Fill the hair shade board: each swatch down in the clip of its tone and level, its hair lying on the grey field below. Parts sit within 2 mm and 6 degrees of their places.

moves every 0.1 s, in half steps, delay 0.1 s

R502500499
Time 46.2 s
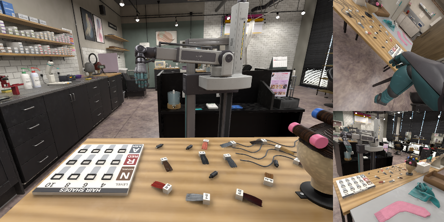C517 R463536510499600499513499401093t515490622i521603619m504605623r487605619l472601598e481489542

Rm500499500
Ri498500500m500485501r500493502l500498501
Ri496500500m500461494r500464501l501481507
Ri495500500m501443477r501442485l504457503
Rm502450466r503441464l509440481
Rm502472471r504464462l509453467
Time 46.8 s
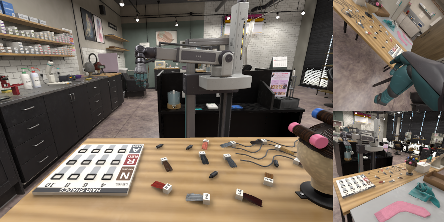C517 R463536510499600499513499401068t515490622i516603619m505542597r490539598l478545594e481489542

Rm501490485r503485473
Rm501497494l502496488
Rr500499494l502499494
R504500492t500504500i500497501
R509502486t500508500i499494502l501499498
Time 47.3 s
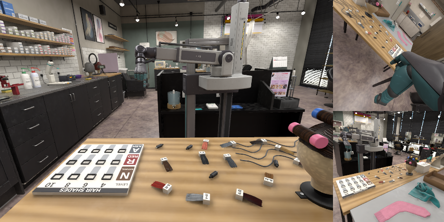C517 R464536509499600499513499401062t515492622i516602619m507536587r491532578l482533571e481489542

R520506467t500510500i499491502
R535512444500502500500t500510500i500490502
R553520417500504500500t500510500i500491502
R569526398500504500500t500511500i500495501
R581528391500504500500t500510500i500495501
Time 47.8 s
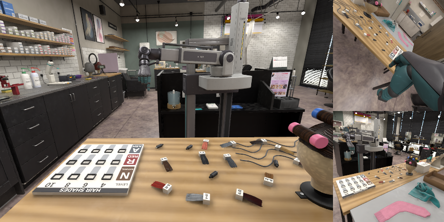C517 R475541492500600500511500401041t515507622i515589622m507536587r491532578l481532571e492493528

R590530390500504500500t500507500i500493501
R595530393498504501500t500506500i500490501
R597528397498504501500t500504500i500489500
R599530403498504501500t500504500i500498500
R606530405499504498500t500505500i499500500
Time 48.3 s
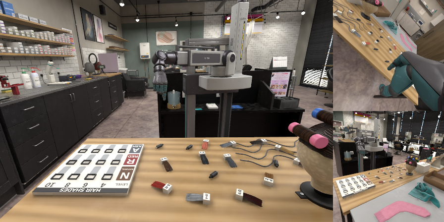C517 R500549464499600500507501400025t515517622i515577623m507536587r491532578l481532571e515500505

R611530411499504498500t500499500i500498500
R612530416498504501500t500499500i500498500
R615530421498504501500t500501500i500500499
R616530428499504498500i500499500
R621532431499504498500t500502499i500494500r500499499l501500500
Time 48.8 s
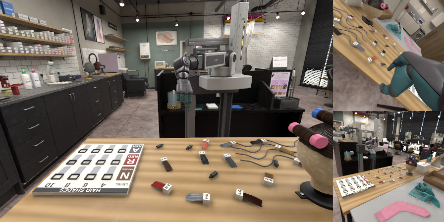C517 R534558440499600501503501400022t515519622i515576623m507536587r491532578l481532571e541506489

R620532437497504500500t501511497i501484498m500499497r500499497l501499498
R622532443497504500500t500503500i500497500m499500500r500499500l501500500
R623530447499504498500t500498501i500505500m500501501
R621532454r500500501
R624532459500504500500
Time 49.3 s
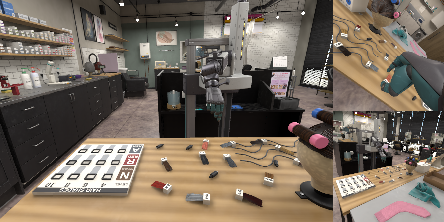C517 R563566427499600500500500400019t515521622i515573623m507537587r491531578l482532570e569513478

R625532466
R621530471499504498500
R616530475499504498500
R606530481
R582526489499502498500
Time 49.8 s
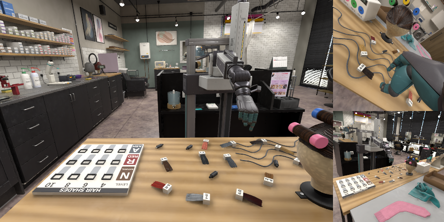C517 R595574420499600500497500400021t515520622i515574623m507537587r491531578l482532570e595520473

R556522495
R532516496
R513510498
hold
hold
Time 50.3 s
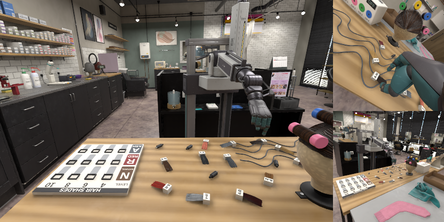C517 R604578419500600500496500400021t515520622i515574623m507537587r491531578l482532570e602523472

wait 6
R498500497
hold
hold
hold
R503502498
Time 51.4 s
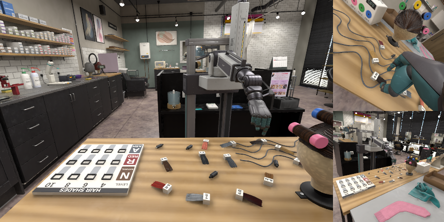C517 R604578419500600500496500400021t515520622i515574623m507537587r491531578l482532570e601523472

R505502496
R509506496
R515512494500502500500
R515524494
R512534496
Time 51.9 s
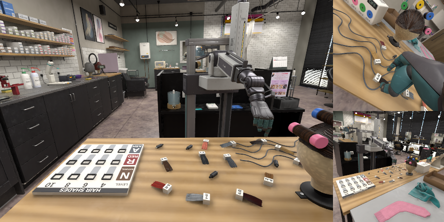C517 R607582418500600500495500400021t515520622i515574623m507537587r491531578l482532570e604525471

R506538498
R502538499t500503500
R500528497t500506500i500497500
R499516498t500506500
R499506498t500505500
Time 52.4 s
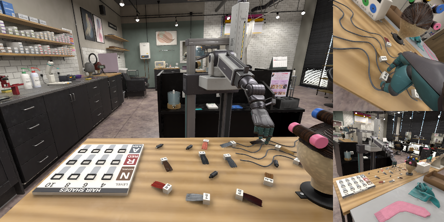C517 R608589418500600500495500400015t515525622i515572623m507537587r491531578l482532570e605532470

Rt500505500i500498500
hold
Rt499504500i499498500
Rt499504500i499498500
Rt500505500i500498500
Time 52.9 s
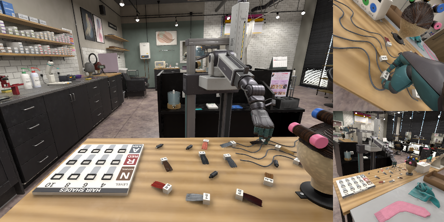C517 R608589418500600500495500400007t515531622i515570623m507537587r491531578l482532570e605532470

Rt500505500i500496500
Rt500502499i500498500
R499498498t501508497i502491499m500499497r500500497l501500498
R499490498t502515494i503484497m500498496r500499496l502499496
R499476498t502517493i503482496m500498496r500499496
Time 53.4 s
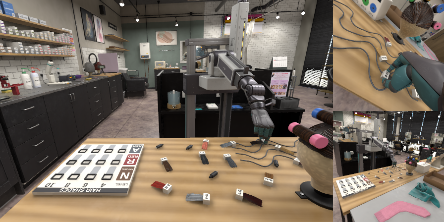C517 R608587418500600500495500400003t515534622i516568623m507535584r491531576l482531567e605531470

R499454498t502518493i502481496m500498496r500499496l502499496
R499440498m500498496r500499496l501499496
R500448497m500498496r500499496l501499496
R502468499i502483496m500499496r500499496l501500496
R500486500m500499496r500499496l501500497
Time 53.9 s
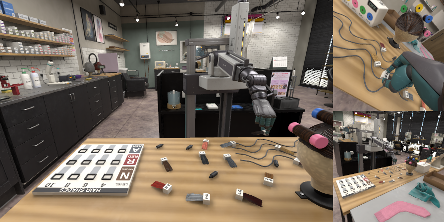C517 R608576418500600500495500400002t515533622i515567623m507533579r492529571l483530561e605522471

Rm500499496r500499496l501500497
Rm500499496r500499496l500500498
Rm500499496r500500496
hold
Rm500500497r500500497l500501499 B501496500
B502489500
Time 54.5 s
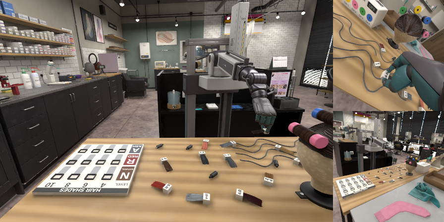C517 R608575418500600500495500400001t515534622i515567623m507532573r492528566l483530558e604521471

B503481500
Rm500501498r500501498 B505473500
B506466500
B507460500
B509453500
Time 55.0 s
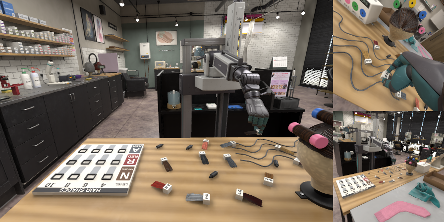C517 R594575414500600500495500400001t515534622i515567623m507533570r492529564l483531556e589521466

B510447500
B511441500
B511439499
B512434499
B512433500
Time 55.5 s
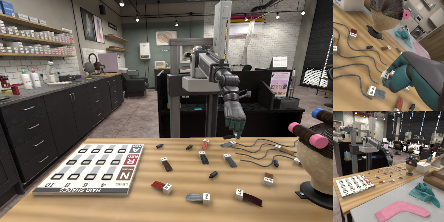C517 R564575404500600500495500400001t515534622i515567623m507533570r492529564l483531556e558521456

B512431500
B512430500
B513430500
B513432500
B512433500
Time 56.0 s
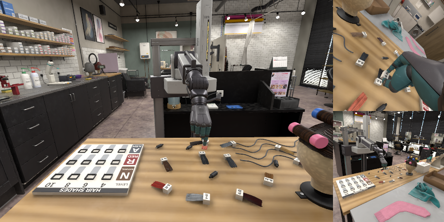C517 R524575391500600500495500400001t515534622i515567623m507533570r492529564l483531556e521521444

B512436500
B511441500
B510446500
B509451500
B508456500
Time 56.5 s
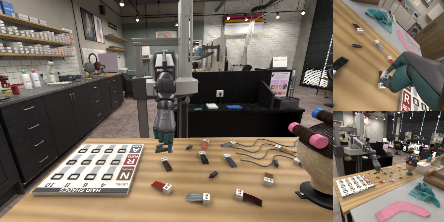C517 R496575382500600500495500400001t515534622i515567623m507533570r492529564l483531556e491521434

B506463499
B505470499
B504477500
B503486500
B501493500
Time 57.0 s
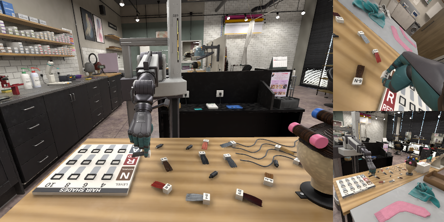C517 R479575377500600500495500400001t515534622i515567623m507533570r492529564l483531556e476521430

hold
hold
hold
hold
R495500496500506500500
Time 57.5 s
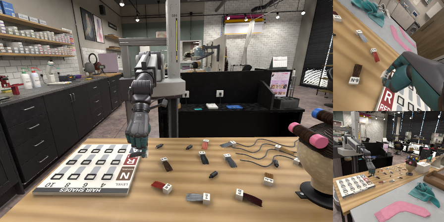C517 R478575377500600500495500400001t515534622i515567623m507533570r492529564l483531556e476521430

R491498494500514500500
R479496489500530500500
R465496484500550500500
R453498478501570502500
R445500474500584503500
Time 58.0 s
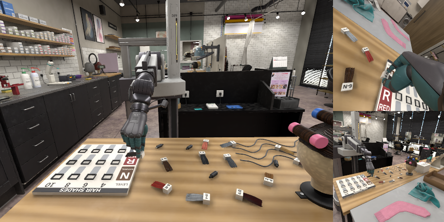C517 R471575374500600500459500409001t515534622i515567623m507533570r492529564l483531556e478521426

R440500470500590503500
R439500469500592503500
R439500469500592503500
R443502471500586503500
R449504476501576502500
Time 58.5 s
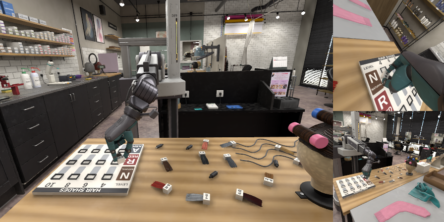C517 R457574367500600499408500461001t515534622i515567623m507533570r492529564l483531556e480521404

R460508480501560502500
R474514489501538502500
R488518494501520502500
R495518496501508502500
R498516497
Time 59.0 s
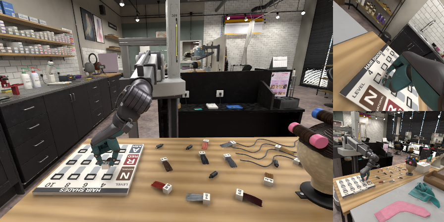C517 R449578364499600500400499501001t515534622i515567623m507533570r492529564l483531556e477525392

R499512498
R500506500
R500502500
hold
hold
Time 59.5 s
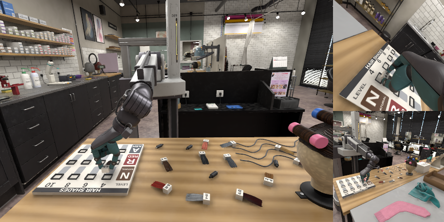C517 R449580364499600500400499501001t515534622i515567623m507533570r492529564l483531556e477526392

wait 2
R500506497
R500512497501502502500
R500520497502502503500
R500526497
R500522497
R499514498
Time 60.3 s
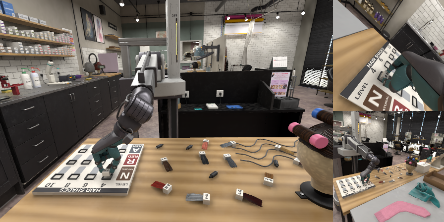C517 R449585363497600501400497502001t515534622i515567623m507533570r492529564l483531556e478531391

hold
hold
hold
R499502498t501509497i501491498
Rt500501500i500499500r501500500
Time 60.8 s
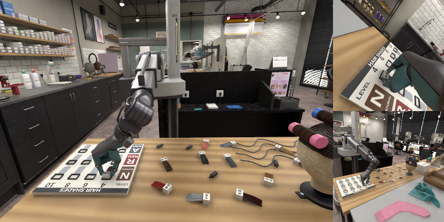C517 R449586363497600501400497501002t515533622i515567623m507533570r492529564l483531556e478532391

R500502500t500499500i500501500r500500499
Rt500499500r499500500
Rt500499500i501500500r499500500
R499502498t500499500i500501500
Rt500495500i500504500
hold
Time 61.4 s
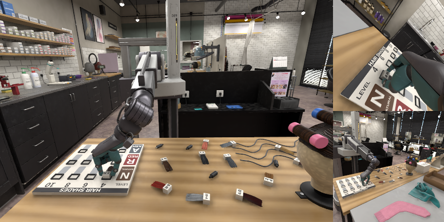C517 R449586363497600501400497501005t515531622i515570623m507533570r492529565l483531557e478532391

Rt500495500i500502500m500500504r500500503l500500504
Ri500499500m500501505r500501505
R500498500t501499500i500497500m500502511r500501505l500500509
R500492500t501497500i500501500m500501506
R500482497t500494500i499504500m499500507r500501503l500501507
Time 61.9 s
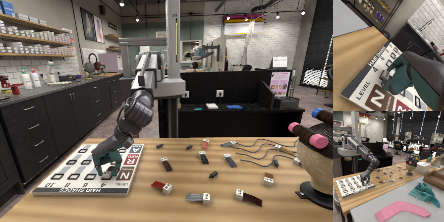C517 R449585363497600501400497502012t515525622i515571623m507534579r492530571l482531564e478531391

R503466498i500504500m499501506r499501503l500501506
R508452497r499501503l500501505
R524450495498492501500m500501503r499501503l500501502
R546458491498484501500m500501502r500500502l501501502
R576474485497474500500m500501502r500500502
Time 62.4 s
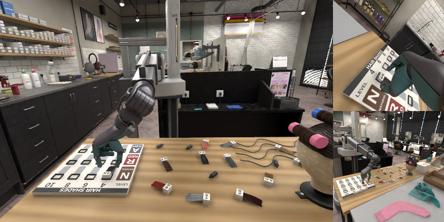C517 R455574362497600500400497496020t515520622i515575623m506535586r491531577l481532570e483522392

R604490481496464498500m500501501
R621498478495458496500
R629502478495456496500
R632502475495454496500
R632502475495454494500
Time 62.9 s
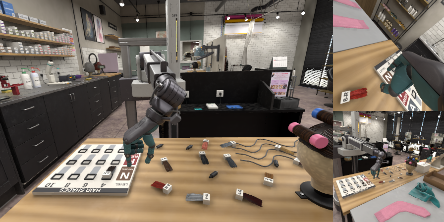C517 R484573357499600496407497463021t515520622i515575623m506536587r491531578l482532570e506521398

R630500477495456494500
R627500476495456494500
R632502475497454492500
R631504474497454492500
R622508475497456492500
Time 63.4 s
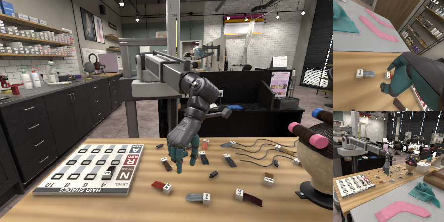C517 R520573351505600493430499428021t515520622i515575623m506536587r491531578l482532570e527521400

R610512479497460492500
R585516483498470494500
R555518486498480494500
R530514493499490496500
R509508496
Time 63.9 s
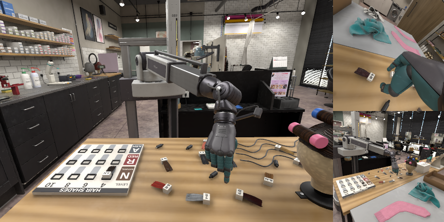C517 R544577346511599494453500412021t515520622i515575623m506536587r491531578l482532570e537525398

R500504497
hold
hold
hold
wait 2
R502504496t500502500i499498500
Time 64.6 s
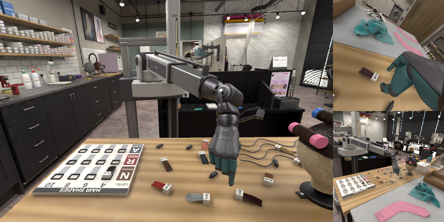C517 R545577346512599494453500412021t515520622i515575623m506536587r491531578l482532570e537525398

R508510494
R516524491i500499500
R518536487t500502500i500494500
R513542490t500505500i501490499
R508542494t500505500i501491499
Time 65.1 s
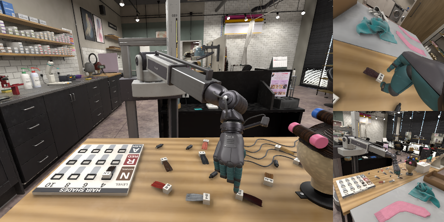C517 R548585344512599494453500412014t515523622i515568623m506536587r491531578l482532570e541532396

R503528498t500505500
R502516499t500505500i500499500
Rt500501500i499504501
Rt500506498i500497500m500500499r500499498l501500499
Rt501513496i501489498m500498496r500499496l501499497
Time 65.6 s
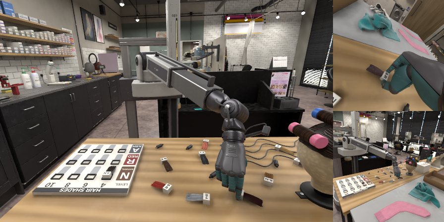C517 R549589344512599494453500412006t515529622i515565623m506536586r491531578l482532570e542535395

Rt502519493i503481495m500498496l502499496
Rm500498496r500499496l502499496
Rt502519493i503482495m500498496r500499496l502500496
Rt502519494m500499496r500499496l501499496
R497494500m500499496r500499496l501499496
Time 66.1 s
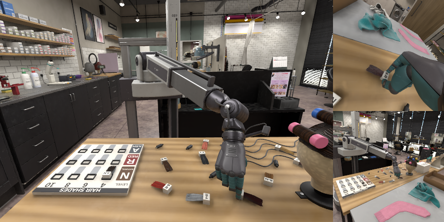C517 R549589344512599494453500412003t515531622i516564622m506533579r492530572l483530563e542535395

R496484501m501499496r500499496l501500496
R493466500m501499496r500499496
R487448502500496500500m500499496r500499496l500500498
R474440509500488500500m500499496r500500496l500500498
R456442515500480500500
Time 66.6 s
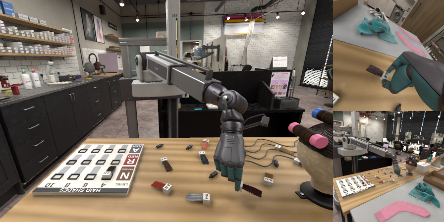C517 R545577345512599494459500409002t515531622i516564622m507532573r492528567l483530558e538526397

R434458522500464497500m500500497r500500496l500501499
R414476532500450497500
R396490539500440500500
R387498540500434500500m500501498
R384500543500430500500
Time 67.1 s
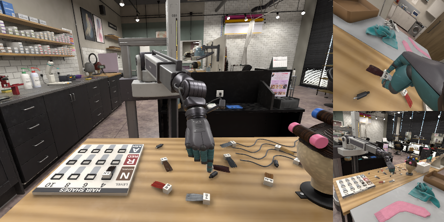C517 R523573354514599500503500400003t515531622i516564622m507532571r492528565l483531557e505521406

R380500543499428498500
R381500542499426498500
R384502543502428499500
R384502543502428499500
R384502543502428499500
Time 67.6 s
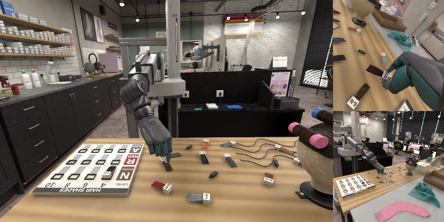C517 R491572367512599507564498423003t515531622i516564622m507533570r492528565l483531557e466521407

R384502543502428499500
R384502543503426500500
R387502543503428500500
R395504540503434500500
R411510532503444500500
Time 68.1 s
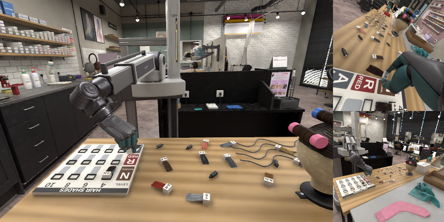C517 R458573379505599511598497483003t515531622i516564622m507533570r492528564l483531557e437522399

R431518525504456502500t503518493r500501498
R458526514504474502500
R480530507504486502500
R494528502
R499522498
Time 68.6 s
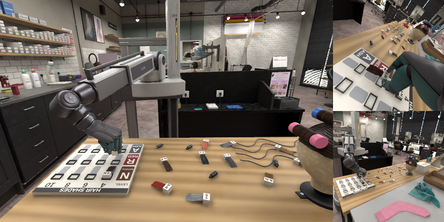C517 R450579382503599513600497500003t515531622i516564622m507533570r492529564l483531556e429527396

R499514498
R500508500
hold
hold
hold
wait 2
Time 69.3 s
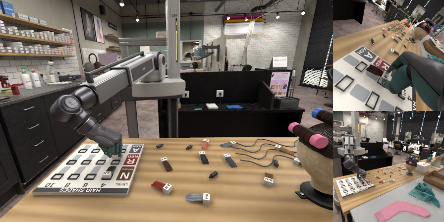C517 R450581382502599513600498500003t515531622i516564622m507533570r492529564l483531556e429529395

R499504496
R497510492500502500500
R497518492502504499500
R498522494
R498518497
R499512498
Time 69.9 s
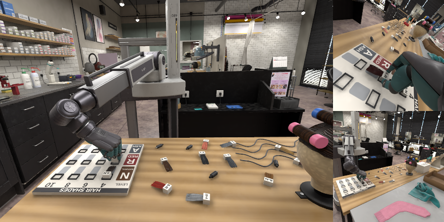C517 R449585381503599514600497498003t515531622i516564622m507533570r492529564l483531556e428533394

hold
hold
hold
R502502499t501509497i501491498r500500499
Rt501500500i500499500r500501500l499500500
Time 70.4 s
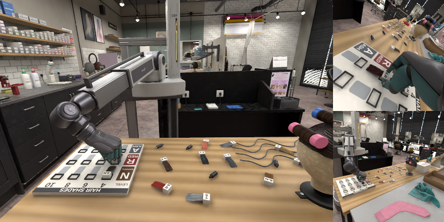C517 R449586381503599514600497498004t516530622i516564623m507533570r492529564l483531556e428533394

R500502500t500499500i500501500r499500500l499500500
Rr500499500l501500500
Rt500499500i500501500r500499500l501500500
hold
Rt500497500i500502500
Ri500502500
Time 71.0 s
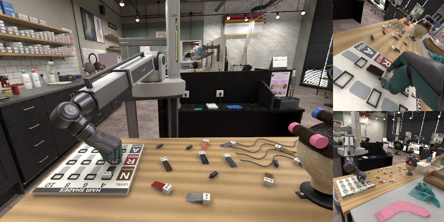C517 R449586381503599514600497498007t516528622i516567623m507533570r492529564l482531556e428533394

Ri500501500m500500502r500501501l500500502
R500492497t500495500i500505500m500500506r500501505l500501505
R499482496t500494500i500507500m500500509l500500506
R500466493i499506500m499502508r499502510l500501509
R504452492m499501505l500500505
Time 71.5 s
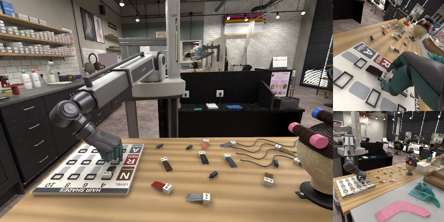C517 R449582381503599514600497498018t516521622i516574623m507533578r492530571l482531563e428530394

R522448493498498501500m500501503r499501506l500500505
R544454495496496501500m500501503r500501503l500501505
R573470497493492500500t499500500m500501503
R598486501490490500500m500501503r500500501
R621494504487488500500m500501503
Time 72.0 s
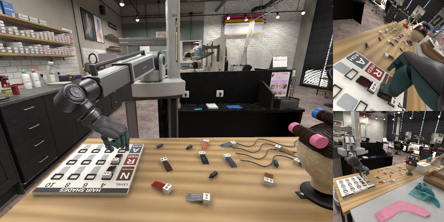C517 R464572380502600509600498504020t515520622i515575623m507535583r491532578l482532570e442521395

R629498505487488500500m500501503
R629500505486488498500m500501503
R634502504486486498500
R634502504488486497500
R631500504486486495500
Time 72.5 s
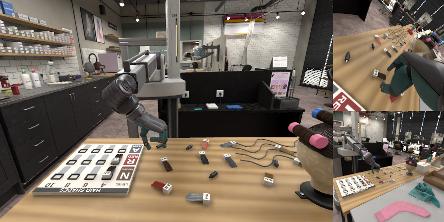C517 R497572381501600498599499515020t515520622i515575623m507536587r491531578l482532570e473520399

R634500504486486495500
R634500504486488495500
R631502504486488495500
R632502505486486495500
R628500503486486495500
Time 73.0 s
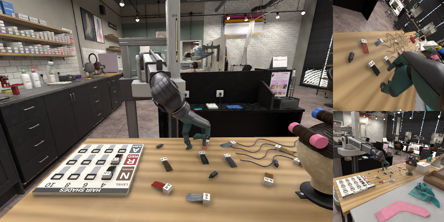C517 R537572382505599485596500529020t515520622i515575623m507536587r491531578l482532570e503520402

R631500504485488494500
R632502503487488492500
R632502503488486494500
R632500503488486494500
R632500503487486492500
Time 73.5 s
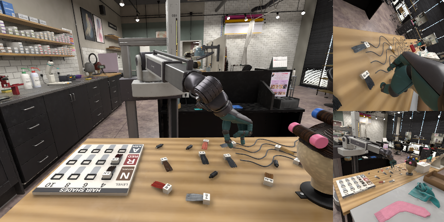C517 R570572383510596476592500540020t515520622i515575623m507536587r491531578l482532570e533521404

R630502502487486492500
R627504502487486492500
R620508499488488491500
R610514497490490493500
R584518494492492493500
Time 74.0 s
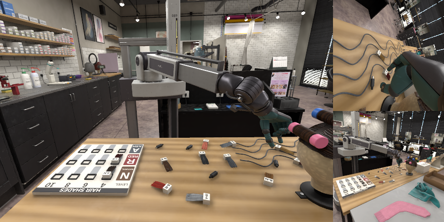C517 R607574384520592466586501551020t515520622i515575623m507536587r491531578l482532570e561524404

R557518492495494496500
R530514493498496497500
R510508493
R499504496
hold
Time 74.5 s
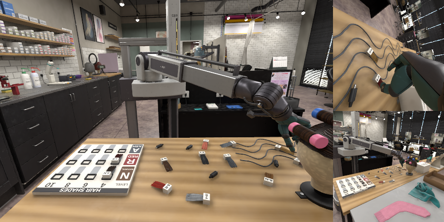C517 R616577382522591465584500554020t515520622i515575623m507536587r491531578l482532570e568527402

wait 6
R497498500
hold
hold
hold
R499504498i500501500
R500512497t501505499i501495500m500500499r500500499
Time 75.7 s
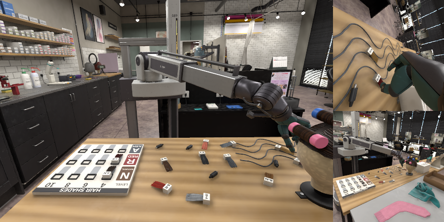C517 R615577382523591465584500554020t515520622i515575623m507536587r491531578l482532570e567527402

R504524495500502500500t500501500i500499500m500501500
R507536492t500502500i500499500
R509540488t500507499i500494499m500500498r500499498l501500499
R509538486t500502500i500498500m499500500r500499500l500500501
R504526489t500503500i500498500r500500501
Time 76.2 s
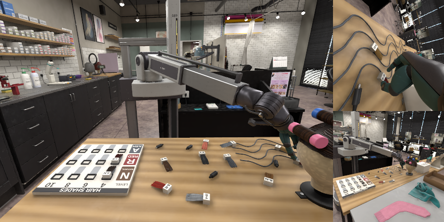C517 R618587380522591465585500553012t515526621i515570623m506536586r491531578l482532570e570535400

R501514492t500502501m500500501r500501500
R499506496i500498500
Rt500503500r500500499
Rt500504500i500498500
Rt500504500i500498500
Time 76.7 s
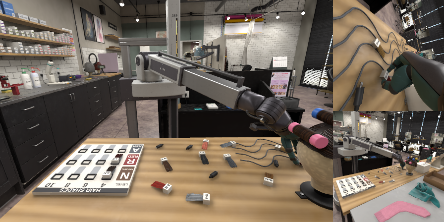C517 R618589379522591464585500553008t515530622i515569623m506536587r491532578l481532571e570537399

Rt500504500i500498500
Rt500499500i500499500
R497498500t500506498i500495499m500500499r500499499l501500499
R497492502t501513496i501488498m500498496r500499496l502500497
R495482506t502518493i503483496l502499496
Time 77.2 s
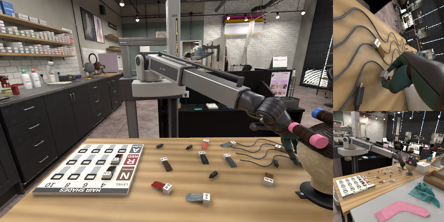C517 R618588379522591464585500553004t515532622i515567623m506536585r491531577l482532569e570536400

R490464513500502500500t502516494m500498496r500499496l502499496
R480446520500504500500t502517494i503482496m500498496r500499496l502499496
R464438522500512500500m500498496r500499496l501499496
R446442521500524500500t502516494m500499496r500499496l501499496
R424458515500540500500m500499496r500499496l501500496
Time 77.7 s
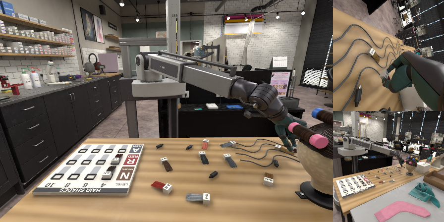C517 R608574385517591461591500541002t515533622i516567623m507533578r492529571l484530562e562525408

R403476508500556500500m500499496r500499496
R388490505500568500500m500499496r500499496l500500498
R380498501498574501500m500499496r500499496l500500498
R375500497498578501500
R376500496498578501500m500500497r500500497l500501499
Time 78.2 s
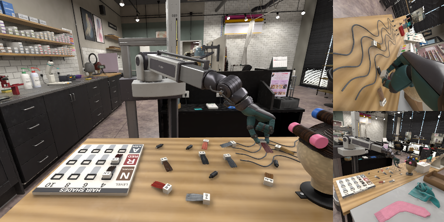C517 R576572386490591459597500476001t515533622i516567623m507531573r492528566l483530557e540521428

R376498496498578501500
R375498494498578501500
R375500494500578503500m500501498r500501497
R375500494500578503500
R371500492500580503500
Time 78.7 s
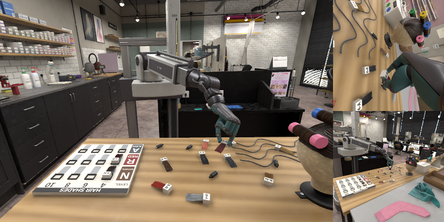C517 R541572386467591477556500417002t515533622i516567623m507533570r492529564l483531557e527521439

R373500491500578503500
R373500491500578503500
R368500492500580503500
R368500492500580503500
R370500491501580504500
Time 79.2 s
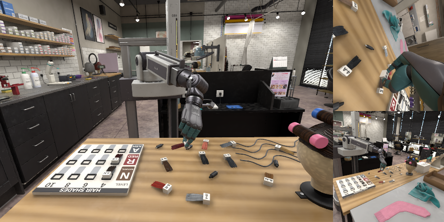C517 R510572385460592502495500400002t515533622i516567623m507533570r492529564l483531557e517520435

R367500490501580504500
R367500490501580504500
R367502493501580502500
R367502493501580502500
R367500493502578503500t503516494i501483496
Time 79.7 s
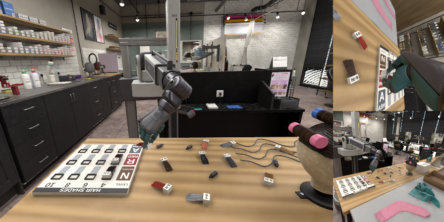C517 R474572385472592529429500430002t515533622i516567623m507533570r492529564l483531557e500521416

R367500493502578503500
R370502493501576502500
R375504494501572502500
R396510496501560502500
R419518496501548502500
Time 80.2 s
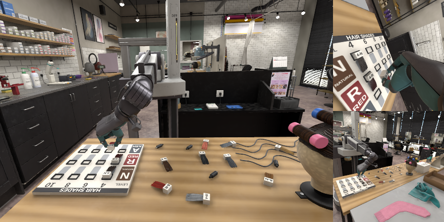C517 R442572384496591540401501489002t516533622i515567623m507533570r492529564l483531557e472522396

R450526497501530502500
R475530497501514502500
R492528499501504502500
R499524498
R499516498
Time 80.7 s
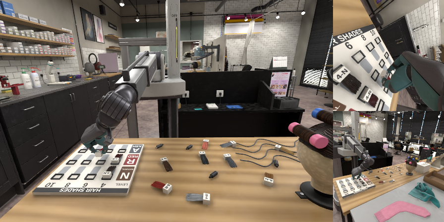C517 R435579384502591541400500504002t516533622i515567623m507533570r492529564l483531557e464528391

R499508498
hold
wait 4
Rt501516494
hold
R502502499
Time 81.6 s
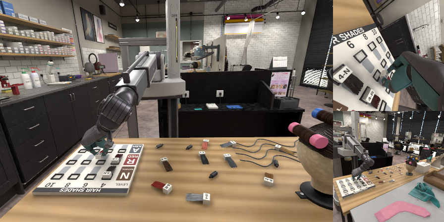C517 R435580384501591541400500504002t516533622i515567623m507533570r492529564l483531557e464529391

hold
hold
hold
R502504499503498500500
R502508496504494499500
R502516496504494499500
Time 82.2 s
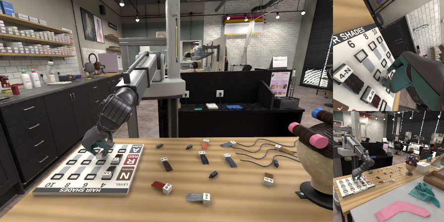C517 R436581384501591542400500502002t516533622i515567623m507533570r492529564l483531557e465530390

R502522496503496500500
R502520499
R500514500
hold
Rt501515494i503482495
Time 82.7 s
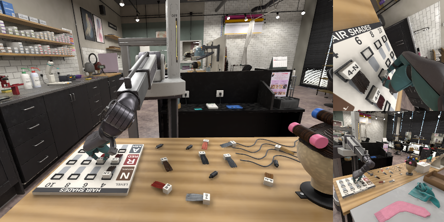C517 R436586384500590544400500500002t516533621i515567623m507533570r492529564l483531557e466534390

hold
hold
Rt500512496i502486497
R500502497t500504499i500495500r500500499
Rt500499500i500501500r500500501l500500501
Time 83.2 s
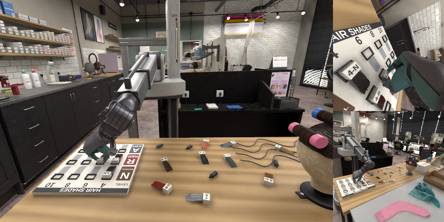C517 R436586384500590544400500500002t515533621i515567623m507533570r492529564l483531557e466534390

Rr499500500l499500500
Rt500499500r500500499l500500499
Rt500499500i500501500r500500499l501500500
Rt500497500i500502500l501500500
R500500500
hold
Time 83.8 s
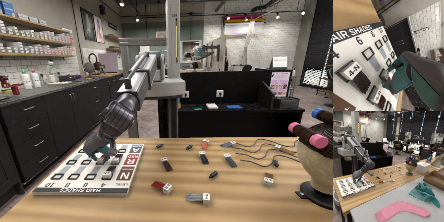C517 R436586383500590544400500500007t515529622i515570623m507533570r492529564l483531556e466534390

Rt500496500i500501500m500501507r500500503l500500502
R499498498m500501506r499501510l500500508
R499492496500498500500t500494500i500504500m500502511l500499509
R499478488t500494500i500505500m500502506r499501505l500501509
R500462480m500503505r500501503
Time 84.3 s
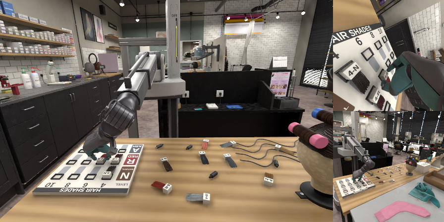C517 R436583382499590543400500499016t515523622i515574623m507534580r491530574l482530565e466532389

R509452476t500497500i500501499m500501503r500501503l500502504
R529450478497500500500m500501503r500501503
R550460487494498499500l500501502
R580476500492496499500m499501502l500501502
R606488510490496500500
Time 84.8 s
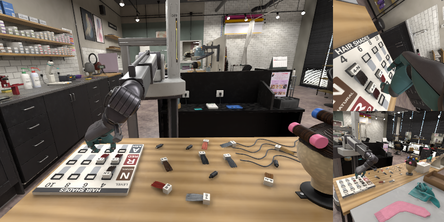C517 R450572379499592539400500497021t515520622i515575622m506537584r491531578l482532569e475522388

R620496517487496500500m500500502
R626500517486496498500l500500501
R630500519486496498500
R632498518486496498500m500500501
R632500518486498498500
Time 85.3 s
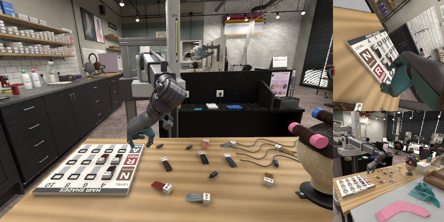C517 R485572384497597526400499493021t515520622i515575622m507536586r491531578l482532570e505520399

R632500518486498498500
R630500517488496497500
R632500518486496495500
R632500518486496495500
R630500517486496498500
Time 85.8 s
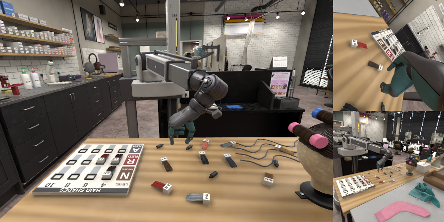C517 R521572389498599513401499490021t515520622i515575622m506536587r491531578l482532570e535519410

R630502517486496498500
R625504516486496495500
R616510515488496494500
R600514512489496496500
R572518508493496498500
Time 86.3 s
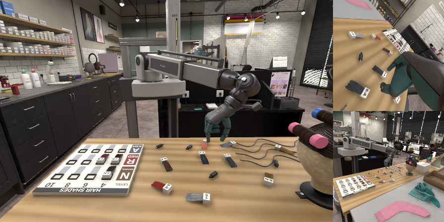C517 R551574392499600502401500486021t515520622i515575622m506536587r491531578l482532570e562521419

R544516505496498498500
R520512500
R504506499
hold
hold
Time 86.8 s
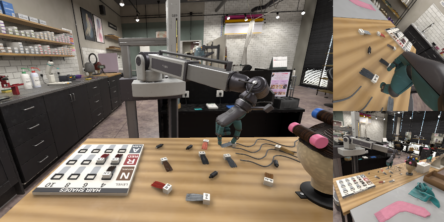C517 R557576393500600500401500485021t515520622i515575622m506536587r491531578l482532570e567523420

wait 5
R496500498
hold
hold
hold
R501506494t500501500i499499500
R501512492t501503500i500499501
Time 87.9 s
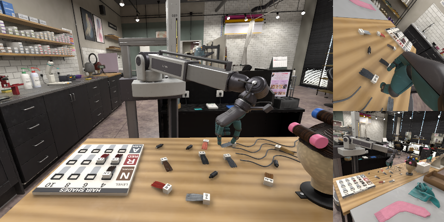C517 R557577393500600500401500485020t515521622i515575622m506536587r491531578l482532570e567524420

R503526488t501509499i501493500m500499497r500499497l501500498
R503540488500502500500t500502500i500499500m499500500r500500499l501500501
R503546490t500503501i500498500m500500501r500500501
R499542496t499502501i499498500r500500501
R499530498t500504500l500500501
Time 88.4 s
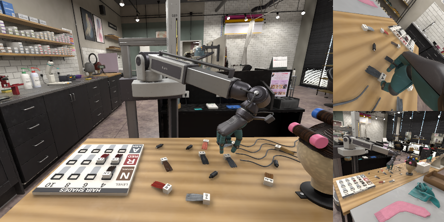C517 R558587391500600500401500486013t515526622i515571623m506536587r491531579l482532571e568532417

R499516498t500505500i500496500
R497506500t500505500i500496500
R497502500t500504500i501496500
Rt500501500i500499500
Rt500507498i501492499m500500498r500500498l501500499
Rt501514495i502486497m500498496r500499496l501499497
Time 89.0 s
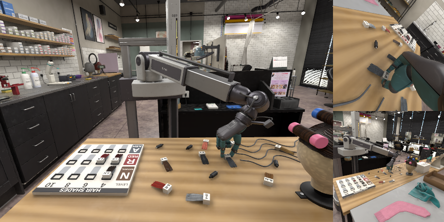C517 R557589391500600500401500486006t515531622i515566623m507536587r492531578l482532570e568534417

Rt502518493i503481496m500498496l502499496
R499498498m500498496r500499496l502499496
R499492498t502518493i503481495m500498496r500499496l502500496
R499484498i502483496m500498496r500499496l501499496
R497466500m500499496r500499496l501499496
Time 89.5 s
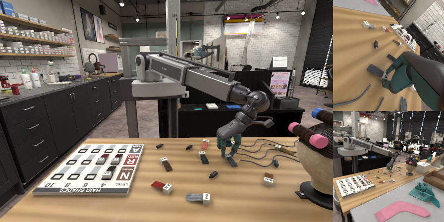C517 R558588391500600500401500486003t515531622i516565623m507533581r492530573l484531564e568533417

R493446498500496500500m500499496r500499496l501499496
R479438489500486500500m500499496r500499496
R458442481500474500500m500499496r500499496
R430456470500454500500m500499496r500499496l500501499
R401476462500436500500
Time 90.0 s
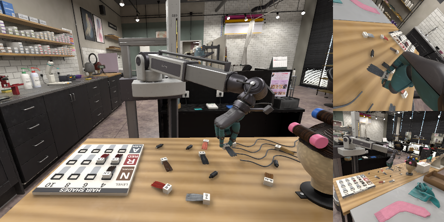C517 R551574388500600500404500472002t515531622i515564622m507532574r492528568l484529559e558521419

R381490459500422500500m500500497r500500497l500501499
R372496464500412500500
R370500471499410498500
R373502478499410498500m500501498r500501497
R380502491499412498500
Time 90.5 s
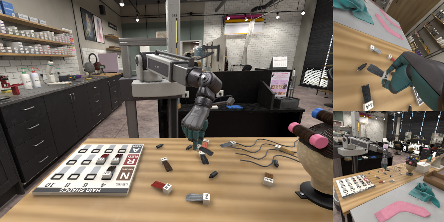C517 R516572378500600501458501409002t515531622i515564622m507532571r492528566l483531557e515518428

R383502498497416500500
R388500505497420500500
R393500511499424498500
R389500519499422498500
R386500529499418498500
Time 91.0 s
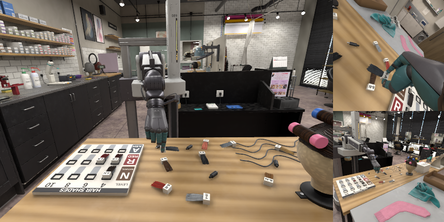C517 R485572381500600500531500405003t515531622i515564622m507533570r492529565l483531557e473518431

R381500538499414498500
R377500546499410498500
R376500551500410500500
R373502558500410500500
R385506557503420500500
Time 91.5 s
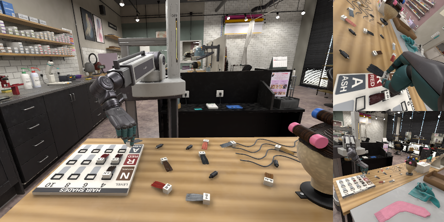C517 R455572392501600497587498451003t515531622i515564622m507533570r492529565l483531557e434519427

R405514550504434502500
R429520536504452502500
R459528521506472501500
R483530508506486501500
R494528502
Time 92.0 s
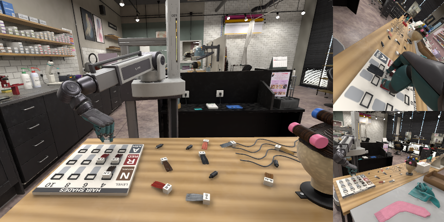C517 R436577402502600498600498494003t515531622i515564622m507533570r492529565l483531557e418524423

R500522500501498502500t503519493
R502514499
R502506499
hold
hold
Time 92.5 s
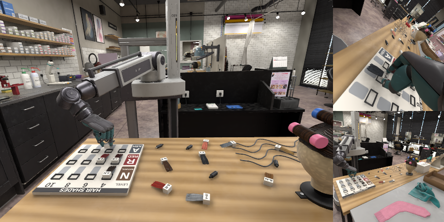C517 R435581403501600499600499496003t516531622i515564622m507533570r492529565l483531557e419527423

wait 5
R502500499
hold
hold
R502506499
R502510499
R502516499
R502522499500498500500
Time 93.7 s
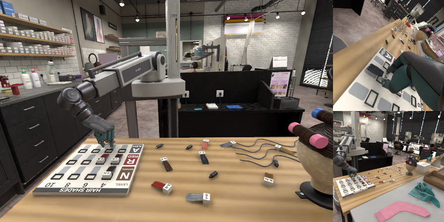C517 R436582403501600499600499496003t516531622i515564622m507533570r492529565l483531557e419528423

R502518499
R500510497
R499506498
hold
hold
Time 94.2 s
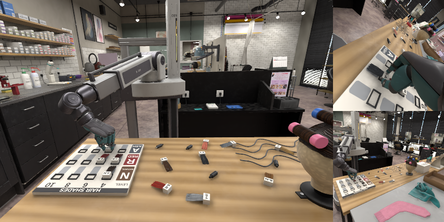C517 R436586403501600499600499497003t516531622i515564622m507533570r492529565l483531557e419531422

R502502499t502515495i502488497l500501500
R502504499t500505498i500496499r500500499l500501500
Rt500499500i500499500r500500501l500500501
Ri500501500r500500501l500499500
Rt500499500
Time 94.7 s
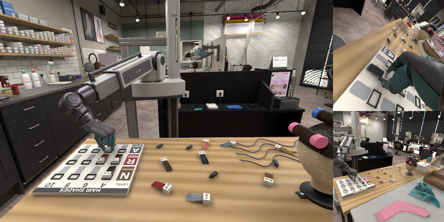C517 R436586403501600499600499497006t516529622i515566623m507533570r492529565l483531557e419531422

Rr500500499
Rt500497500i500502500
Rt500495500i500505500m500500504r500500503l501500504
Rm500501507r499501507l500501509
Rt500498500m500502512r499501505l500500506
Rt500501500i499500500m500502507r499500503l499502509
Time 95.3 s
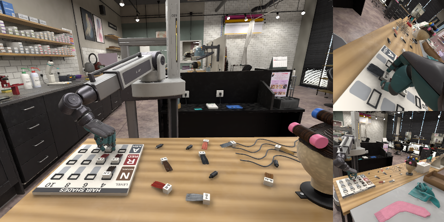C517 R436586403501600499600499497013t516524622i515571623m507533577r492529571l483531563e419531422

R499492498t500498500i500502500m500502505r500501503
R499482498501500502500t499496500i500504500m500501503r500501503
R500464497i500504500m500501503r500501503l500501504
R506452495500502500500m499501505r499501503l500501502
R526450488500506500500t500499500
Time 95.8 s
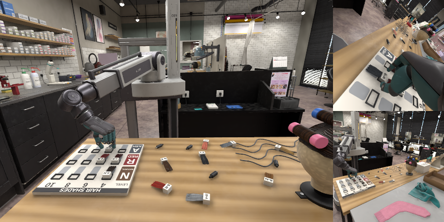C517 R436580403501600499600499496019t515521622i515574623m507535584r492531576l481532569e420525422

R551456479500512500500l501500501
R586472468500522500500
R617486459500530500500
R640496456500534500500
R653500460500538500500
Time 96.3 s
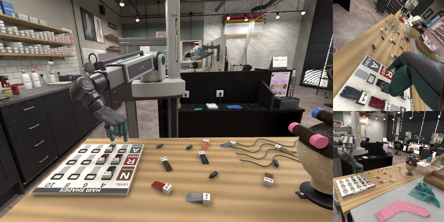C517 R462572394500600500597500475020t515520622i515575623m506536587r491531578l482532570e442519421

R653502467499540498500
R653502477499540498500
R650502486499540498500
R646502494497540500500
R642502502497540500500
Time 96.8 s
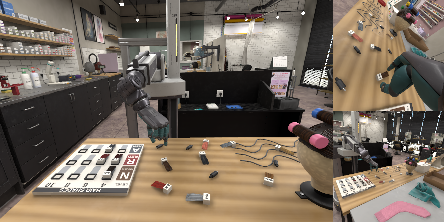C517 R503572388499600500581501441020t515520622i515575623m506536587r491531578l482532570e478518426

R641502511499540498500
R633502520499540498500
R627500529497540500500
R622500538497540500500
R617500545499540498500
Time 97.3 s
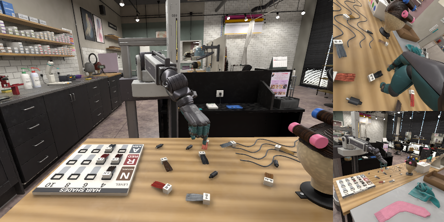C517 R539572395498600500554501416020t515520622i515575623m506536587r491531578l482532570e512518439

R610500552500540497500
R601502557499538498500
R586508558499536498500
R572512556500532497500
R551516544502524499500
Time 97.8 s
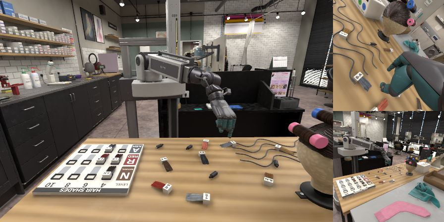C517 R566574411499600500522500402020t515520622i515575623m506536587r491531578l482532570e539520456

R530518530502516499500
R514514515502508499500
R504508502
hold
hold
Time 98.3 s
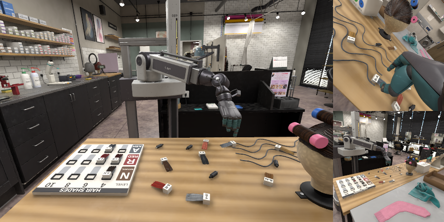C517 R570577415500600500515500401020t515520622i515575623m506536587r491531578l482532570e545522459

hold
R499500498
hold
hold
hold
hold
R496500498
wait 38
R502504499t500501500i500499500
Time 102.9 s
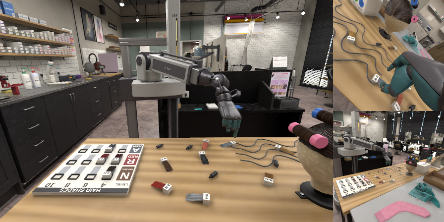C517 R570577415500600501515501401020t515520622i515575623m506536587r491531578l482532570e544522459

R504512499500502500500
R507526500
R510538500t500502500i500492500
R507544500t500505500i501489499
R502540499t500505500
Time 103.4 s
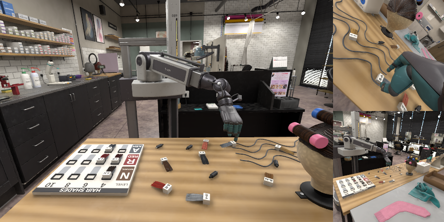C517 R572585415500600500514501401014t515523622i515567623m506536587r491531578l482532570e547529459

R499528498t500505500
R499518498t500505500i500499500
Rt499500500i500502500
Rt500506498i500497499m500500499r500500499l501500500
Rt501512496i501489498m501498496r501499496l501499497
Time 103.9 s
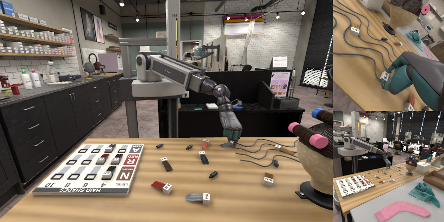C517 R572589415500600500514500401008t515528622i516564622m506536587r491531578l482532570e547532459

Rt502517494i502484496l502499496
Rm500498496r500499496
Rt502517494i503483495m500498496r500499496l502500496
Rm500498496r500499496l501499496
R499492498m500499496r500499496l501499496
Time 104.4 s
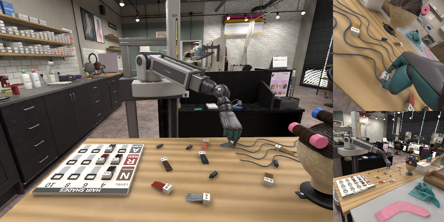C517 R572589415500600500514500401004t515530621i516563622m507533580r492530572l483531564e547532459

R499482498m500499496r500499496l501500496
R497464500m500499496r500499496l501500497
R494448495m500499496r500499496l501500497
R481440485500506500500m500499496r500499496l500500498
R464442472500514500500
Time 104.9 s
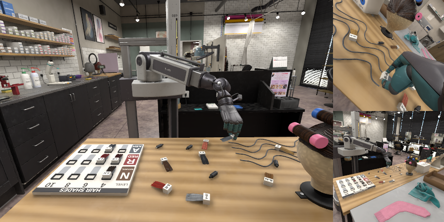C517 R570577414500600500511500401003t515530621i516563622m507531574r492528567l483530558e546523458

R436456456500524500500m500500497r500500497l500501499
R412474441500532500500
R389490433500538500500
R375498434498542501500t502517495m500501498r500501498
R370500441498544501500
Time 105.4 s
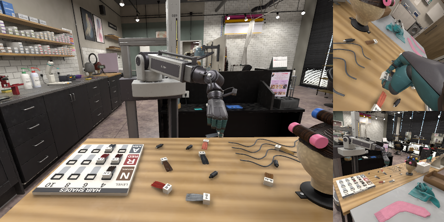C517 R542572398501600501478501402003t515530621i516563622m507532571r492529564l483531557e532518448

R363502445498546501500
R362502454500546503500
R360502461500546503500
R359500469500544503500
R360500478500544503500
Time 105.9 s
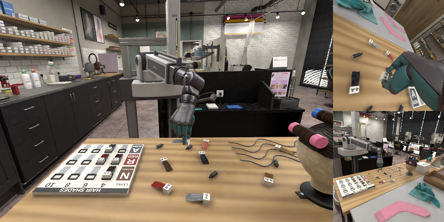C517 R509572388501600501444501417003t515530622i516563622m507532570r492529564l483531557e512518436

R359500486500546503500
R360502494500546503500
R360502501500546503500
R360502508500546503500
R366500516500544503500
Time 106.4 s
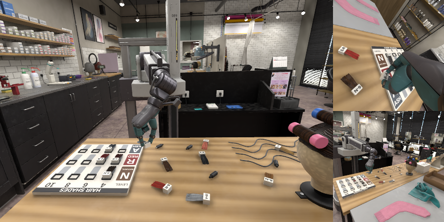C517 R472572388501600500415501447003t515530622i516563622m507532570r492529564l483531557e489518430

R365500524500546503500
R370502531501546502500
R372502537501544502500
R380502543500544503500
R389504546501542504500
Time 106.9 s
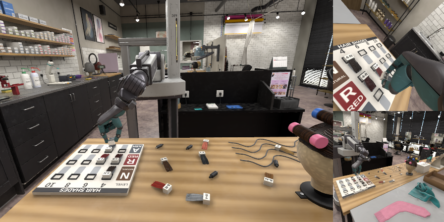C517 R437572397501600500401501486003t515530622i516563622m507532570r492529564l483531557e466518429

R410512540502534503500
R434520532501526502500
R460526520501516502500
R482530509501508502500
R494528502
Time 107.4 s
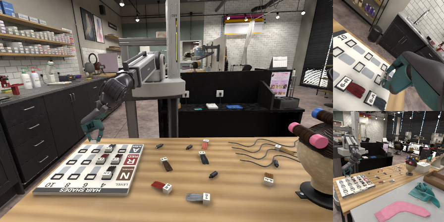C517 R422578405500600500400500507003t515530622i516563622m507532570r492529564l483531557e454522430

R497524500
R499516498
R500508497
R500504497
hold
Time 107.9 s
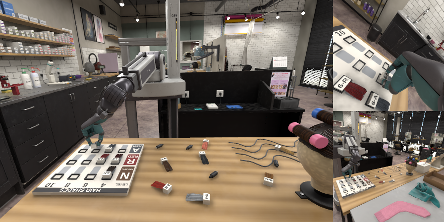C517 R421581404500600500400500507003t515530622i516563622m507532570r492529564l483531557e454526430

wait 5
R502500499
hold
hold
hold
R500504500501502502500
R501510502
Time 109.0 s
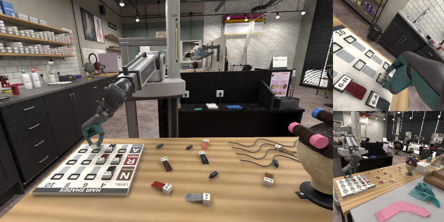C517 R422581405500600500400500508003t515530622i516563622m507532570r492529564l483531557e455526430

R501518502501500502500
R500522500501500502500
R500518500
R500512500
hold
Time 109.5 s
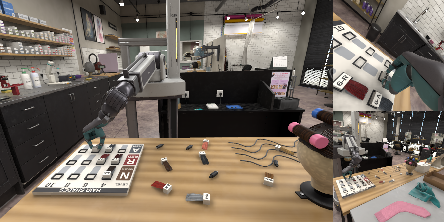C517 R422586405499600501400499508003t515530622i516563622m507532570r492529564l483531557e455530430

hold
hold
R499502498t501508498i501491498
Rt500499500i500499500r500500501
Ri500501500r500500499
Rr500500499
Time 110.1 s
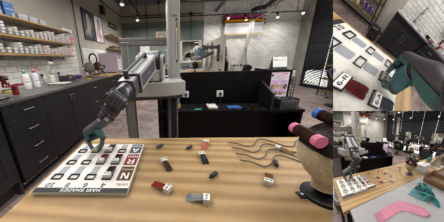C517 R422586405499600501400499508006t515528622i516564623m507532570r493529565l483531557e455530430

Rt500500499i500501500r500500499
Rt500499500i500501500
Rt500499500i500501500
R500494497t500495500i500505500m500500502r500500501l500500501
R502482499501500502500t500493500i499508500m500501508r499501505l500499505
R503464498i499508500m500501506r499501506l500499507
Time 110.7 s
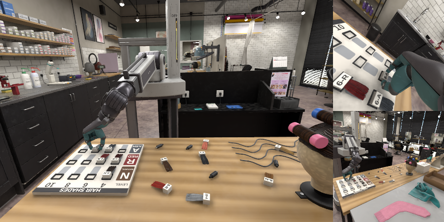C517 R422585405499600501400499508011t515524622i516568623m507532571r493529565l483531557e455529430

R508450497m500502510l500501507
R525450496m500502506r500500506l500501505
R549458495500498500500m500503505r500500505
R580474492500496500500m500501503r500501504l500501502
R607490492500496500500m499501503r499502503l500501505
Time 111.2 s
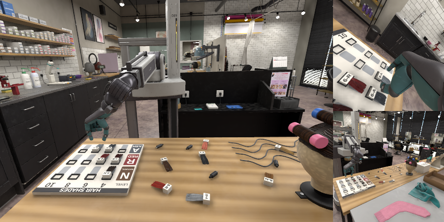C517 R433573404498600501400498507021t515520622i515575623m507536583r492530576l482531566e464519430

R624498491499494498500
R633500490499494498500m500501502l500501502
R636502490500494497500m500501502l500501502
R637502489500494497500
R636502490500494497500
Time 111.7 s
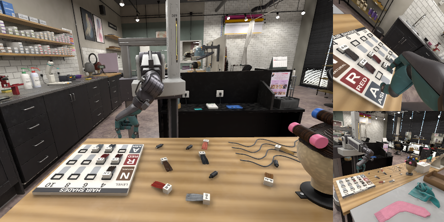C517 R464572403498600500400498502021t515520622i515575623m506536586r491532578l482532570e492519430

R636502490500494497500m500500501l500500501
R636502490500494497500
R636502490500494497500
R637504489500494497500
R634504489500494497500
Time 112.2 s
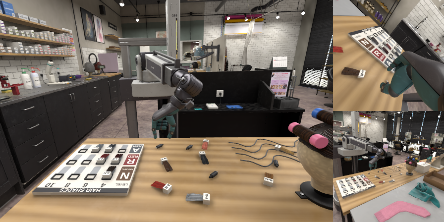C517 R505573400498600500400498496021t515520622i515575623m506537587r491532578l482532570e523520428

R627508489500494497500
R616514490500494497500
R587518492
R556518495500498497500
R528514497
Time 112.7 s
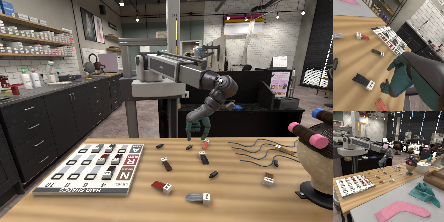C517 R531576399499600500400499492021t515520622i515575623m506537587r491532578l482532570e546523425

R510508497
R500504497
hold
hold
R499500498
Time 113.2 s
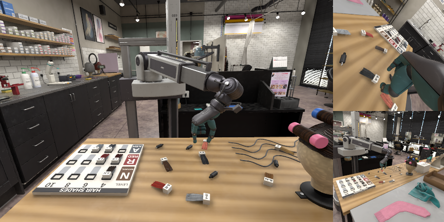C517 R534577399500600500400500492021t515520622i515575623m506537587r491532578l482532570e547524425

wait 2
R499506496t500502500i500499500
R500512493t500504499i500497500m500500499r500499499l501500500
R499526488t500501500i500501500m500499500
R499538488t500502500i499498500m500499500
R498544491t500503501m500500501
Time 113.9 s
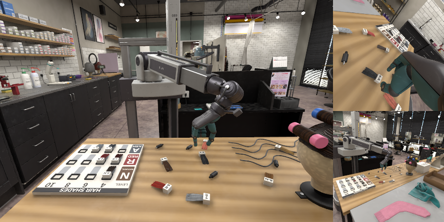C517 R534583397499600500400499492018t515522621i515574623m506536587r491531578l482532570e547528423

R499540496
R499530498t500504500i500497500
R499516498t500505500
hold
Rt500504500i500498500
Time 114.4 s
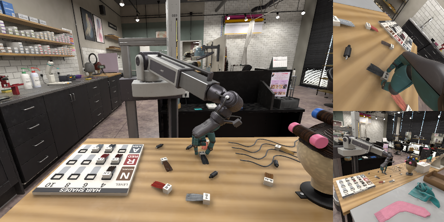C517 R534589396499600500400499492010t515528622i515570623m506536587r491531578l482532570e548534422

Rt500504500
Rt500504500
Rt500504500i500498500
Rt500500499i500501500
Rt500506497i501494499m500500498r500500498
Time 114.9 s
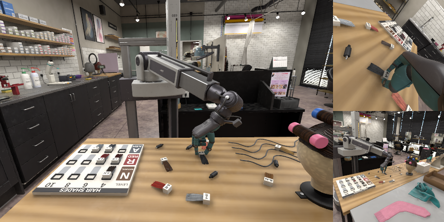C517 R534589396500600500400500492006t515532622i515569623m506536587r491531578l482532570e548534422

R499494498t501513495i502487498m500498496r500499496l501500497
R499484498t502517494i503483496m500498496l502499496
R497466500m500498496r500499496l502499496
R494448495502498499500m500498496r500499496l502499496
R483442480502486499500m500498496r500499496l501499496
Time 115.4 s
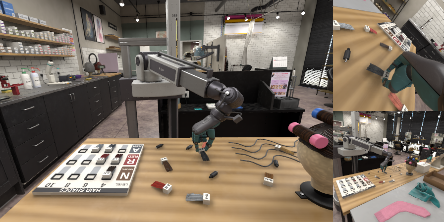C517 R534582396500600500400500491002t515534621i516567623m506534582r491530574l483531565e547528422

R466444465500472500500m500499496r500499496l501499496
R446462445500454500500m500499496r500499496l501500497
R427480427500436500500m500499496r500499496l500500498
R415492421499420498500m500499496r500499496l500500498
R412498424499412498500m500499496r500499496
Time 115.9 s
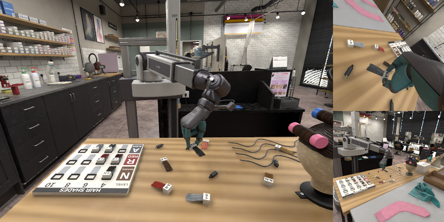C517 R518573381500600501416501445001t515534621i516567622m507532575r492528569l483530559e528520421

R413502435497408500500
R419502449497408500500m500500497r500500496l500501499
R423502465499408498500
R424502480498408497500
R426502498498412497500t503516494m500501498r500501498
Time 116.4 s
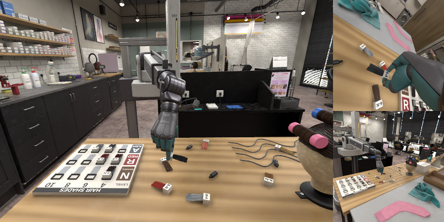C517 R497573369500600501487501401001t515534621i516567622m507532571r492528565l483531557e492520421

R428500512498414497500
R428500527498414497500
R421500542498412497500
R416500558499408496500
R412500572500406497500
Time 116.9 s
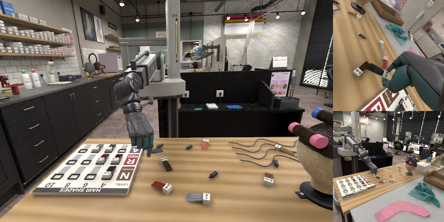C517 R476573378500600499564499423001t516534621i516567622m507533570r492529565l483531557e459520422

R409500582500410497500
R404502588503412498500
R415508580504426499500
R430514566504442499500
R453520543504462499500
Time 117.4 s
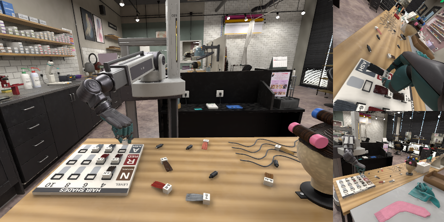C517 R453575399502600499599498485001t516534621i516567622m507533570r492529565l483531557e433521423

R475526524504480499500
R492526509503492500500
R498522501
R500516500
R500510500
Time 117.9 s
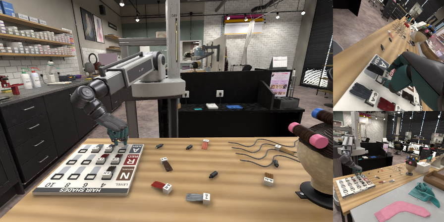C517 R450580402502600500600498494001t516534621i516567622m507533570r492529565l483531557e430526423

hold
hold
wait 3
R499504496502500499500
R499510496502500496500
R498518497501502494500
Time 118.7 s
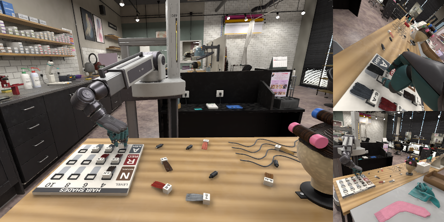C517 R450582402503600501600497494001t516534621i516567622m507533570r492529565l483531557e430528422

R498522497
R499518498
R500512500502500499500t503515494i501484496r500500498
R500506500
R500502497
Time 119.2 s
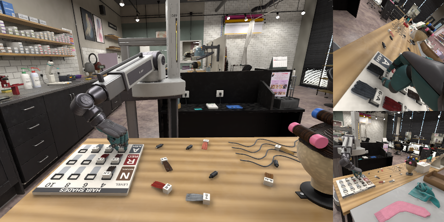C517 R449586402505600501600495493001t517534621i515567622m507533570r492529564l483531557e429532422

hold
hold
R499502498t501512496i501488498
R499504498t500504499i500496500r500500499
Rt500499500i501500500r500500501l501500500
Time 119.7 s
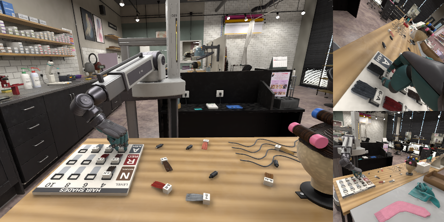C517 R449586402505600501600495493002t517533621i515568623m507533570r492529564l483531557e428532422

Ri500500499r499500500l500500499
Rt500499500i500500499r500500499l499500500
R502502499t500499500i500500499r500500499l500500501
Ri500500499l500500501
hold
hold
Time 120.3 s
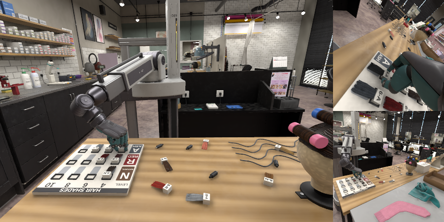C517 R449586402505600501600495493005t517531621i515569622m507533570r492529564l482531557e429532422

hold
hold
R499492498t501499500i500501501
R499480498t501494500i500505501m500500502r500500501l501500502
R500464497t499490500i500507500m500500506r500500503l500501504
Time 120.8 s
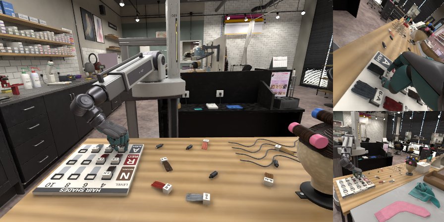C517 R449584402505600501600495493008t517529621i515572623m507533570r492529565l482531557e429530422

R503450498m500502511r499501509l500500506
R520448497500496500500t498494500i500503500m500501507l500501509
R544454499500492500500l500501505
R574472499500490500500i500499500m500501503r500502505l500502504
R603488500500486500500i500498500r500501503l500501502
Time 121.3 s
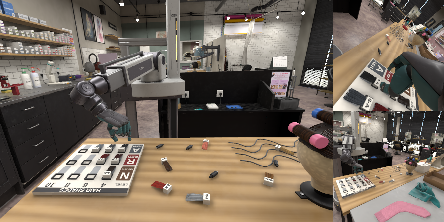C517 R459573402505600501600495498020t515520621i515577623m507534580r491530575l482532566e437520421

R622496498500484500500m500501503r500501503l500500505
R630500499500482500500m500501503l500500504
R637502499500480500500m500501503
R636502500500482500500m500501503
R637500499499482498500m499501503
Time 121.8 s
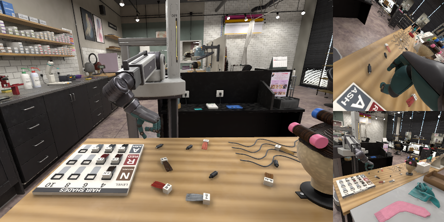C517 R494572402502600502599497515021t515520621i515575623m507535585r491531578l482532570e468520418

R634500498499482498500
R637502499499480498500
R634502499499480498500
R637500499499482498500
R637500499499482498500
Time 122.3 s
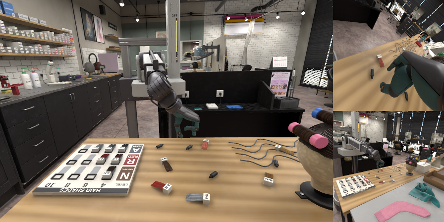C517 R527572402501600502595498531021t515520621i515575623m506536586r491531578l482532570e500519413

R634502499499482498500
R634502498499482498500
R634502499499482498500
R634500499499482498500
R634500499499482498500
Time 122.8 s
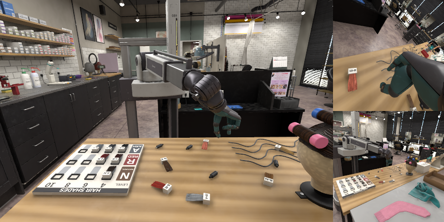C517 R564572403500600501588500547021t515520621i515575623m506536586r491531578l482532570e534520408

R636500497499480498500
R636502497500480500500
R634504499500482500500
R624508499500484497500
R612514498500484497500
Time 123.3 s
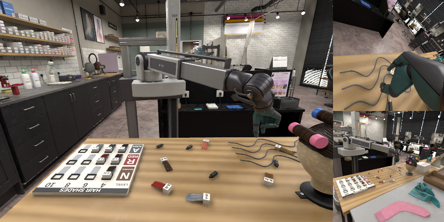C517 R601573403499600500579501562021t515520621i515575623m506536586r491531578l482532570e570521402

R584518499499488498500
R554518499499492498500
R526514498
R508508497
hold
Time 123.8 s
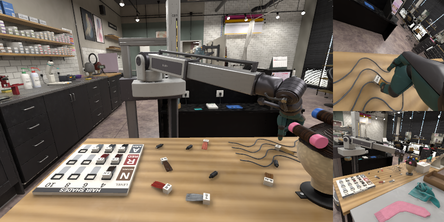C517 R618577403499600500573500568021t515520621i515575623m506536586r491531578l482532570e584524400

R499500498
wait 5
R497498500
hold
hold
hold
R496504498t500499500i500501500
R493512500t500504500i500495500m500500499r500500499
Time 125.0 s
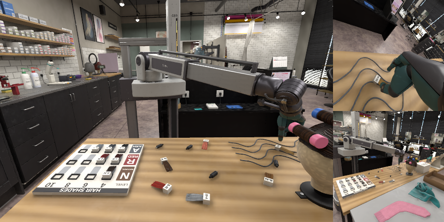C517 R618577403500600500573500568021t515520621i515576623m506536586r491531578l482532570e584525401

R491524502t500500501i500499500m500501500
R492536503t500502500i500498500
R494542502t500508498i500493499m500499499r500499498l501500499
R496542501t500503500i500497500m500500501r500500499l500500501
R499528498t500503501i500497500r500501500
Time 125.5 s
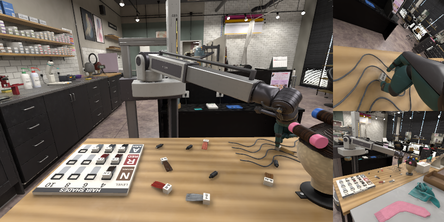C517 R616587404500600500573500568012t515526621i516569623m506536586r491531578l482532569e582533401

R499516498t500501501r500500501
Rt500503500i500497500
Rt500505500i500497500
Ri500496500r500500499
Rt499504500i500496499
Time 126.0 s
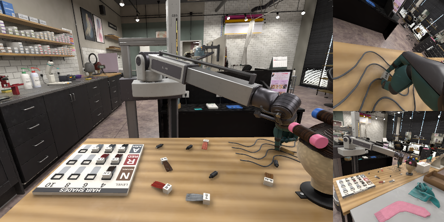C517 R616589404500600500573500568007t515529622i516567623m506536587r491531579l482532571e582535401

Rt500502499
Rt501509497i501491498m500499497r500499497l501500498
Rt502516494i502484497m501498496r500499496l502499496
R499492498t502518494i503482496m501498496r500499496
R499482498t502517494m500498496r500499496l502499496
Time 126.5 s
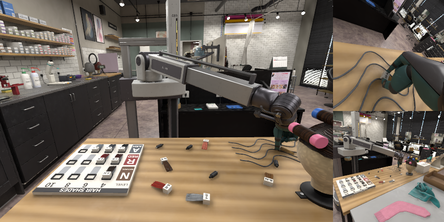C517 R617588404500600500573500568004t515531621i516564623m507535584r492530575l483531567e582534401

R496464498t502518494m500498496r500499496l502500496
R493446498500502500500m500498496r500499496l501500496
R476438495500510500500m500499496r500499496l501499496
R457442493500522500500i502482495m500499496r500499496l500499496
R429458486500538500500m500499496r500499496
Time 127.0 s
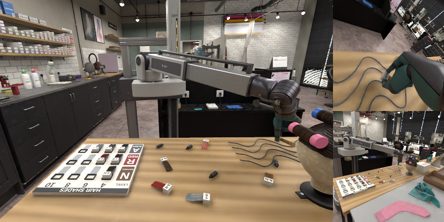C517 R612575403500600500579500562003t515531622i516564623m507532577r492529570l484530561e576523402

R403476481500552500500m500499496r500499496
R382490477502562499500m500499496r500500496l501501498
R373498475500568500500
R371500475500570500500m500500497r500500497
R369500476500570500500
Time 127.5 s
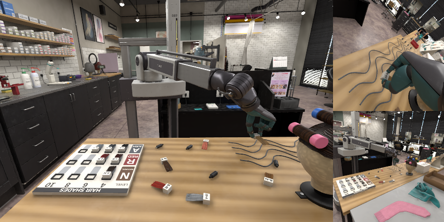C517 R577572396501600501600499501002t515531622i515564622m507532572r492528566l484531557e541520412

R368500475498570501500
R371500475500568503500m500501498r500501497
R368500475500570503500
R369500473498570501500
R368500475498572501500
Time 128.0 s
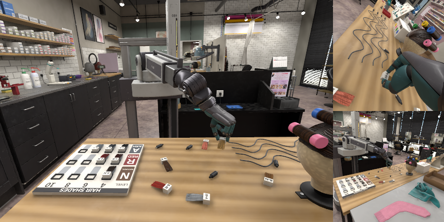C517 R545572390501600501584499445003t515531622i515564622m507533570r492529564l484531556e511519426

R367500473500572503500
R367500473500570503500
R371502472500570503500
R368502472500572503500
R371500472500570503500
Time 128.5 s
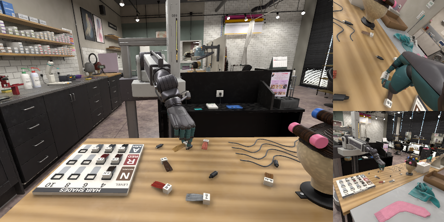C517 R509572384502600500531500405003t515531622i515564622m507533570r492529564l484531556e491518433

R371500472500570503500
R368500472500572503500
R371502472501570504500
R368502472501572504500
R367500470501572504500
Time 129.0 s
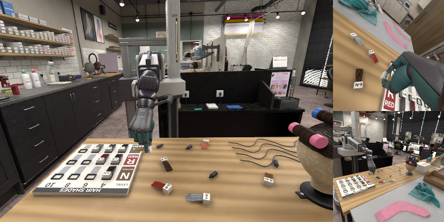C517 R471572377502600500460501408003t515531622i515564622m507533570r492529564l484531556e478518430

R368500472501572504500
R368502472501572504500
R370502471501570504500
R370502471501570504500
R371502472501570504500
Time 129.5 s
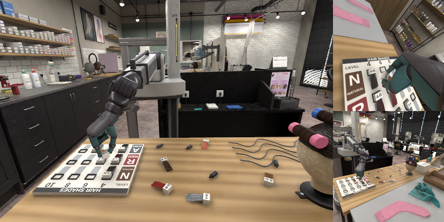C517 R439572371502600499416501446003t515531622i515564622m507533570r492529564l484531556e462519414

R371502472501570504500
R378504472501566502500
R396508476501558502500
R421516482502544503500
R450524487502528503500
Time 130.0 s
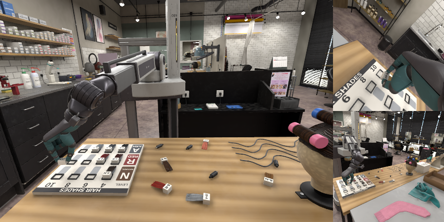C517 R409574365500600499400500499003t515531622i515564622m507533570r492529564l484531556e443521394

R477528493501512502500
R492526496
R499522498500502500500
R500516497
R500508497
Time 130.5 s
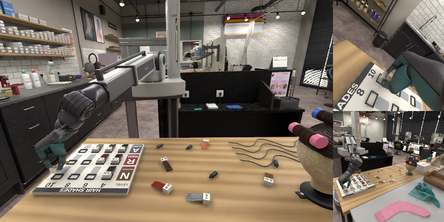C517 R406581364500600499400500505003t515531622i515564622m507533570r492529564l484531556e440527391

hold
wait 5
R500502500
R503502500
hold
hold
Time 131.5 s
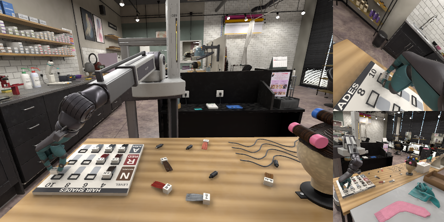C517 R406581364500600499400500505003t515531622i515564622m507533570r492529564l484531556e440527391

hold
R498504501501500502500
R498510501503500500500
R500518503
R500522503
R500520500
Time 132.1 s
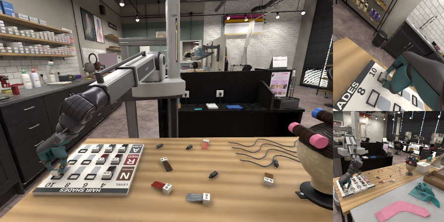C517 R406584365500600500400500505003t515531622i515564622m507533570r492529564l484531556e440530391

R499512498
hold
R500502500
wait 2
Rt501509497i501491498r500500499
R502504499t499500500i500499500r500500501l500500501
Rt500499500i500501500r499500500l499500500
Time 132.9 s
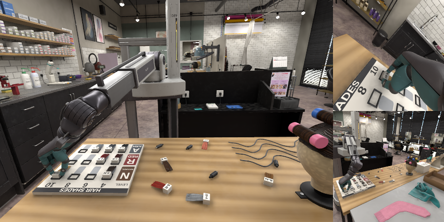C517 R406586365500600500400500505004t515530622i515565623m507533570r493529565l483531557e440532391

Rr500500499l500500499
Rt500499500i501500500r500500499l501500500
Rt500499500i500501500l501500500
Rt500496500i500503500
Ri499503500
Rt500498500
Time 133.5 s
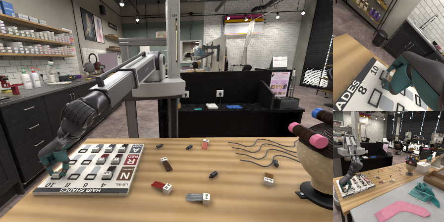C517 R406586365500600500400500505010t515526622i515569623m507533570r493529565l483531556e440532391

R499500498t500499500i500501500m500500503r500500503l500500502
Rm500501508r500499505l500500509
R500492500t500496500i500504500m500500509r499501509l499500507
R500482500501500502500t500495500i500505500m500502509l499501509
R502466499t500495500
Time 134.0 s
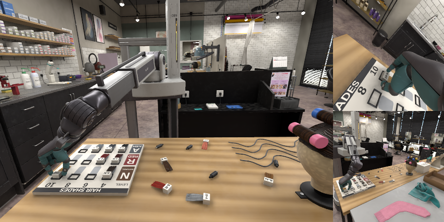C517 R406583365499600501400499505017t515522622i515573623m507534581r492530574l482531566e440530391

R505454496500498500500m499503505r499502504l500502506
R522452496502492499500i500501500m499501503r500501503l500501502
R542458493500486500500m500501503r500501502l500501502
R572474488500478500500m500501503l500500502
R596488485500470500500
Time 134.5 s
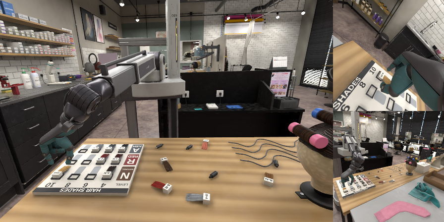C517 R415574364499600501400499495020t515520622i515575623m506536585r491531578l482532569e448521393

R617496482500462500500
R626500480499460498500
R630502479500458497500
R628502481500458497500
R630502479499458498500
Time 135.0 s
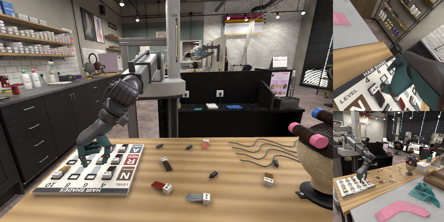C517 R449573359499600501409499459021t515520622i515575623m506536586r491531578l482532570e474520398

R630502479499458498500
R628502481500458497500
R627502482500460497500
R620506482500462497500
R605512483500466497500
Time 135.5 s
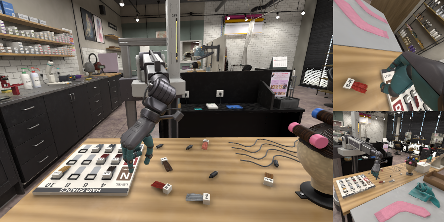C517 R487574353499600500433500426021t515520622i515575623m506536586r491531578l482532570e497521401

R578514486499474498500
R553516490499482498500
R526512495500490497500
R508508497
hold
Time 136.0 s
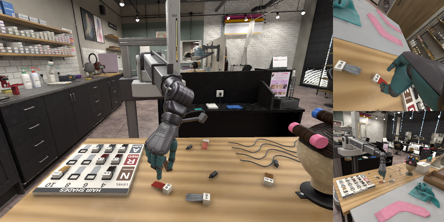C517 R497577352500600500442500418021t515520622i515575623m506536586r491531578l482532570e504523401

R497502500500500500500
hold
R499500498
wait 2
R500504497t500502500i500499500
R501512494t500504500i500495500
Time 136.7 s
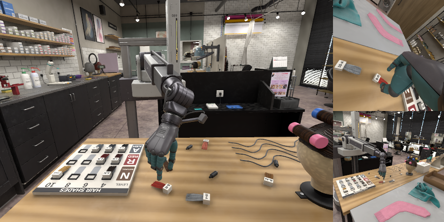C517 R497578352500600500442500418020t515521622i515574623m506536586r491531578l482532570e504524401

R504526492t500501500i500499500
R504538492t500504499i500495499
R502544493t501510498i501489499m500499497r500499497l501500498
R499540496t500502500i500497500m500500501r499500500l501501500
R499530498t499502501i499500500m500500501r500500501
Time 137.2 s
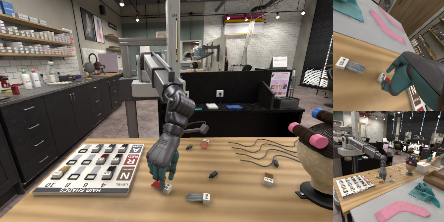C517 R498587350500600500442500418007t516528621i516565623m506536585r491531577l482532569e505532399

R498516501t499501501i499499500r500500501
R498506501t500503501i500496500l500500501
R499502498t500504500i500497500
Rt500503499i500499500
Rt501510497i501492499m500499498r500499497l501500499
Rt502516495i502485497m500498496r500499496l501499496
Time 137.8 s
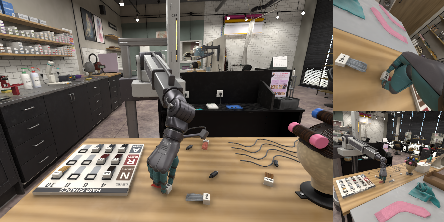C517 R498589350500600500442500418007t515529622i515565623m506536587r491531578l482532570e505534399

Rt502517494i503483496m500498496r500499496l502499496
Rt502520493i503482495m500498496r500499496l502499496
R499492498m500498496r500499496l502500496
R497482500m501499496r500499496l501499496
R497464500m501499496r500499496l501499496
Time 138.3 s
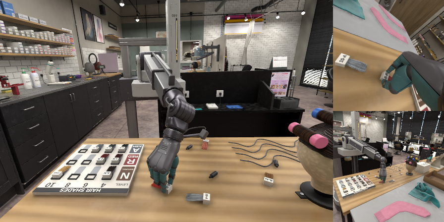C517 R498587350500600500442500418003t515530622i516564622m506533580r492529572l484531563e505532399

R494448502m500499496r500499496l500499496
R480442507500508500500m500499496r500499496
R459446516500516500500m500499496r500499496
R432464529500524500500t503519493m500499496r500500496l500501499
R409482539500534500500
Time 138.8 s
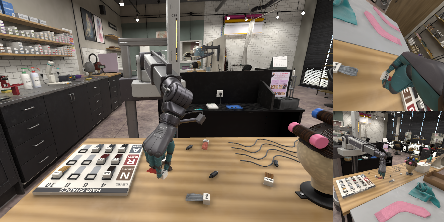C517 R491574353500600500436500423003t515530622i516564622m507532574r492528568l483530558e500521402

R394494545500540500500m500500497r500500497l500501499
R385498550500544500500
R380500553500546500500
R378502555501546502500m500501499r500501498
R378502555501546502500
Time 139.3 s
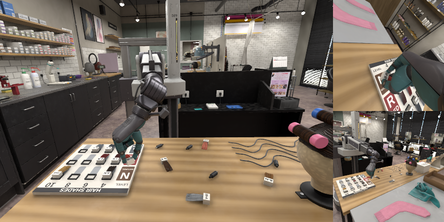C517 R462573366501600499412501453002t515530622i516564622m507532571r492528565l483531557e480520409

R379502552501546502500
R380502551501546502500
R386504549501544502500
R404508542501538502500
R424514532501530502500
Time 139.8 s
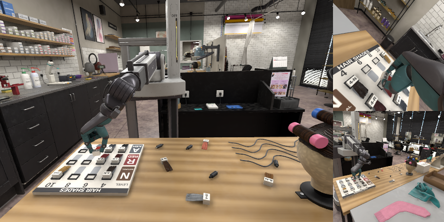C517 R428574382501600499400501496003t515530622i516564622m507532570r492529565l483531556e459520412

R450522520501518502500
R474526509501510502500
R491526502
R497522500
R499516498
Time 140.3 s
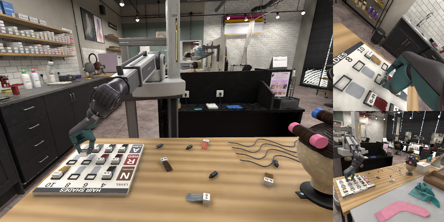C517 R421580385500600499400500505003t515530622i516564622m507532570r492529565l483531556e453525412

R499508498
hold
hold
R502500499
hold
hold
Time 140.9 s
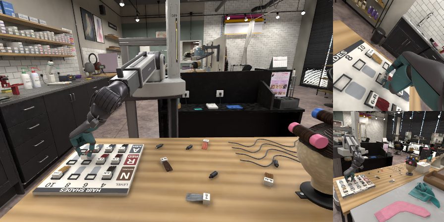C517 R421581385500600499400500505003t515530622i516564622m507532570r492529565l483531556e453526412

hold
R500504497501500502500
R502510499
R502518499501502502500
R502522499
R499518498
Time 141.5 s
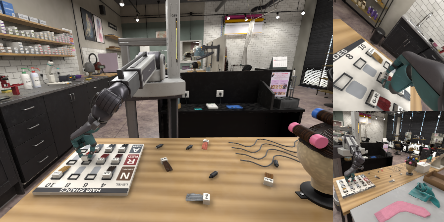C517 R421584385499600500400499506003t515530622i516564622m507532570r492529565l483531556e454529411

R499512498
hold
hold
hold
Rt501510497i501491498
R500502500t500501500i500501500r500500501
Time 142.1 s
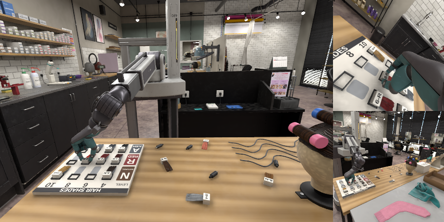C517 R421586385499600500400499506003t515530622i516564622m507532570r492529565l483531556e454531411

Rt500499500r500500501
Rt500499500r500500499
R500502497t500499500i500499500r500500499
Rt500499500i500501500
Rt500496500i500503500
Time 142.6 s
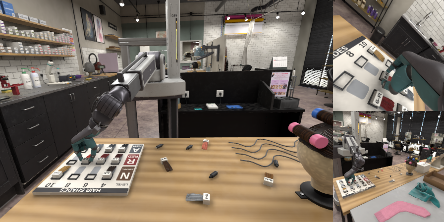C517 R421586384499600500400499506007t515528622i516567623m507533570r492529565l483531557e454531411

Ri500503500
Rm500500504r500500503l500500503
Rm500500507r499501507l500500505
R500496500t500499500i499502500m499502511r499501505l499501510
R500490500501500502500t500495500i499506500m499502509r500501503l500500505
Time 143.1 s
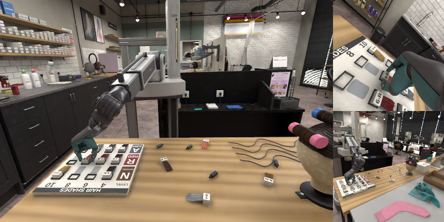C517 R421586385499600500400499506012t515525622i516570623m507533578r492529571l483531562e454531411

R500476500m500502506r500501503l500500503
R502462499m500501503r500501503l500501502
R512454499500498500500m500501503r500501503l500501502
R527458499500496500500m500501503r500501503l500501502
R551466501500490500500m500501503r500501503l500501505
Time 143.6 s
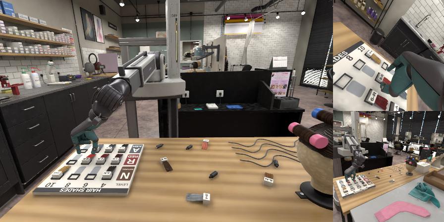C517 R424576385498600500400498505020t515520622i515575623m506535585r492531576l482532566e457523412

R578482504500486500500
R602494505500482500500
R619500505502480499500
R624502504500478497500
R625502506500478497500
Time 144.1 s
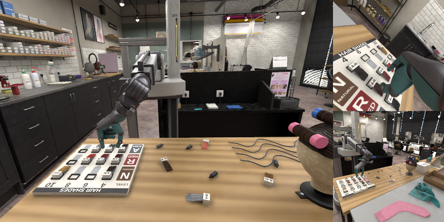C517 R455574387498600500401498486021t515520622i515575623m506536587r492532578l482533570e479520418

R628502506500478497500
R628502506500478497500
R620504507500478497500
R612508505502480499500
R590512502502484499500
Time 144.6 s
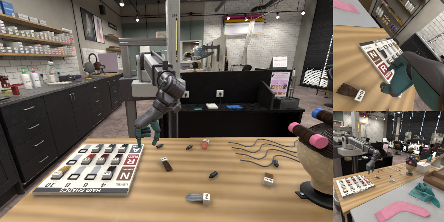C517 R485574389498600500405498468021t515520622i515575623m506536587r492532578l482533570e504521425

R561514501500488497500
R536514501500492497500
R514508499
R503504498
hold
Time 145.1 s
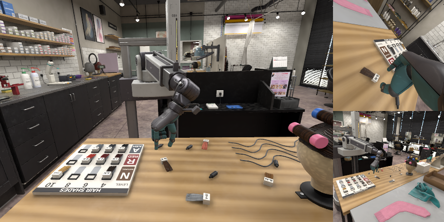C517 R495577389499600500407499463021t515520622i515575623m506536587r492532578l482533570e511523426

hold
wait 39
R499506496t500502500i500498500
R500514493i500499500
R499526488
R500538487t500501500i500492499
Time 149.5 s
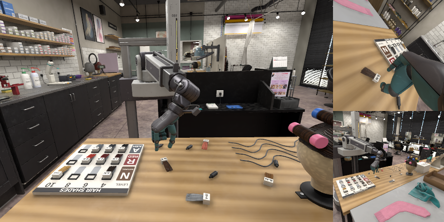C517 R495580388499600500407499463018t515522622i515574623m506536587r492532578l482533570e511525425

R500544490t500504500i501489499
R499542496t500504500i501492499
R499530498t500504500i500498500
R497516500t500504500
R497506500t500504500i500499500
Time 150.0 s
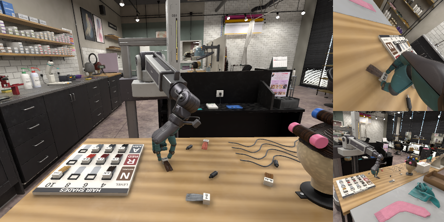C517 R495589387499600500407499463009t515526622i515565623m506536587r492532578l482533570e512533423

Rt500505500i500497500
Rt500501500i500499500
Rt501506498i501494499m500500499r500499499l501500500
Rt501513495i502487497m500499496r500499496l501499497
Rt502518493i503481495m500498496l501499496
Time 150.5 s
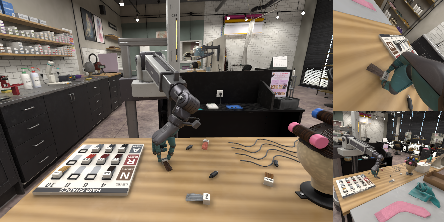C517 R495589387499600500407499463005t515529621i516563622m506535585r492531576l482532568e511533424

Rm500498496r500499496l502499496
R499494498t502517494m500498496r500499496l502499496
R499484498m500498496r500499496l501500496
R499466498m500499496r500499496l501499496
R498450497500496500500m500499496r500499496l501499496
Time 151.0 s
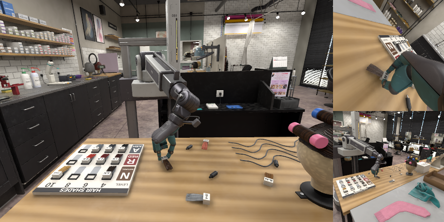C517 R495585387499600500407499463003t515530621i516563622m506533579r492530571l483531562e511530424

R488444494500484500500m500499496r500499496l501500496
R477446490502470499500m500499496r500499496
R460464483500452497500m500499496r500499496
R447484477499434498500r500500496l500500499
R435496474500418500500m500500497
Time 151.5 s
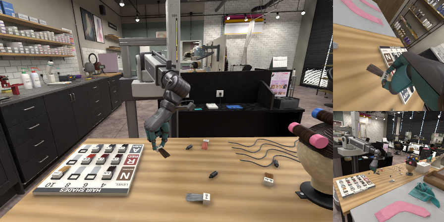C517 R486574383500600501432501427003t515530621i516563622m507531573r492528566l484531557e499520429

R431500472500410500500
R431502472499412498500
R431502472499414498500m500501498r499500497
R431502472499414498500
R433500471498416497500
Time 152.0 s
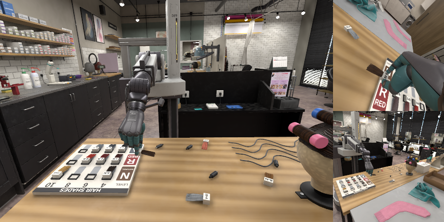C517 R467574376499600501508501400003t515530621i516563622m507532570r492528565l483531557e468520428

R431500469498414497500
R430502470499410498500
R427502470499406498500
R427502467498406497500
R427502467500408497500
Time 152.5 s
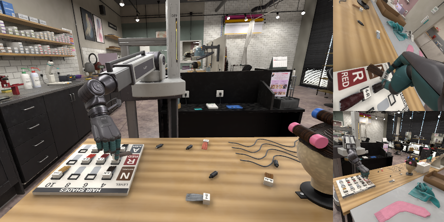C517 R450574368500600498575499433003t515530621i516563622m507533570r492528564l483531557e435521409

R430502470502412499500
R438506474502422499500
R450510477502436499500
R466516485502456499500
R484522492503476500500
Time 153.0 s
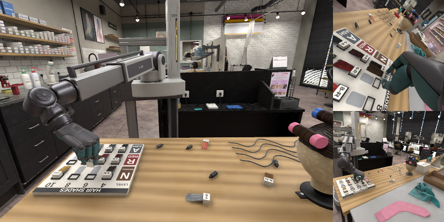C517 R435576362502600498600498494003t515530621i516563622m507533570r492528564l483531557e416524385

R495522496503490500500
R499520498
R500516500
R500510500
hold
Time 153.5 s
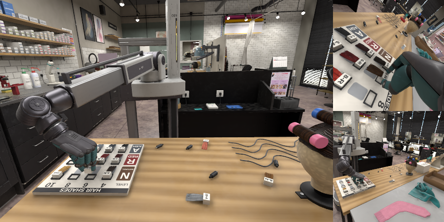C517 R434580362501600499600499497003t515530621i516563622m507533570r492528564l483531557e415528383

R499502498
hold
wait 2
R502504499502500499500
R502508499500500497500
R502516499500500497500
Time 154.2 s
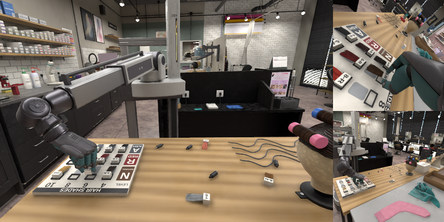C517 R434582362503600499600497497003t515530621i516563622m507533570r492528564l483531557e415529382

R499522498500500497500
R499520498
R502514499502500499500
R502506499
hold
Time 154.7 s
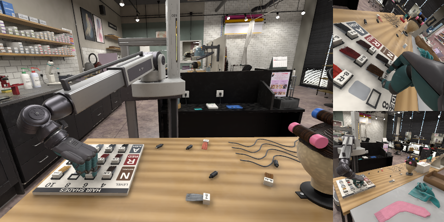C517 R434586362504600500600496497003t515530621i516563622m507533570r492528564l483531557e414533382

Rt502516495
hold
Rt501512497i502486497r500500499
Rt500504499i500495499l500501500
R500504500t500500499i500501500r500500499l500500499
Rt500500499r499500500l500499500
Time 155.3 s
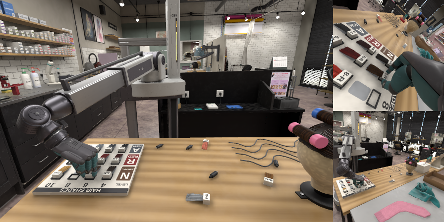C517 R434586362504600500600496497005t515528622i516564622m507533570r492528564l483531556e414533382

Ri500501500r499500500l500500501
Rt500499500i500501500r500500501
Rt500497500i499503500r501500500
Rt500496500i499505500r500500499l501500500
Ri500504500m500500502r500500501l501500501
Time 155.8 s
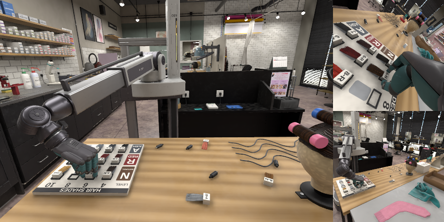C517 R434586362504600500600496497010t515525621i515567623m507533570r492528565l483531557e414533382

R500498497t500499501m500500506r500501506l501499505
R499490498t500497501i500505500m500500509l500500509
R500480500t500496500i500506500m500502508l499500506
R500466500t500497500m500502505r499501503l499502506
R506452498m500501503r499501503l500502506
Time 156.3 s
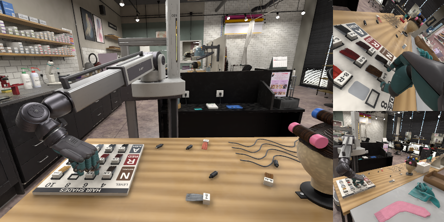C517 R434582362504600500600496497019t515521622i515574623m507534580r492530572l482531564e414529382

R522448496500504500500m500501503r500501503
R544456495500506500500m500501503r500501503l500501504
R577472492503508500500m500501503r500501503
R603488490506512501500m499501503
R623498487506514501500m499501503
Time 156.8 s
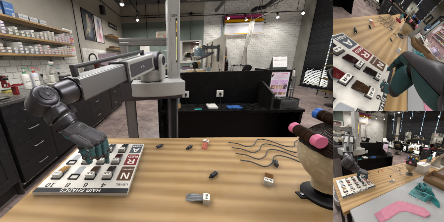C517 R450572360503600502599497490020t515520622i515575623m507535584r492531578l482532570e428521382

R632500488504514499500
R634500489504514499500
R633500487504514499500
R633500487504516499500
R636502487504516499500
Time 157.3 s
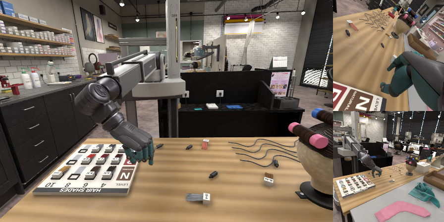C517 R487572357503600507597498476020t515520622i515575623m506536586r492532578l482532570e460520382

R636502487503516498500
R633500487503514498500
R633500487503514498500
R633500487503516498500
R633500487503516498500
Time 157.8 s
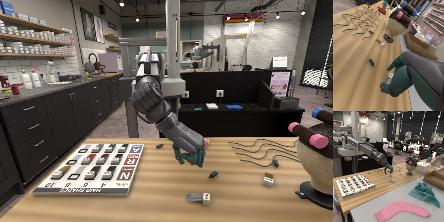C517 R524572354505599510593499463020t515520622i515575623m506536586r492532578l482532570e491521381

R635502486503516498500
R635502486503516498500
R633504487503514498500
R624508489503514498500
R611516491503514498500
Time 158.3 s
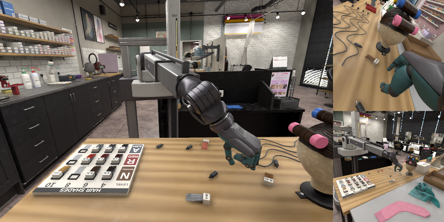C517 R560573351508599514587500450020t515520622i515575623m506536586r492532578l482532570e522522379

R585520493502510499500
R556522495502506499500
R529516498
R509508498
hold
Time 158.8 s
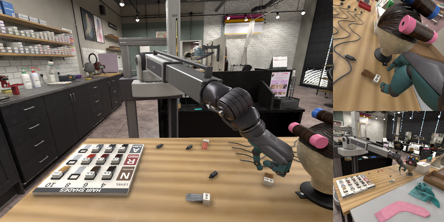C517 R574577350509598515584500446020t515520622i515575623m506536586r492532578l482532570e535526378

hold
R497500500
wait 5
R497498500
hold
hold
hold
R498504501t500501500i499498500
R501510504t500504499i500497500r500500499
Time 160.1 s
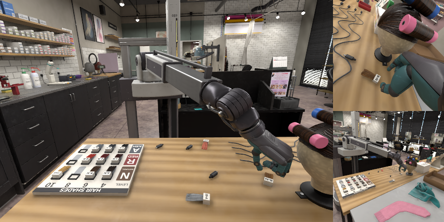C517 R574578351509598515584500446020t515520622i515575623m506536586r492532578l482532570e535526379

R504524509499502498500t500501500i500501500
R506536511t500502500i500498500
R506540508t500503501i500496500
R505538506
R501528504t500504500i500496500
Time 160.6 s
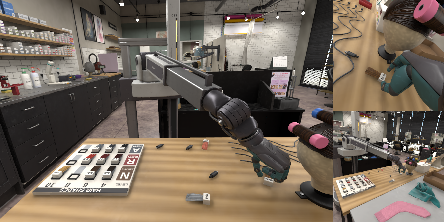C517 R576588353510598514584500445013t515525622i515570623m506536586r492532578l482532570e536534381

R500514503t500505500i500496500
R498506501t500505500i500496500
Rt500504500i500495500
Rt500505500i500495499
R499498498t500503499
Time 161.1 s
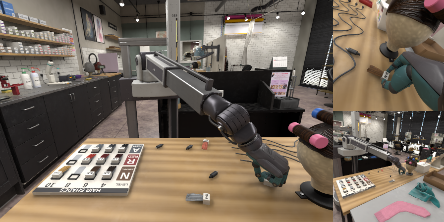C517 R576589354510599514584500445006t515530622i515566623m506536586r492532578l482532570e536536382

Rt501510496i502490498m501499497r500499497l501500498
Rt502517493i503484496m501498496r500499496l502499496
Rt502518493i503482496m500498496r500499496
R496492498m500498496r500499496l502499496
R495482496t501516494i502481495m500498496r500499496l501499496
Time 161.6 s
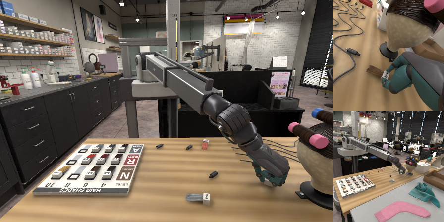C517 R576588353510599514584500445003t515531621i516564623m506534582r492530574l483531566e536535381

R494462495t502517494i502483495m500499496r500499496l501499496
R488444491m500499496r500499496l501500496
R471438492500498500500m500499496r500499496l501500497
R450442493500496500500m500499496r500499496l501500497
R423460498500494500500m500499496r500499496l500500498
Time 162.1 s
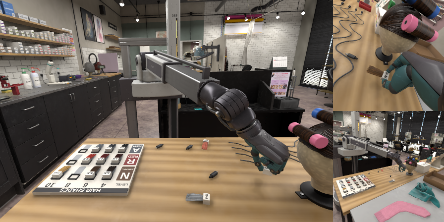C517 R568574352509599514585499447002t515531621i516564622m507532575r492529568l484530559e531524380

R400476503500490500500m500500496r500500496
R380490508500488500500
R373498508500486500500m500500497r500500497l500501499
R368502507500486503500
R366500509500486503500
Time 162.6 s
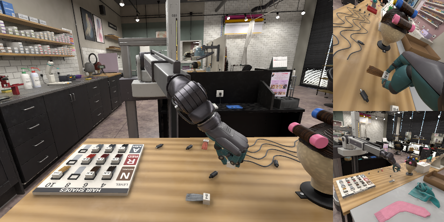C517 R539572354508599513590499456002t515531621i516564622m507532571r492528564l483531557e503521380

R367500510500486500500
R367500510500486500500
R366502509498486501500
R366502509500486503500
R368500507500488503500
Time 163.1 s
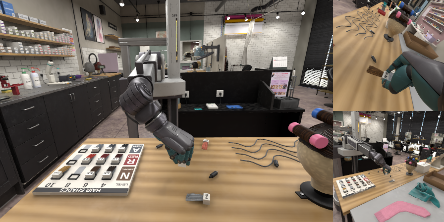C517 R503572357506599513595499467002t515531621i516564622m507532570r492528564l483531557e473521381

R368500507498488501500
R369502509498486501500
R370502508501486502500
R368500507501486502500
R369500509500486500500
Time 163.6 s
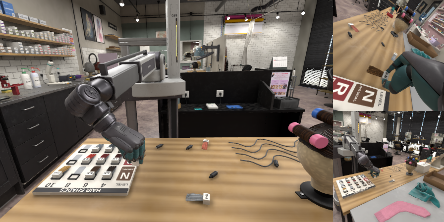C517 R467572359504599512598498479002t515531621i516564622m507532570r492528564l483531557e442521380

R369502509500486500500
R368502507501486502500
R372502507501488502500
R379504506501488502500
R395510504501488502500
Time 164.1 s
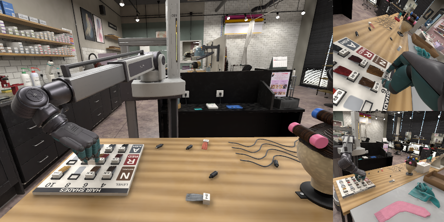C517 R432572362503599512600498491002t515531621i516564622m507532570r492528564l483531557e412521378

R418518504504492502500t504517494i502483496m500501499
R448526501504494502500
R474530499
R493528498503500500500
R499524498506500501500
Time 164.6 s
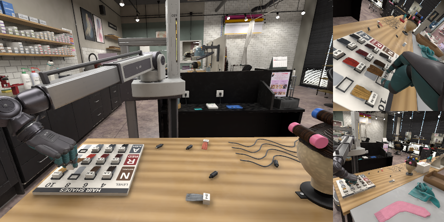C517 R419579363502599515600498495003t517531622i516564622m507533570r492528564l483531557e401527376

R502516499t500517494
R502508499503500500500
R502504499503500500500
hold
hold
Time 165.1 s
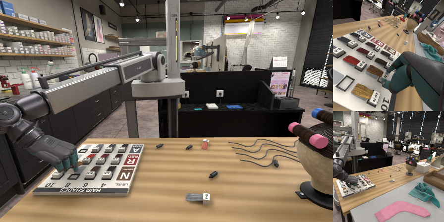C517 R419581363502599517600499496003t516530622i516564622m507533570r492528564l483531557e402530374

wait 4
R503500500
hold
R502500499
hold
hold
R502504499502498499500
R502508499502498496500
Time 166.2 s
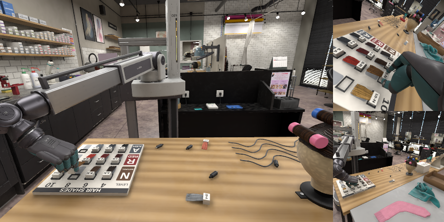C517 R420581363502598517600498496003t516530622i516564622m507533570r492528564l483531557e402530374

R502516499500498497500
R502520499500498497500
R502518499502498499500
R499512498
R500506500
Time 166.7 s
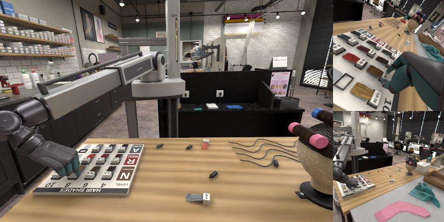C517 R420585362504598518600497498003t516530622i516564622m507533570r492528564l483531557e401534373

hold
R502500499
hold
Rt500513496i502487497
Rt500504499i501496499
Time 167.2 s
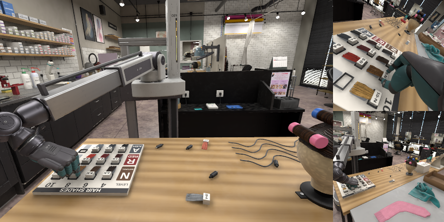C517 R420586362504598518600497498003t516530622i516564623m507533570r492528564l483531557e401535373

R500502500t500499500i500501500r500500499
Rr500500499
Rt500499500r500500501
Rt500499500i499500500r500500501
Rt500497500i499502500r500500499
Rt500496500i499504501m500500501r499500500
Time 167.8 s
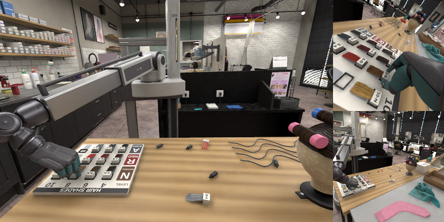C517 R420586363504598518600497498007t516528622i515567623m507533570r492528565l483531557e401535373

R500494497t500493500i500507500m500500506r499501505l500499505
R499484496t499494500i500507500m500501505l500499507
R500468493i500505500m500502510l500500506
R504454492500502500500m500501506r500502505l500501504
R517450492498508501500m500501504r500502505
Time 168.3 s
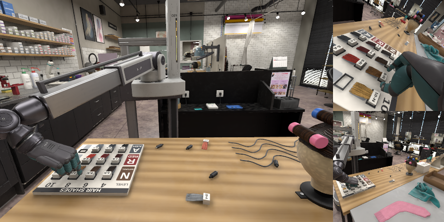C517 R420581362504598518600497498019t515521622i515575623m507534578r492529571l482530563e401529372

R534456495498516501500m500501503l500502507
R558470501497530500500r500501504
R582484506496542501500m500501503l500501504
R602494508494550502500m499501503
R609498508495556504500m499501503l500500501
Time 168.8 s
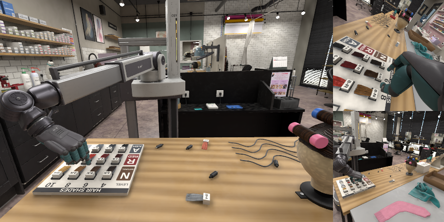C517 R438573362507599513594498467020t515520622i515575623m507535584r492532578l482532569e417522384

R612500505495558504500m500501503l500500501
R610500499495558504500m500501502
R608500493494558505500
R610500487494560505500
R610500479495560506500
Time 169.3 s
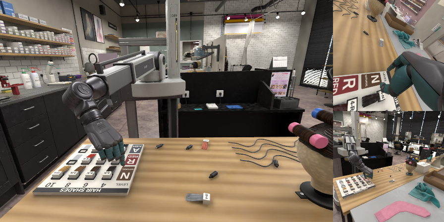C517 R465572361508599506568499427021t515520622i515575623m506536586r492532578l482532570e448520401

R612502473496560505500
R615502466496558505500
R615502460498558507500
R618502453498558507500
R617502449498556507500
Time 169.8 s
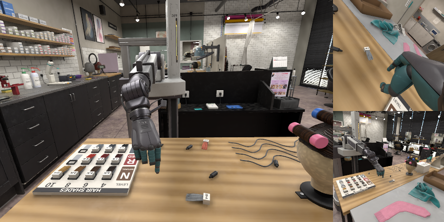C517 R496573353505600501519500402021t515520622i515575623m506536587r492532578l482532570e487520403

R608506451498552507500
R596512455499548506500
R572514466500536503500
R547514477500522503500
R523512487498512501500
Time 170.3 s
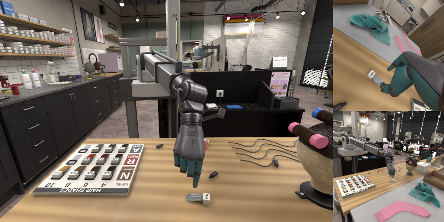C517 R521575341500600500478500403021t515520622i515575623m506536587r492532578l482532570e517523393

R506508495500504500500
hold
hold
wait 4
R497500500
hold
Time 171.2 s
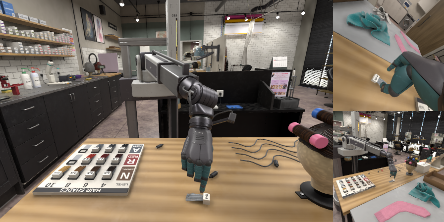C517 R522576341500600500475500403021t515520622i515575623m506536587r492532578l482532570e518524392

R497500500
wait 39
R500506497t500501500i500498500
R505512496
R509526496i500499500
R511538494t500501500i500493499
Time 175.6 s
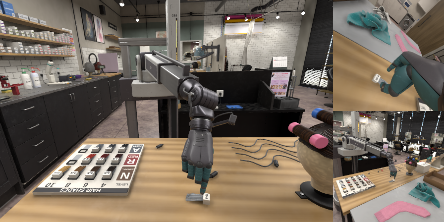C517 R524581340500600500475500403019t515521622i515573623m506536587r492532578l482532570e519526392

R506544495t500505500i501490499
R502542499
R500530500t500504500i500498500
R499516498t500504500
Rt500504500i500499500
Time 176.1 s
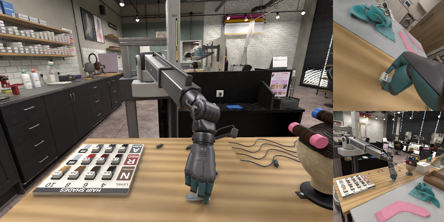C517 R525589340500600500475500403010t515526622i515565623m506536587r492532578l482532570e520534391

Rt500505500i500497500
Rt500502500i501496499
Rt500506498i501494499m500500499r500499499
Rt501513496i502488498m500498496r500499496l501500497
Rt502519493i503483495l502499496
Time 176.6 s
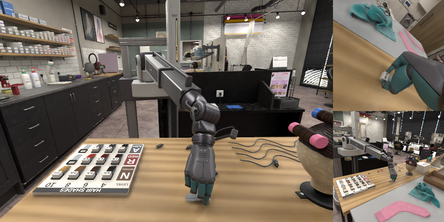C517 R525589340500600500475500403006t515529622i516564622m506536585r492531577l482532569e520534391

Rm500498496r500499496
R499492498t502519494i502481495m501498496r500499496l502500496
R497482500t502518494m501499496r500499496l501499496
R496462501m500499496r500499496l501499496
R492442503500502500500m500499496r500499496l501499496
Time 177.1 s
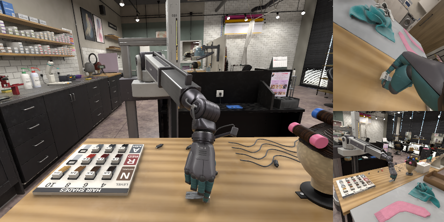C517 R524584340500600500474500403004t515529622i516562622m507533579r492530571l483530562e520530391

R478436511500508500500i503483495m500499496r500499496
R457442523500514500500m500499496r500499496l501500498
R428460537500522500500m500499496r500499496l500501498
R407480550500530500500
R392492559500536500500t502520493m500500497r499500497l500501499
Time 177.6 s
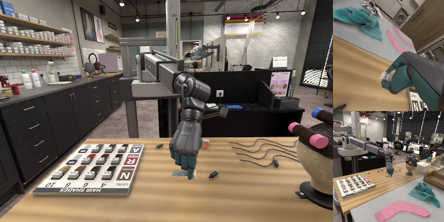C517 R510572348500600499459500409003t515529622i516563622m507532573r492528566l483530558e511519399

R384498563501538502500
R377502566503540500500
R380502566502540499500t503519493m500500499r500501498
R380500566501542502500
R380500566501542502500
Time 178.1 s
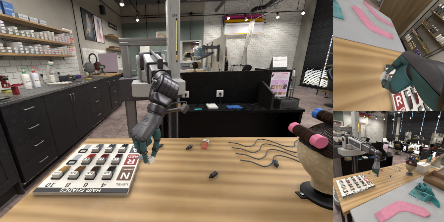C517 R475572368501600500426501433003t516530622i516563622m507532570r492529564l483531557e491519413

R380502566501540502500
R377502566501540502500
R378502565501542502500
R381502565501542502500
R381502565501540502500
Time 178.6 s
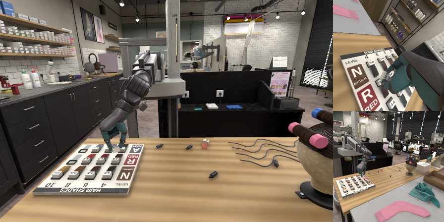C517 R445572384501600499408501462003t516530622i516563622m507532570r492529564l483531557e470518423

R381502565501540502500
R381502565501540502500
R386504561504538502500
R400510553504534502500
R420516543501528502500
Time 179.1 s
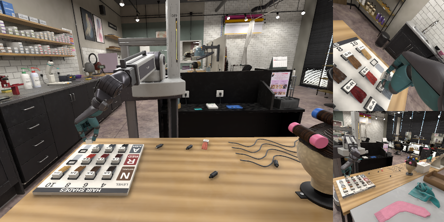C517 R415573401501600500400501496003t516530622i516563622m507532570r492529564l483531557e448519430

R449524526500518503500
R471530512501510502500
R490530503
R497526500
R500518500
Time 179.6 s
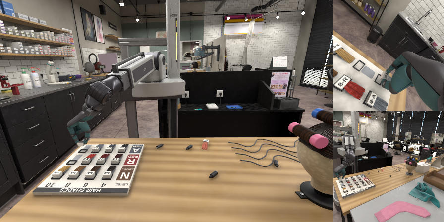C517 R407579405501600500400501505003t516530622i516563622m507532570r492529564l483531557e443524431

R500510497
R500504497
hold
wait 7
R502504499501502502500
R502510499
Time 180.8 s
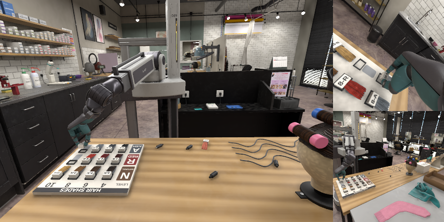C517 R408581405500600500400500505003t516530622i516563622m507532570r492529564l483531557e443526431

R502518499503502500500
R500522500503502500500
R499518498
R499512498
hold
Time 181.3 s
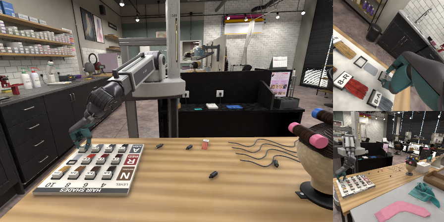C517 R408585405500600502400500506003t516530622i516563622m507532570r492529564l483531557e443530430

hold
Rt504519493l501500500
hold
Rt502514495i501486496
R500502497t500505499i500495499r500500499l500500501
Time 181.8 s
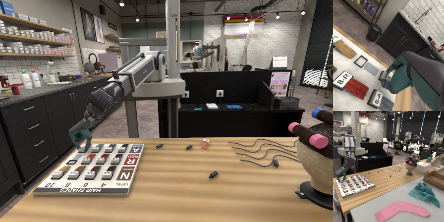C517 R408586405500600501400500506003t516530622i516563622m507532570r492529564l483531556e443530430

R500504497t499500500i501500500r500500501
Rt500499500i501500500r500500501
Rt500499500i501500500r500500499
Rt500499500i500501500r500500499
Rt500497500i500503500
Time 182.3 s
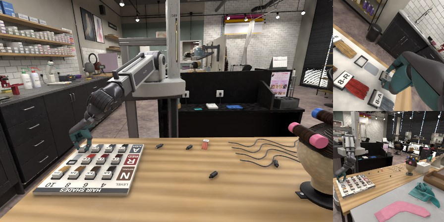C517 R408586405500600501400500506006t516528622i516566623m507532570r492529565l483531557e443530430

R500500500
R500492500t500495500i499505500m500500503r500500503l500500502
R500480500t500494500i499507501m500499507l500500508
R500464497m500502510r499501509l500500506
R505452496m500502506l500501508
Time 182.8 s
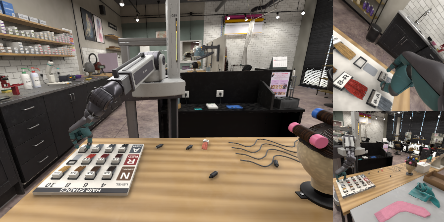C517 R408582405500600501400500506017t515521622i516574623m507532577r492529570l482531563e443526430

R522448496501502502500m500501504r499502506l500501505
R543456497m500501503r500501503l500502504
R572472496500504500500m500501503r500501503l500501502
R598486496500506500500m499501503l500501503
R616496497500508500500m499501503l500500503
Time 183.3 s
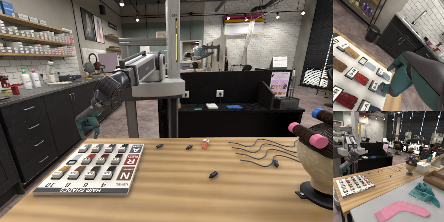C517 R423572405499600501400499509020t515520622i515575623m507534583r491531578l482532569e456519430

R626500500499508498500m500501503
R631502504499508498500m500501502
R632502505502508499500m500502502
R634502508500508497500
R633502510500508497500m500501501
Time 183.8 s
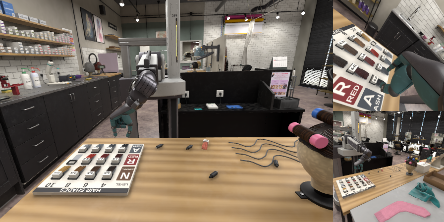C517 R462572407499600500402499518021t515520622i516574623m506536587r491531578l482532570e484519430

R632502512500510497500
R632502515500510497500
R634502518500508497500
R634502521500508497500
R635502523500508497500
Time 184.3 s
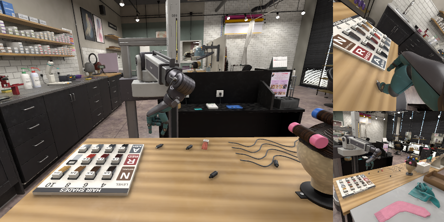C517 R495572412499600500403499525021t515520622i516574623m506536587r491531578l482532570e514519432

R635502526500508497500
R635502528502508499500
R631504531502508499500
R621510531500508497500
R607514529500508497500
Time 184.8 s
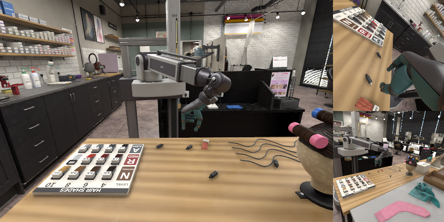C517 R530573420498600499405499532021t515520622i516574623m506536587r491531578l482532570e544520435

R581518524502506496500
R552520516502504496500
R525516506
R508508501
R502504499
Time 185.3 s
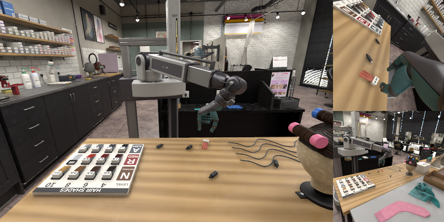C517 R544577424500600500406500535021t515520622i516574623m506536587r491531578l482532570e554523437

hold
hold
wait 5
R496500498
hold
hold
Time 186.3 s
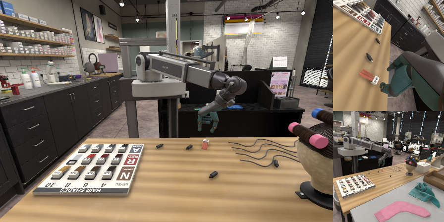C517 R543577424500600500406500535021t515520622i516574623m506536587r491531578l482532570e554523437

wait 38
R499504496t500502500i500499500
R501512492
R503526490
R502538489t500502500i500492500
R500544493t499505500i500489499
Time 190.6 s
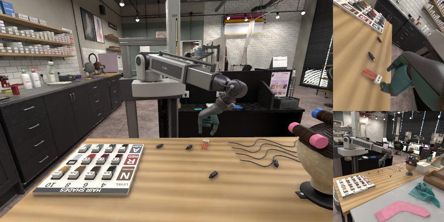C517 R544582423500600500406500535017t516522622i516572623m506536587r491531578l482532570e555528435

R499542496
R499532498500500500500t500505500i501494499
R499516498t500505500i501495499
R499506498t500501500i500499500
Rt501508498i501493499m500499498r500500498l501500499
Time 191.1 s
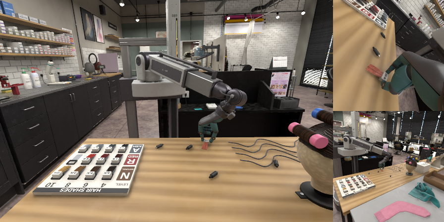C517 R544589422500600500406500535008t515526623i516563622m506536587r491531578l482532570e555533435

Rt502514495i502486497m500498496r500499496l501499496
Rt502518494i503482495m500498496l502499496
Rt502518494m500498496r500499496l502499496
Rt502520493i503482494m500498496r500499496l502500496
Rm500499496r500499496l501499496
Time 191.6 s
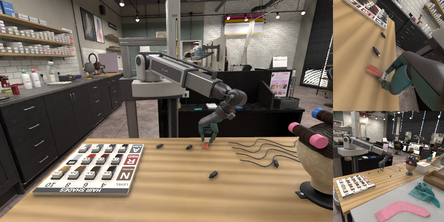C517 R544589422500600500406500535005t515528622i517561622m506534581r492530574l484531564e555534435

R499494498m500499496r500499496l501499496
R499482498i501481494m500499496r500499496l500499496
R496462498m501499496r500499496
R492446493500496500500t504519494m501499496r500499496
R478438481500484500500m500499496r500499496l500501499
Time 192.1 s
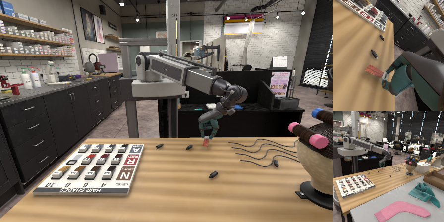C517 R544582422500600500406500534004t514528622i516561622m507532575r492528568l483530559e555527435

R456440465500470500500
R428460444500450500500i503482494m500500497r500500497l500501499
R403478425500430500500
R386492413500416500500
R378498409498408501500m500501499r500501498
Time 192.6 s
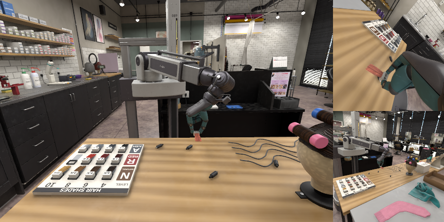C517 R523572406501600501402501482004t515528622i516561622m507532571r492528565l483531557e535519435

R378500415498406501500
R377500420498404501500
R380500428497404500500
R382502437497406500500
R389502449497412500500
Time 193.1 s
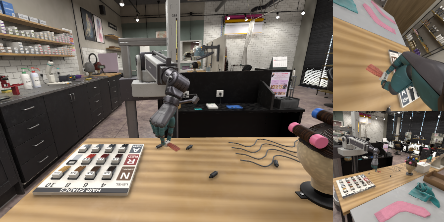C517 R488572384500600502459502409004t515528622i516561622m507533570r492529565l483531557e495518435

R396500459496418498500
R399500466496422498500
R401500472497426500500
R399500479497424500500
R386500486499414498500
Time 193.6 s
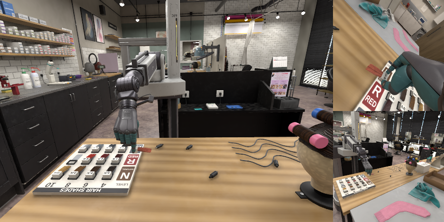C517 R460572377500600501531501405004t515528622i516561622m507533570r492529565l483531557e458518428

R374500493499408498500
R370500501499406498500
R364502510499404498500
R366502519502408499500
R367504523503412500500
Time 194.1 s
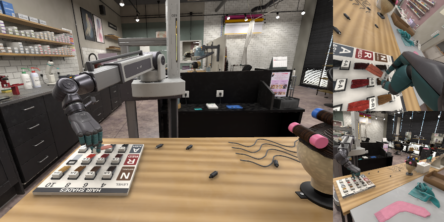C517 R428572379501600498589499455004t515528622i516561622m507533570r492529565l483531557e413519411

R384510523503426500500
R410518520503442500500
R447524513504464502500
R472528506504482502500
R491528502504492502500
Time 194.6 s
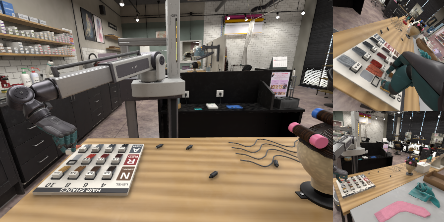C517 R407576383501600499600499499004t515528622i516561622m507533570r492529565l483531557e393524401

R500524500
R503518500501500502500
R502510499
hold
hold
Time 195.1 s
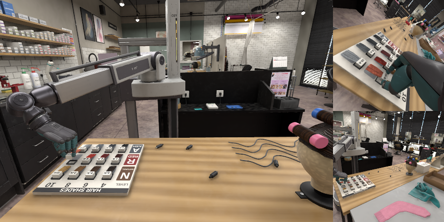C517 R407580383500600500600500500004t515528622i516561622m507533570r492529565l483531557e393527401

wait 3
Rt502520493r500500498
hold
hold
R503500500
hold
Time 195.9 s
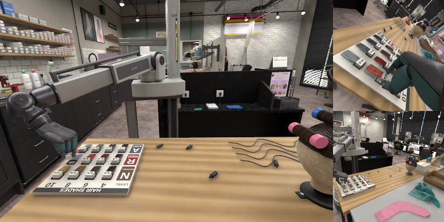C517 R407580384500600500600500500004t515528622i516561622m507533570r492529564l483531557e393527401

hold
hold
R502504499
R502510499
R502516499500502500500
R501520502
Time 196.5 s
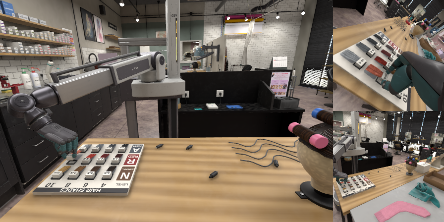C517 R407582384500600500600500499004t515528622i516561622m507533570r492529564l483531557e393529401

R501518502
R502512499
R500506497
hold
hold
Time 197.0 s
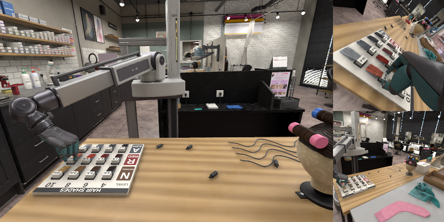C517 R407585384501600500600499499004t515528622i516561622m507533570r492529564l483531557e393531401

hold
Rt502515495i502486496
R502502499t501505499i501495499r500500499
Rt500499500i500501500r500500501
Rr499500500
Ri500501500r500500499
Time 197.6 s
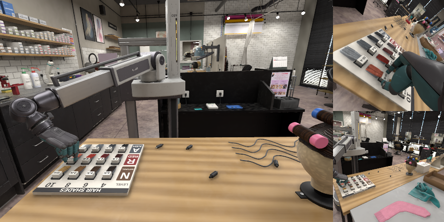C517 R408585384500600500600500499007t515526622i516563622m507533570r492529565l483531557e393531401

Rt500499500r500500499
R500500500i500502500
R500494500t500494500i499506501m500500503r500500502l500500502
R500486500t500492500i499512501m500502505r500500503
R500470500t500491500i499514501m500502507r499502509l500500508
R503454500m499500509l500500508
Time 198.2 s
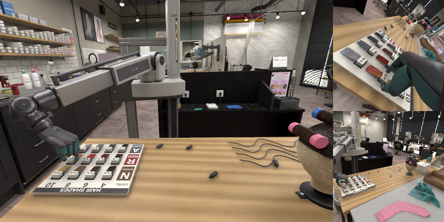C517 R407583384500600500600500499019t515519622i515572623m507534574r492529567l483531559e393529401

R507434510m499501509r499501505l500501508
R514420519i500502500r500501503l500501505
R521414531r500501503l500501505
R526418538m500501503r500501503l500501502
R526432538m500501503l500501502
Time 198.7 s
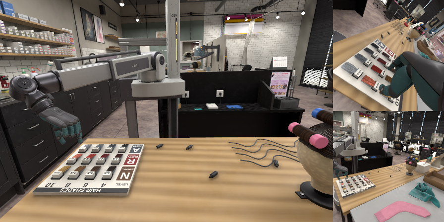C517 R411563389500600500600500499028t514515622i515580623m506535584r492531577l482531569e398511408

R524446535l500501502
R518466524m500501501
R510482513
hold
R502500499
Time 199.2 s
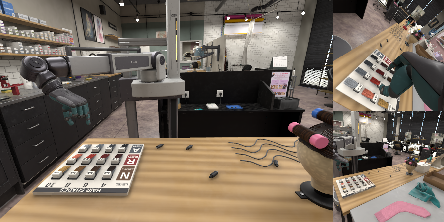C517 R416553396500600500600500499028t514515622i515580623m506536587r492532579l482532570e401503414

hold
hold
hold
hold
hold
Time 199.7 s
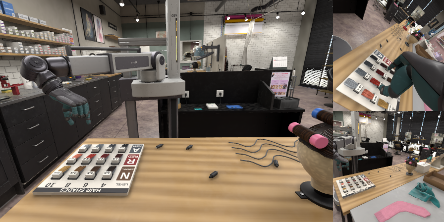C517 R416553396500600500600500499029t514515622i515580623m506536587r492532579l482532570e401503414

hold
hold
hold
hold
hold
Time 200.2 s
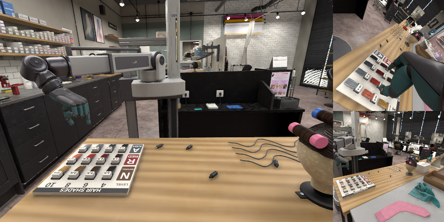C517 R416553396500600500600500499029t514515622i515580623m506536587r492532579l482532570e401503414

done
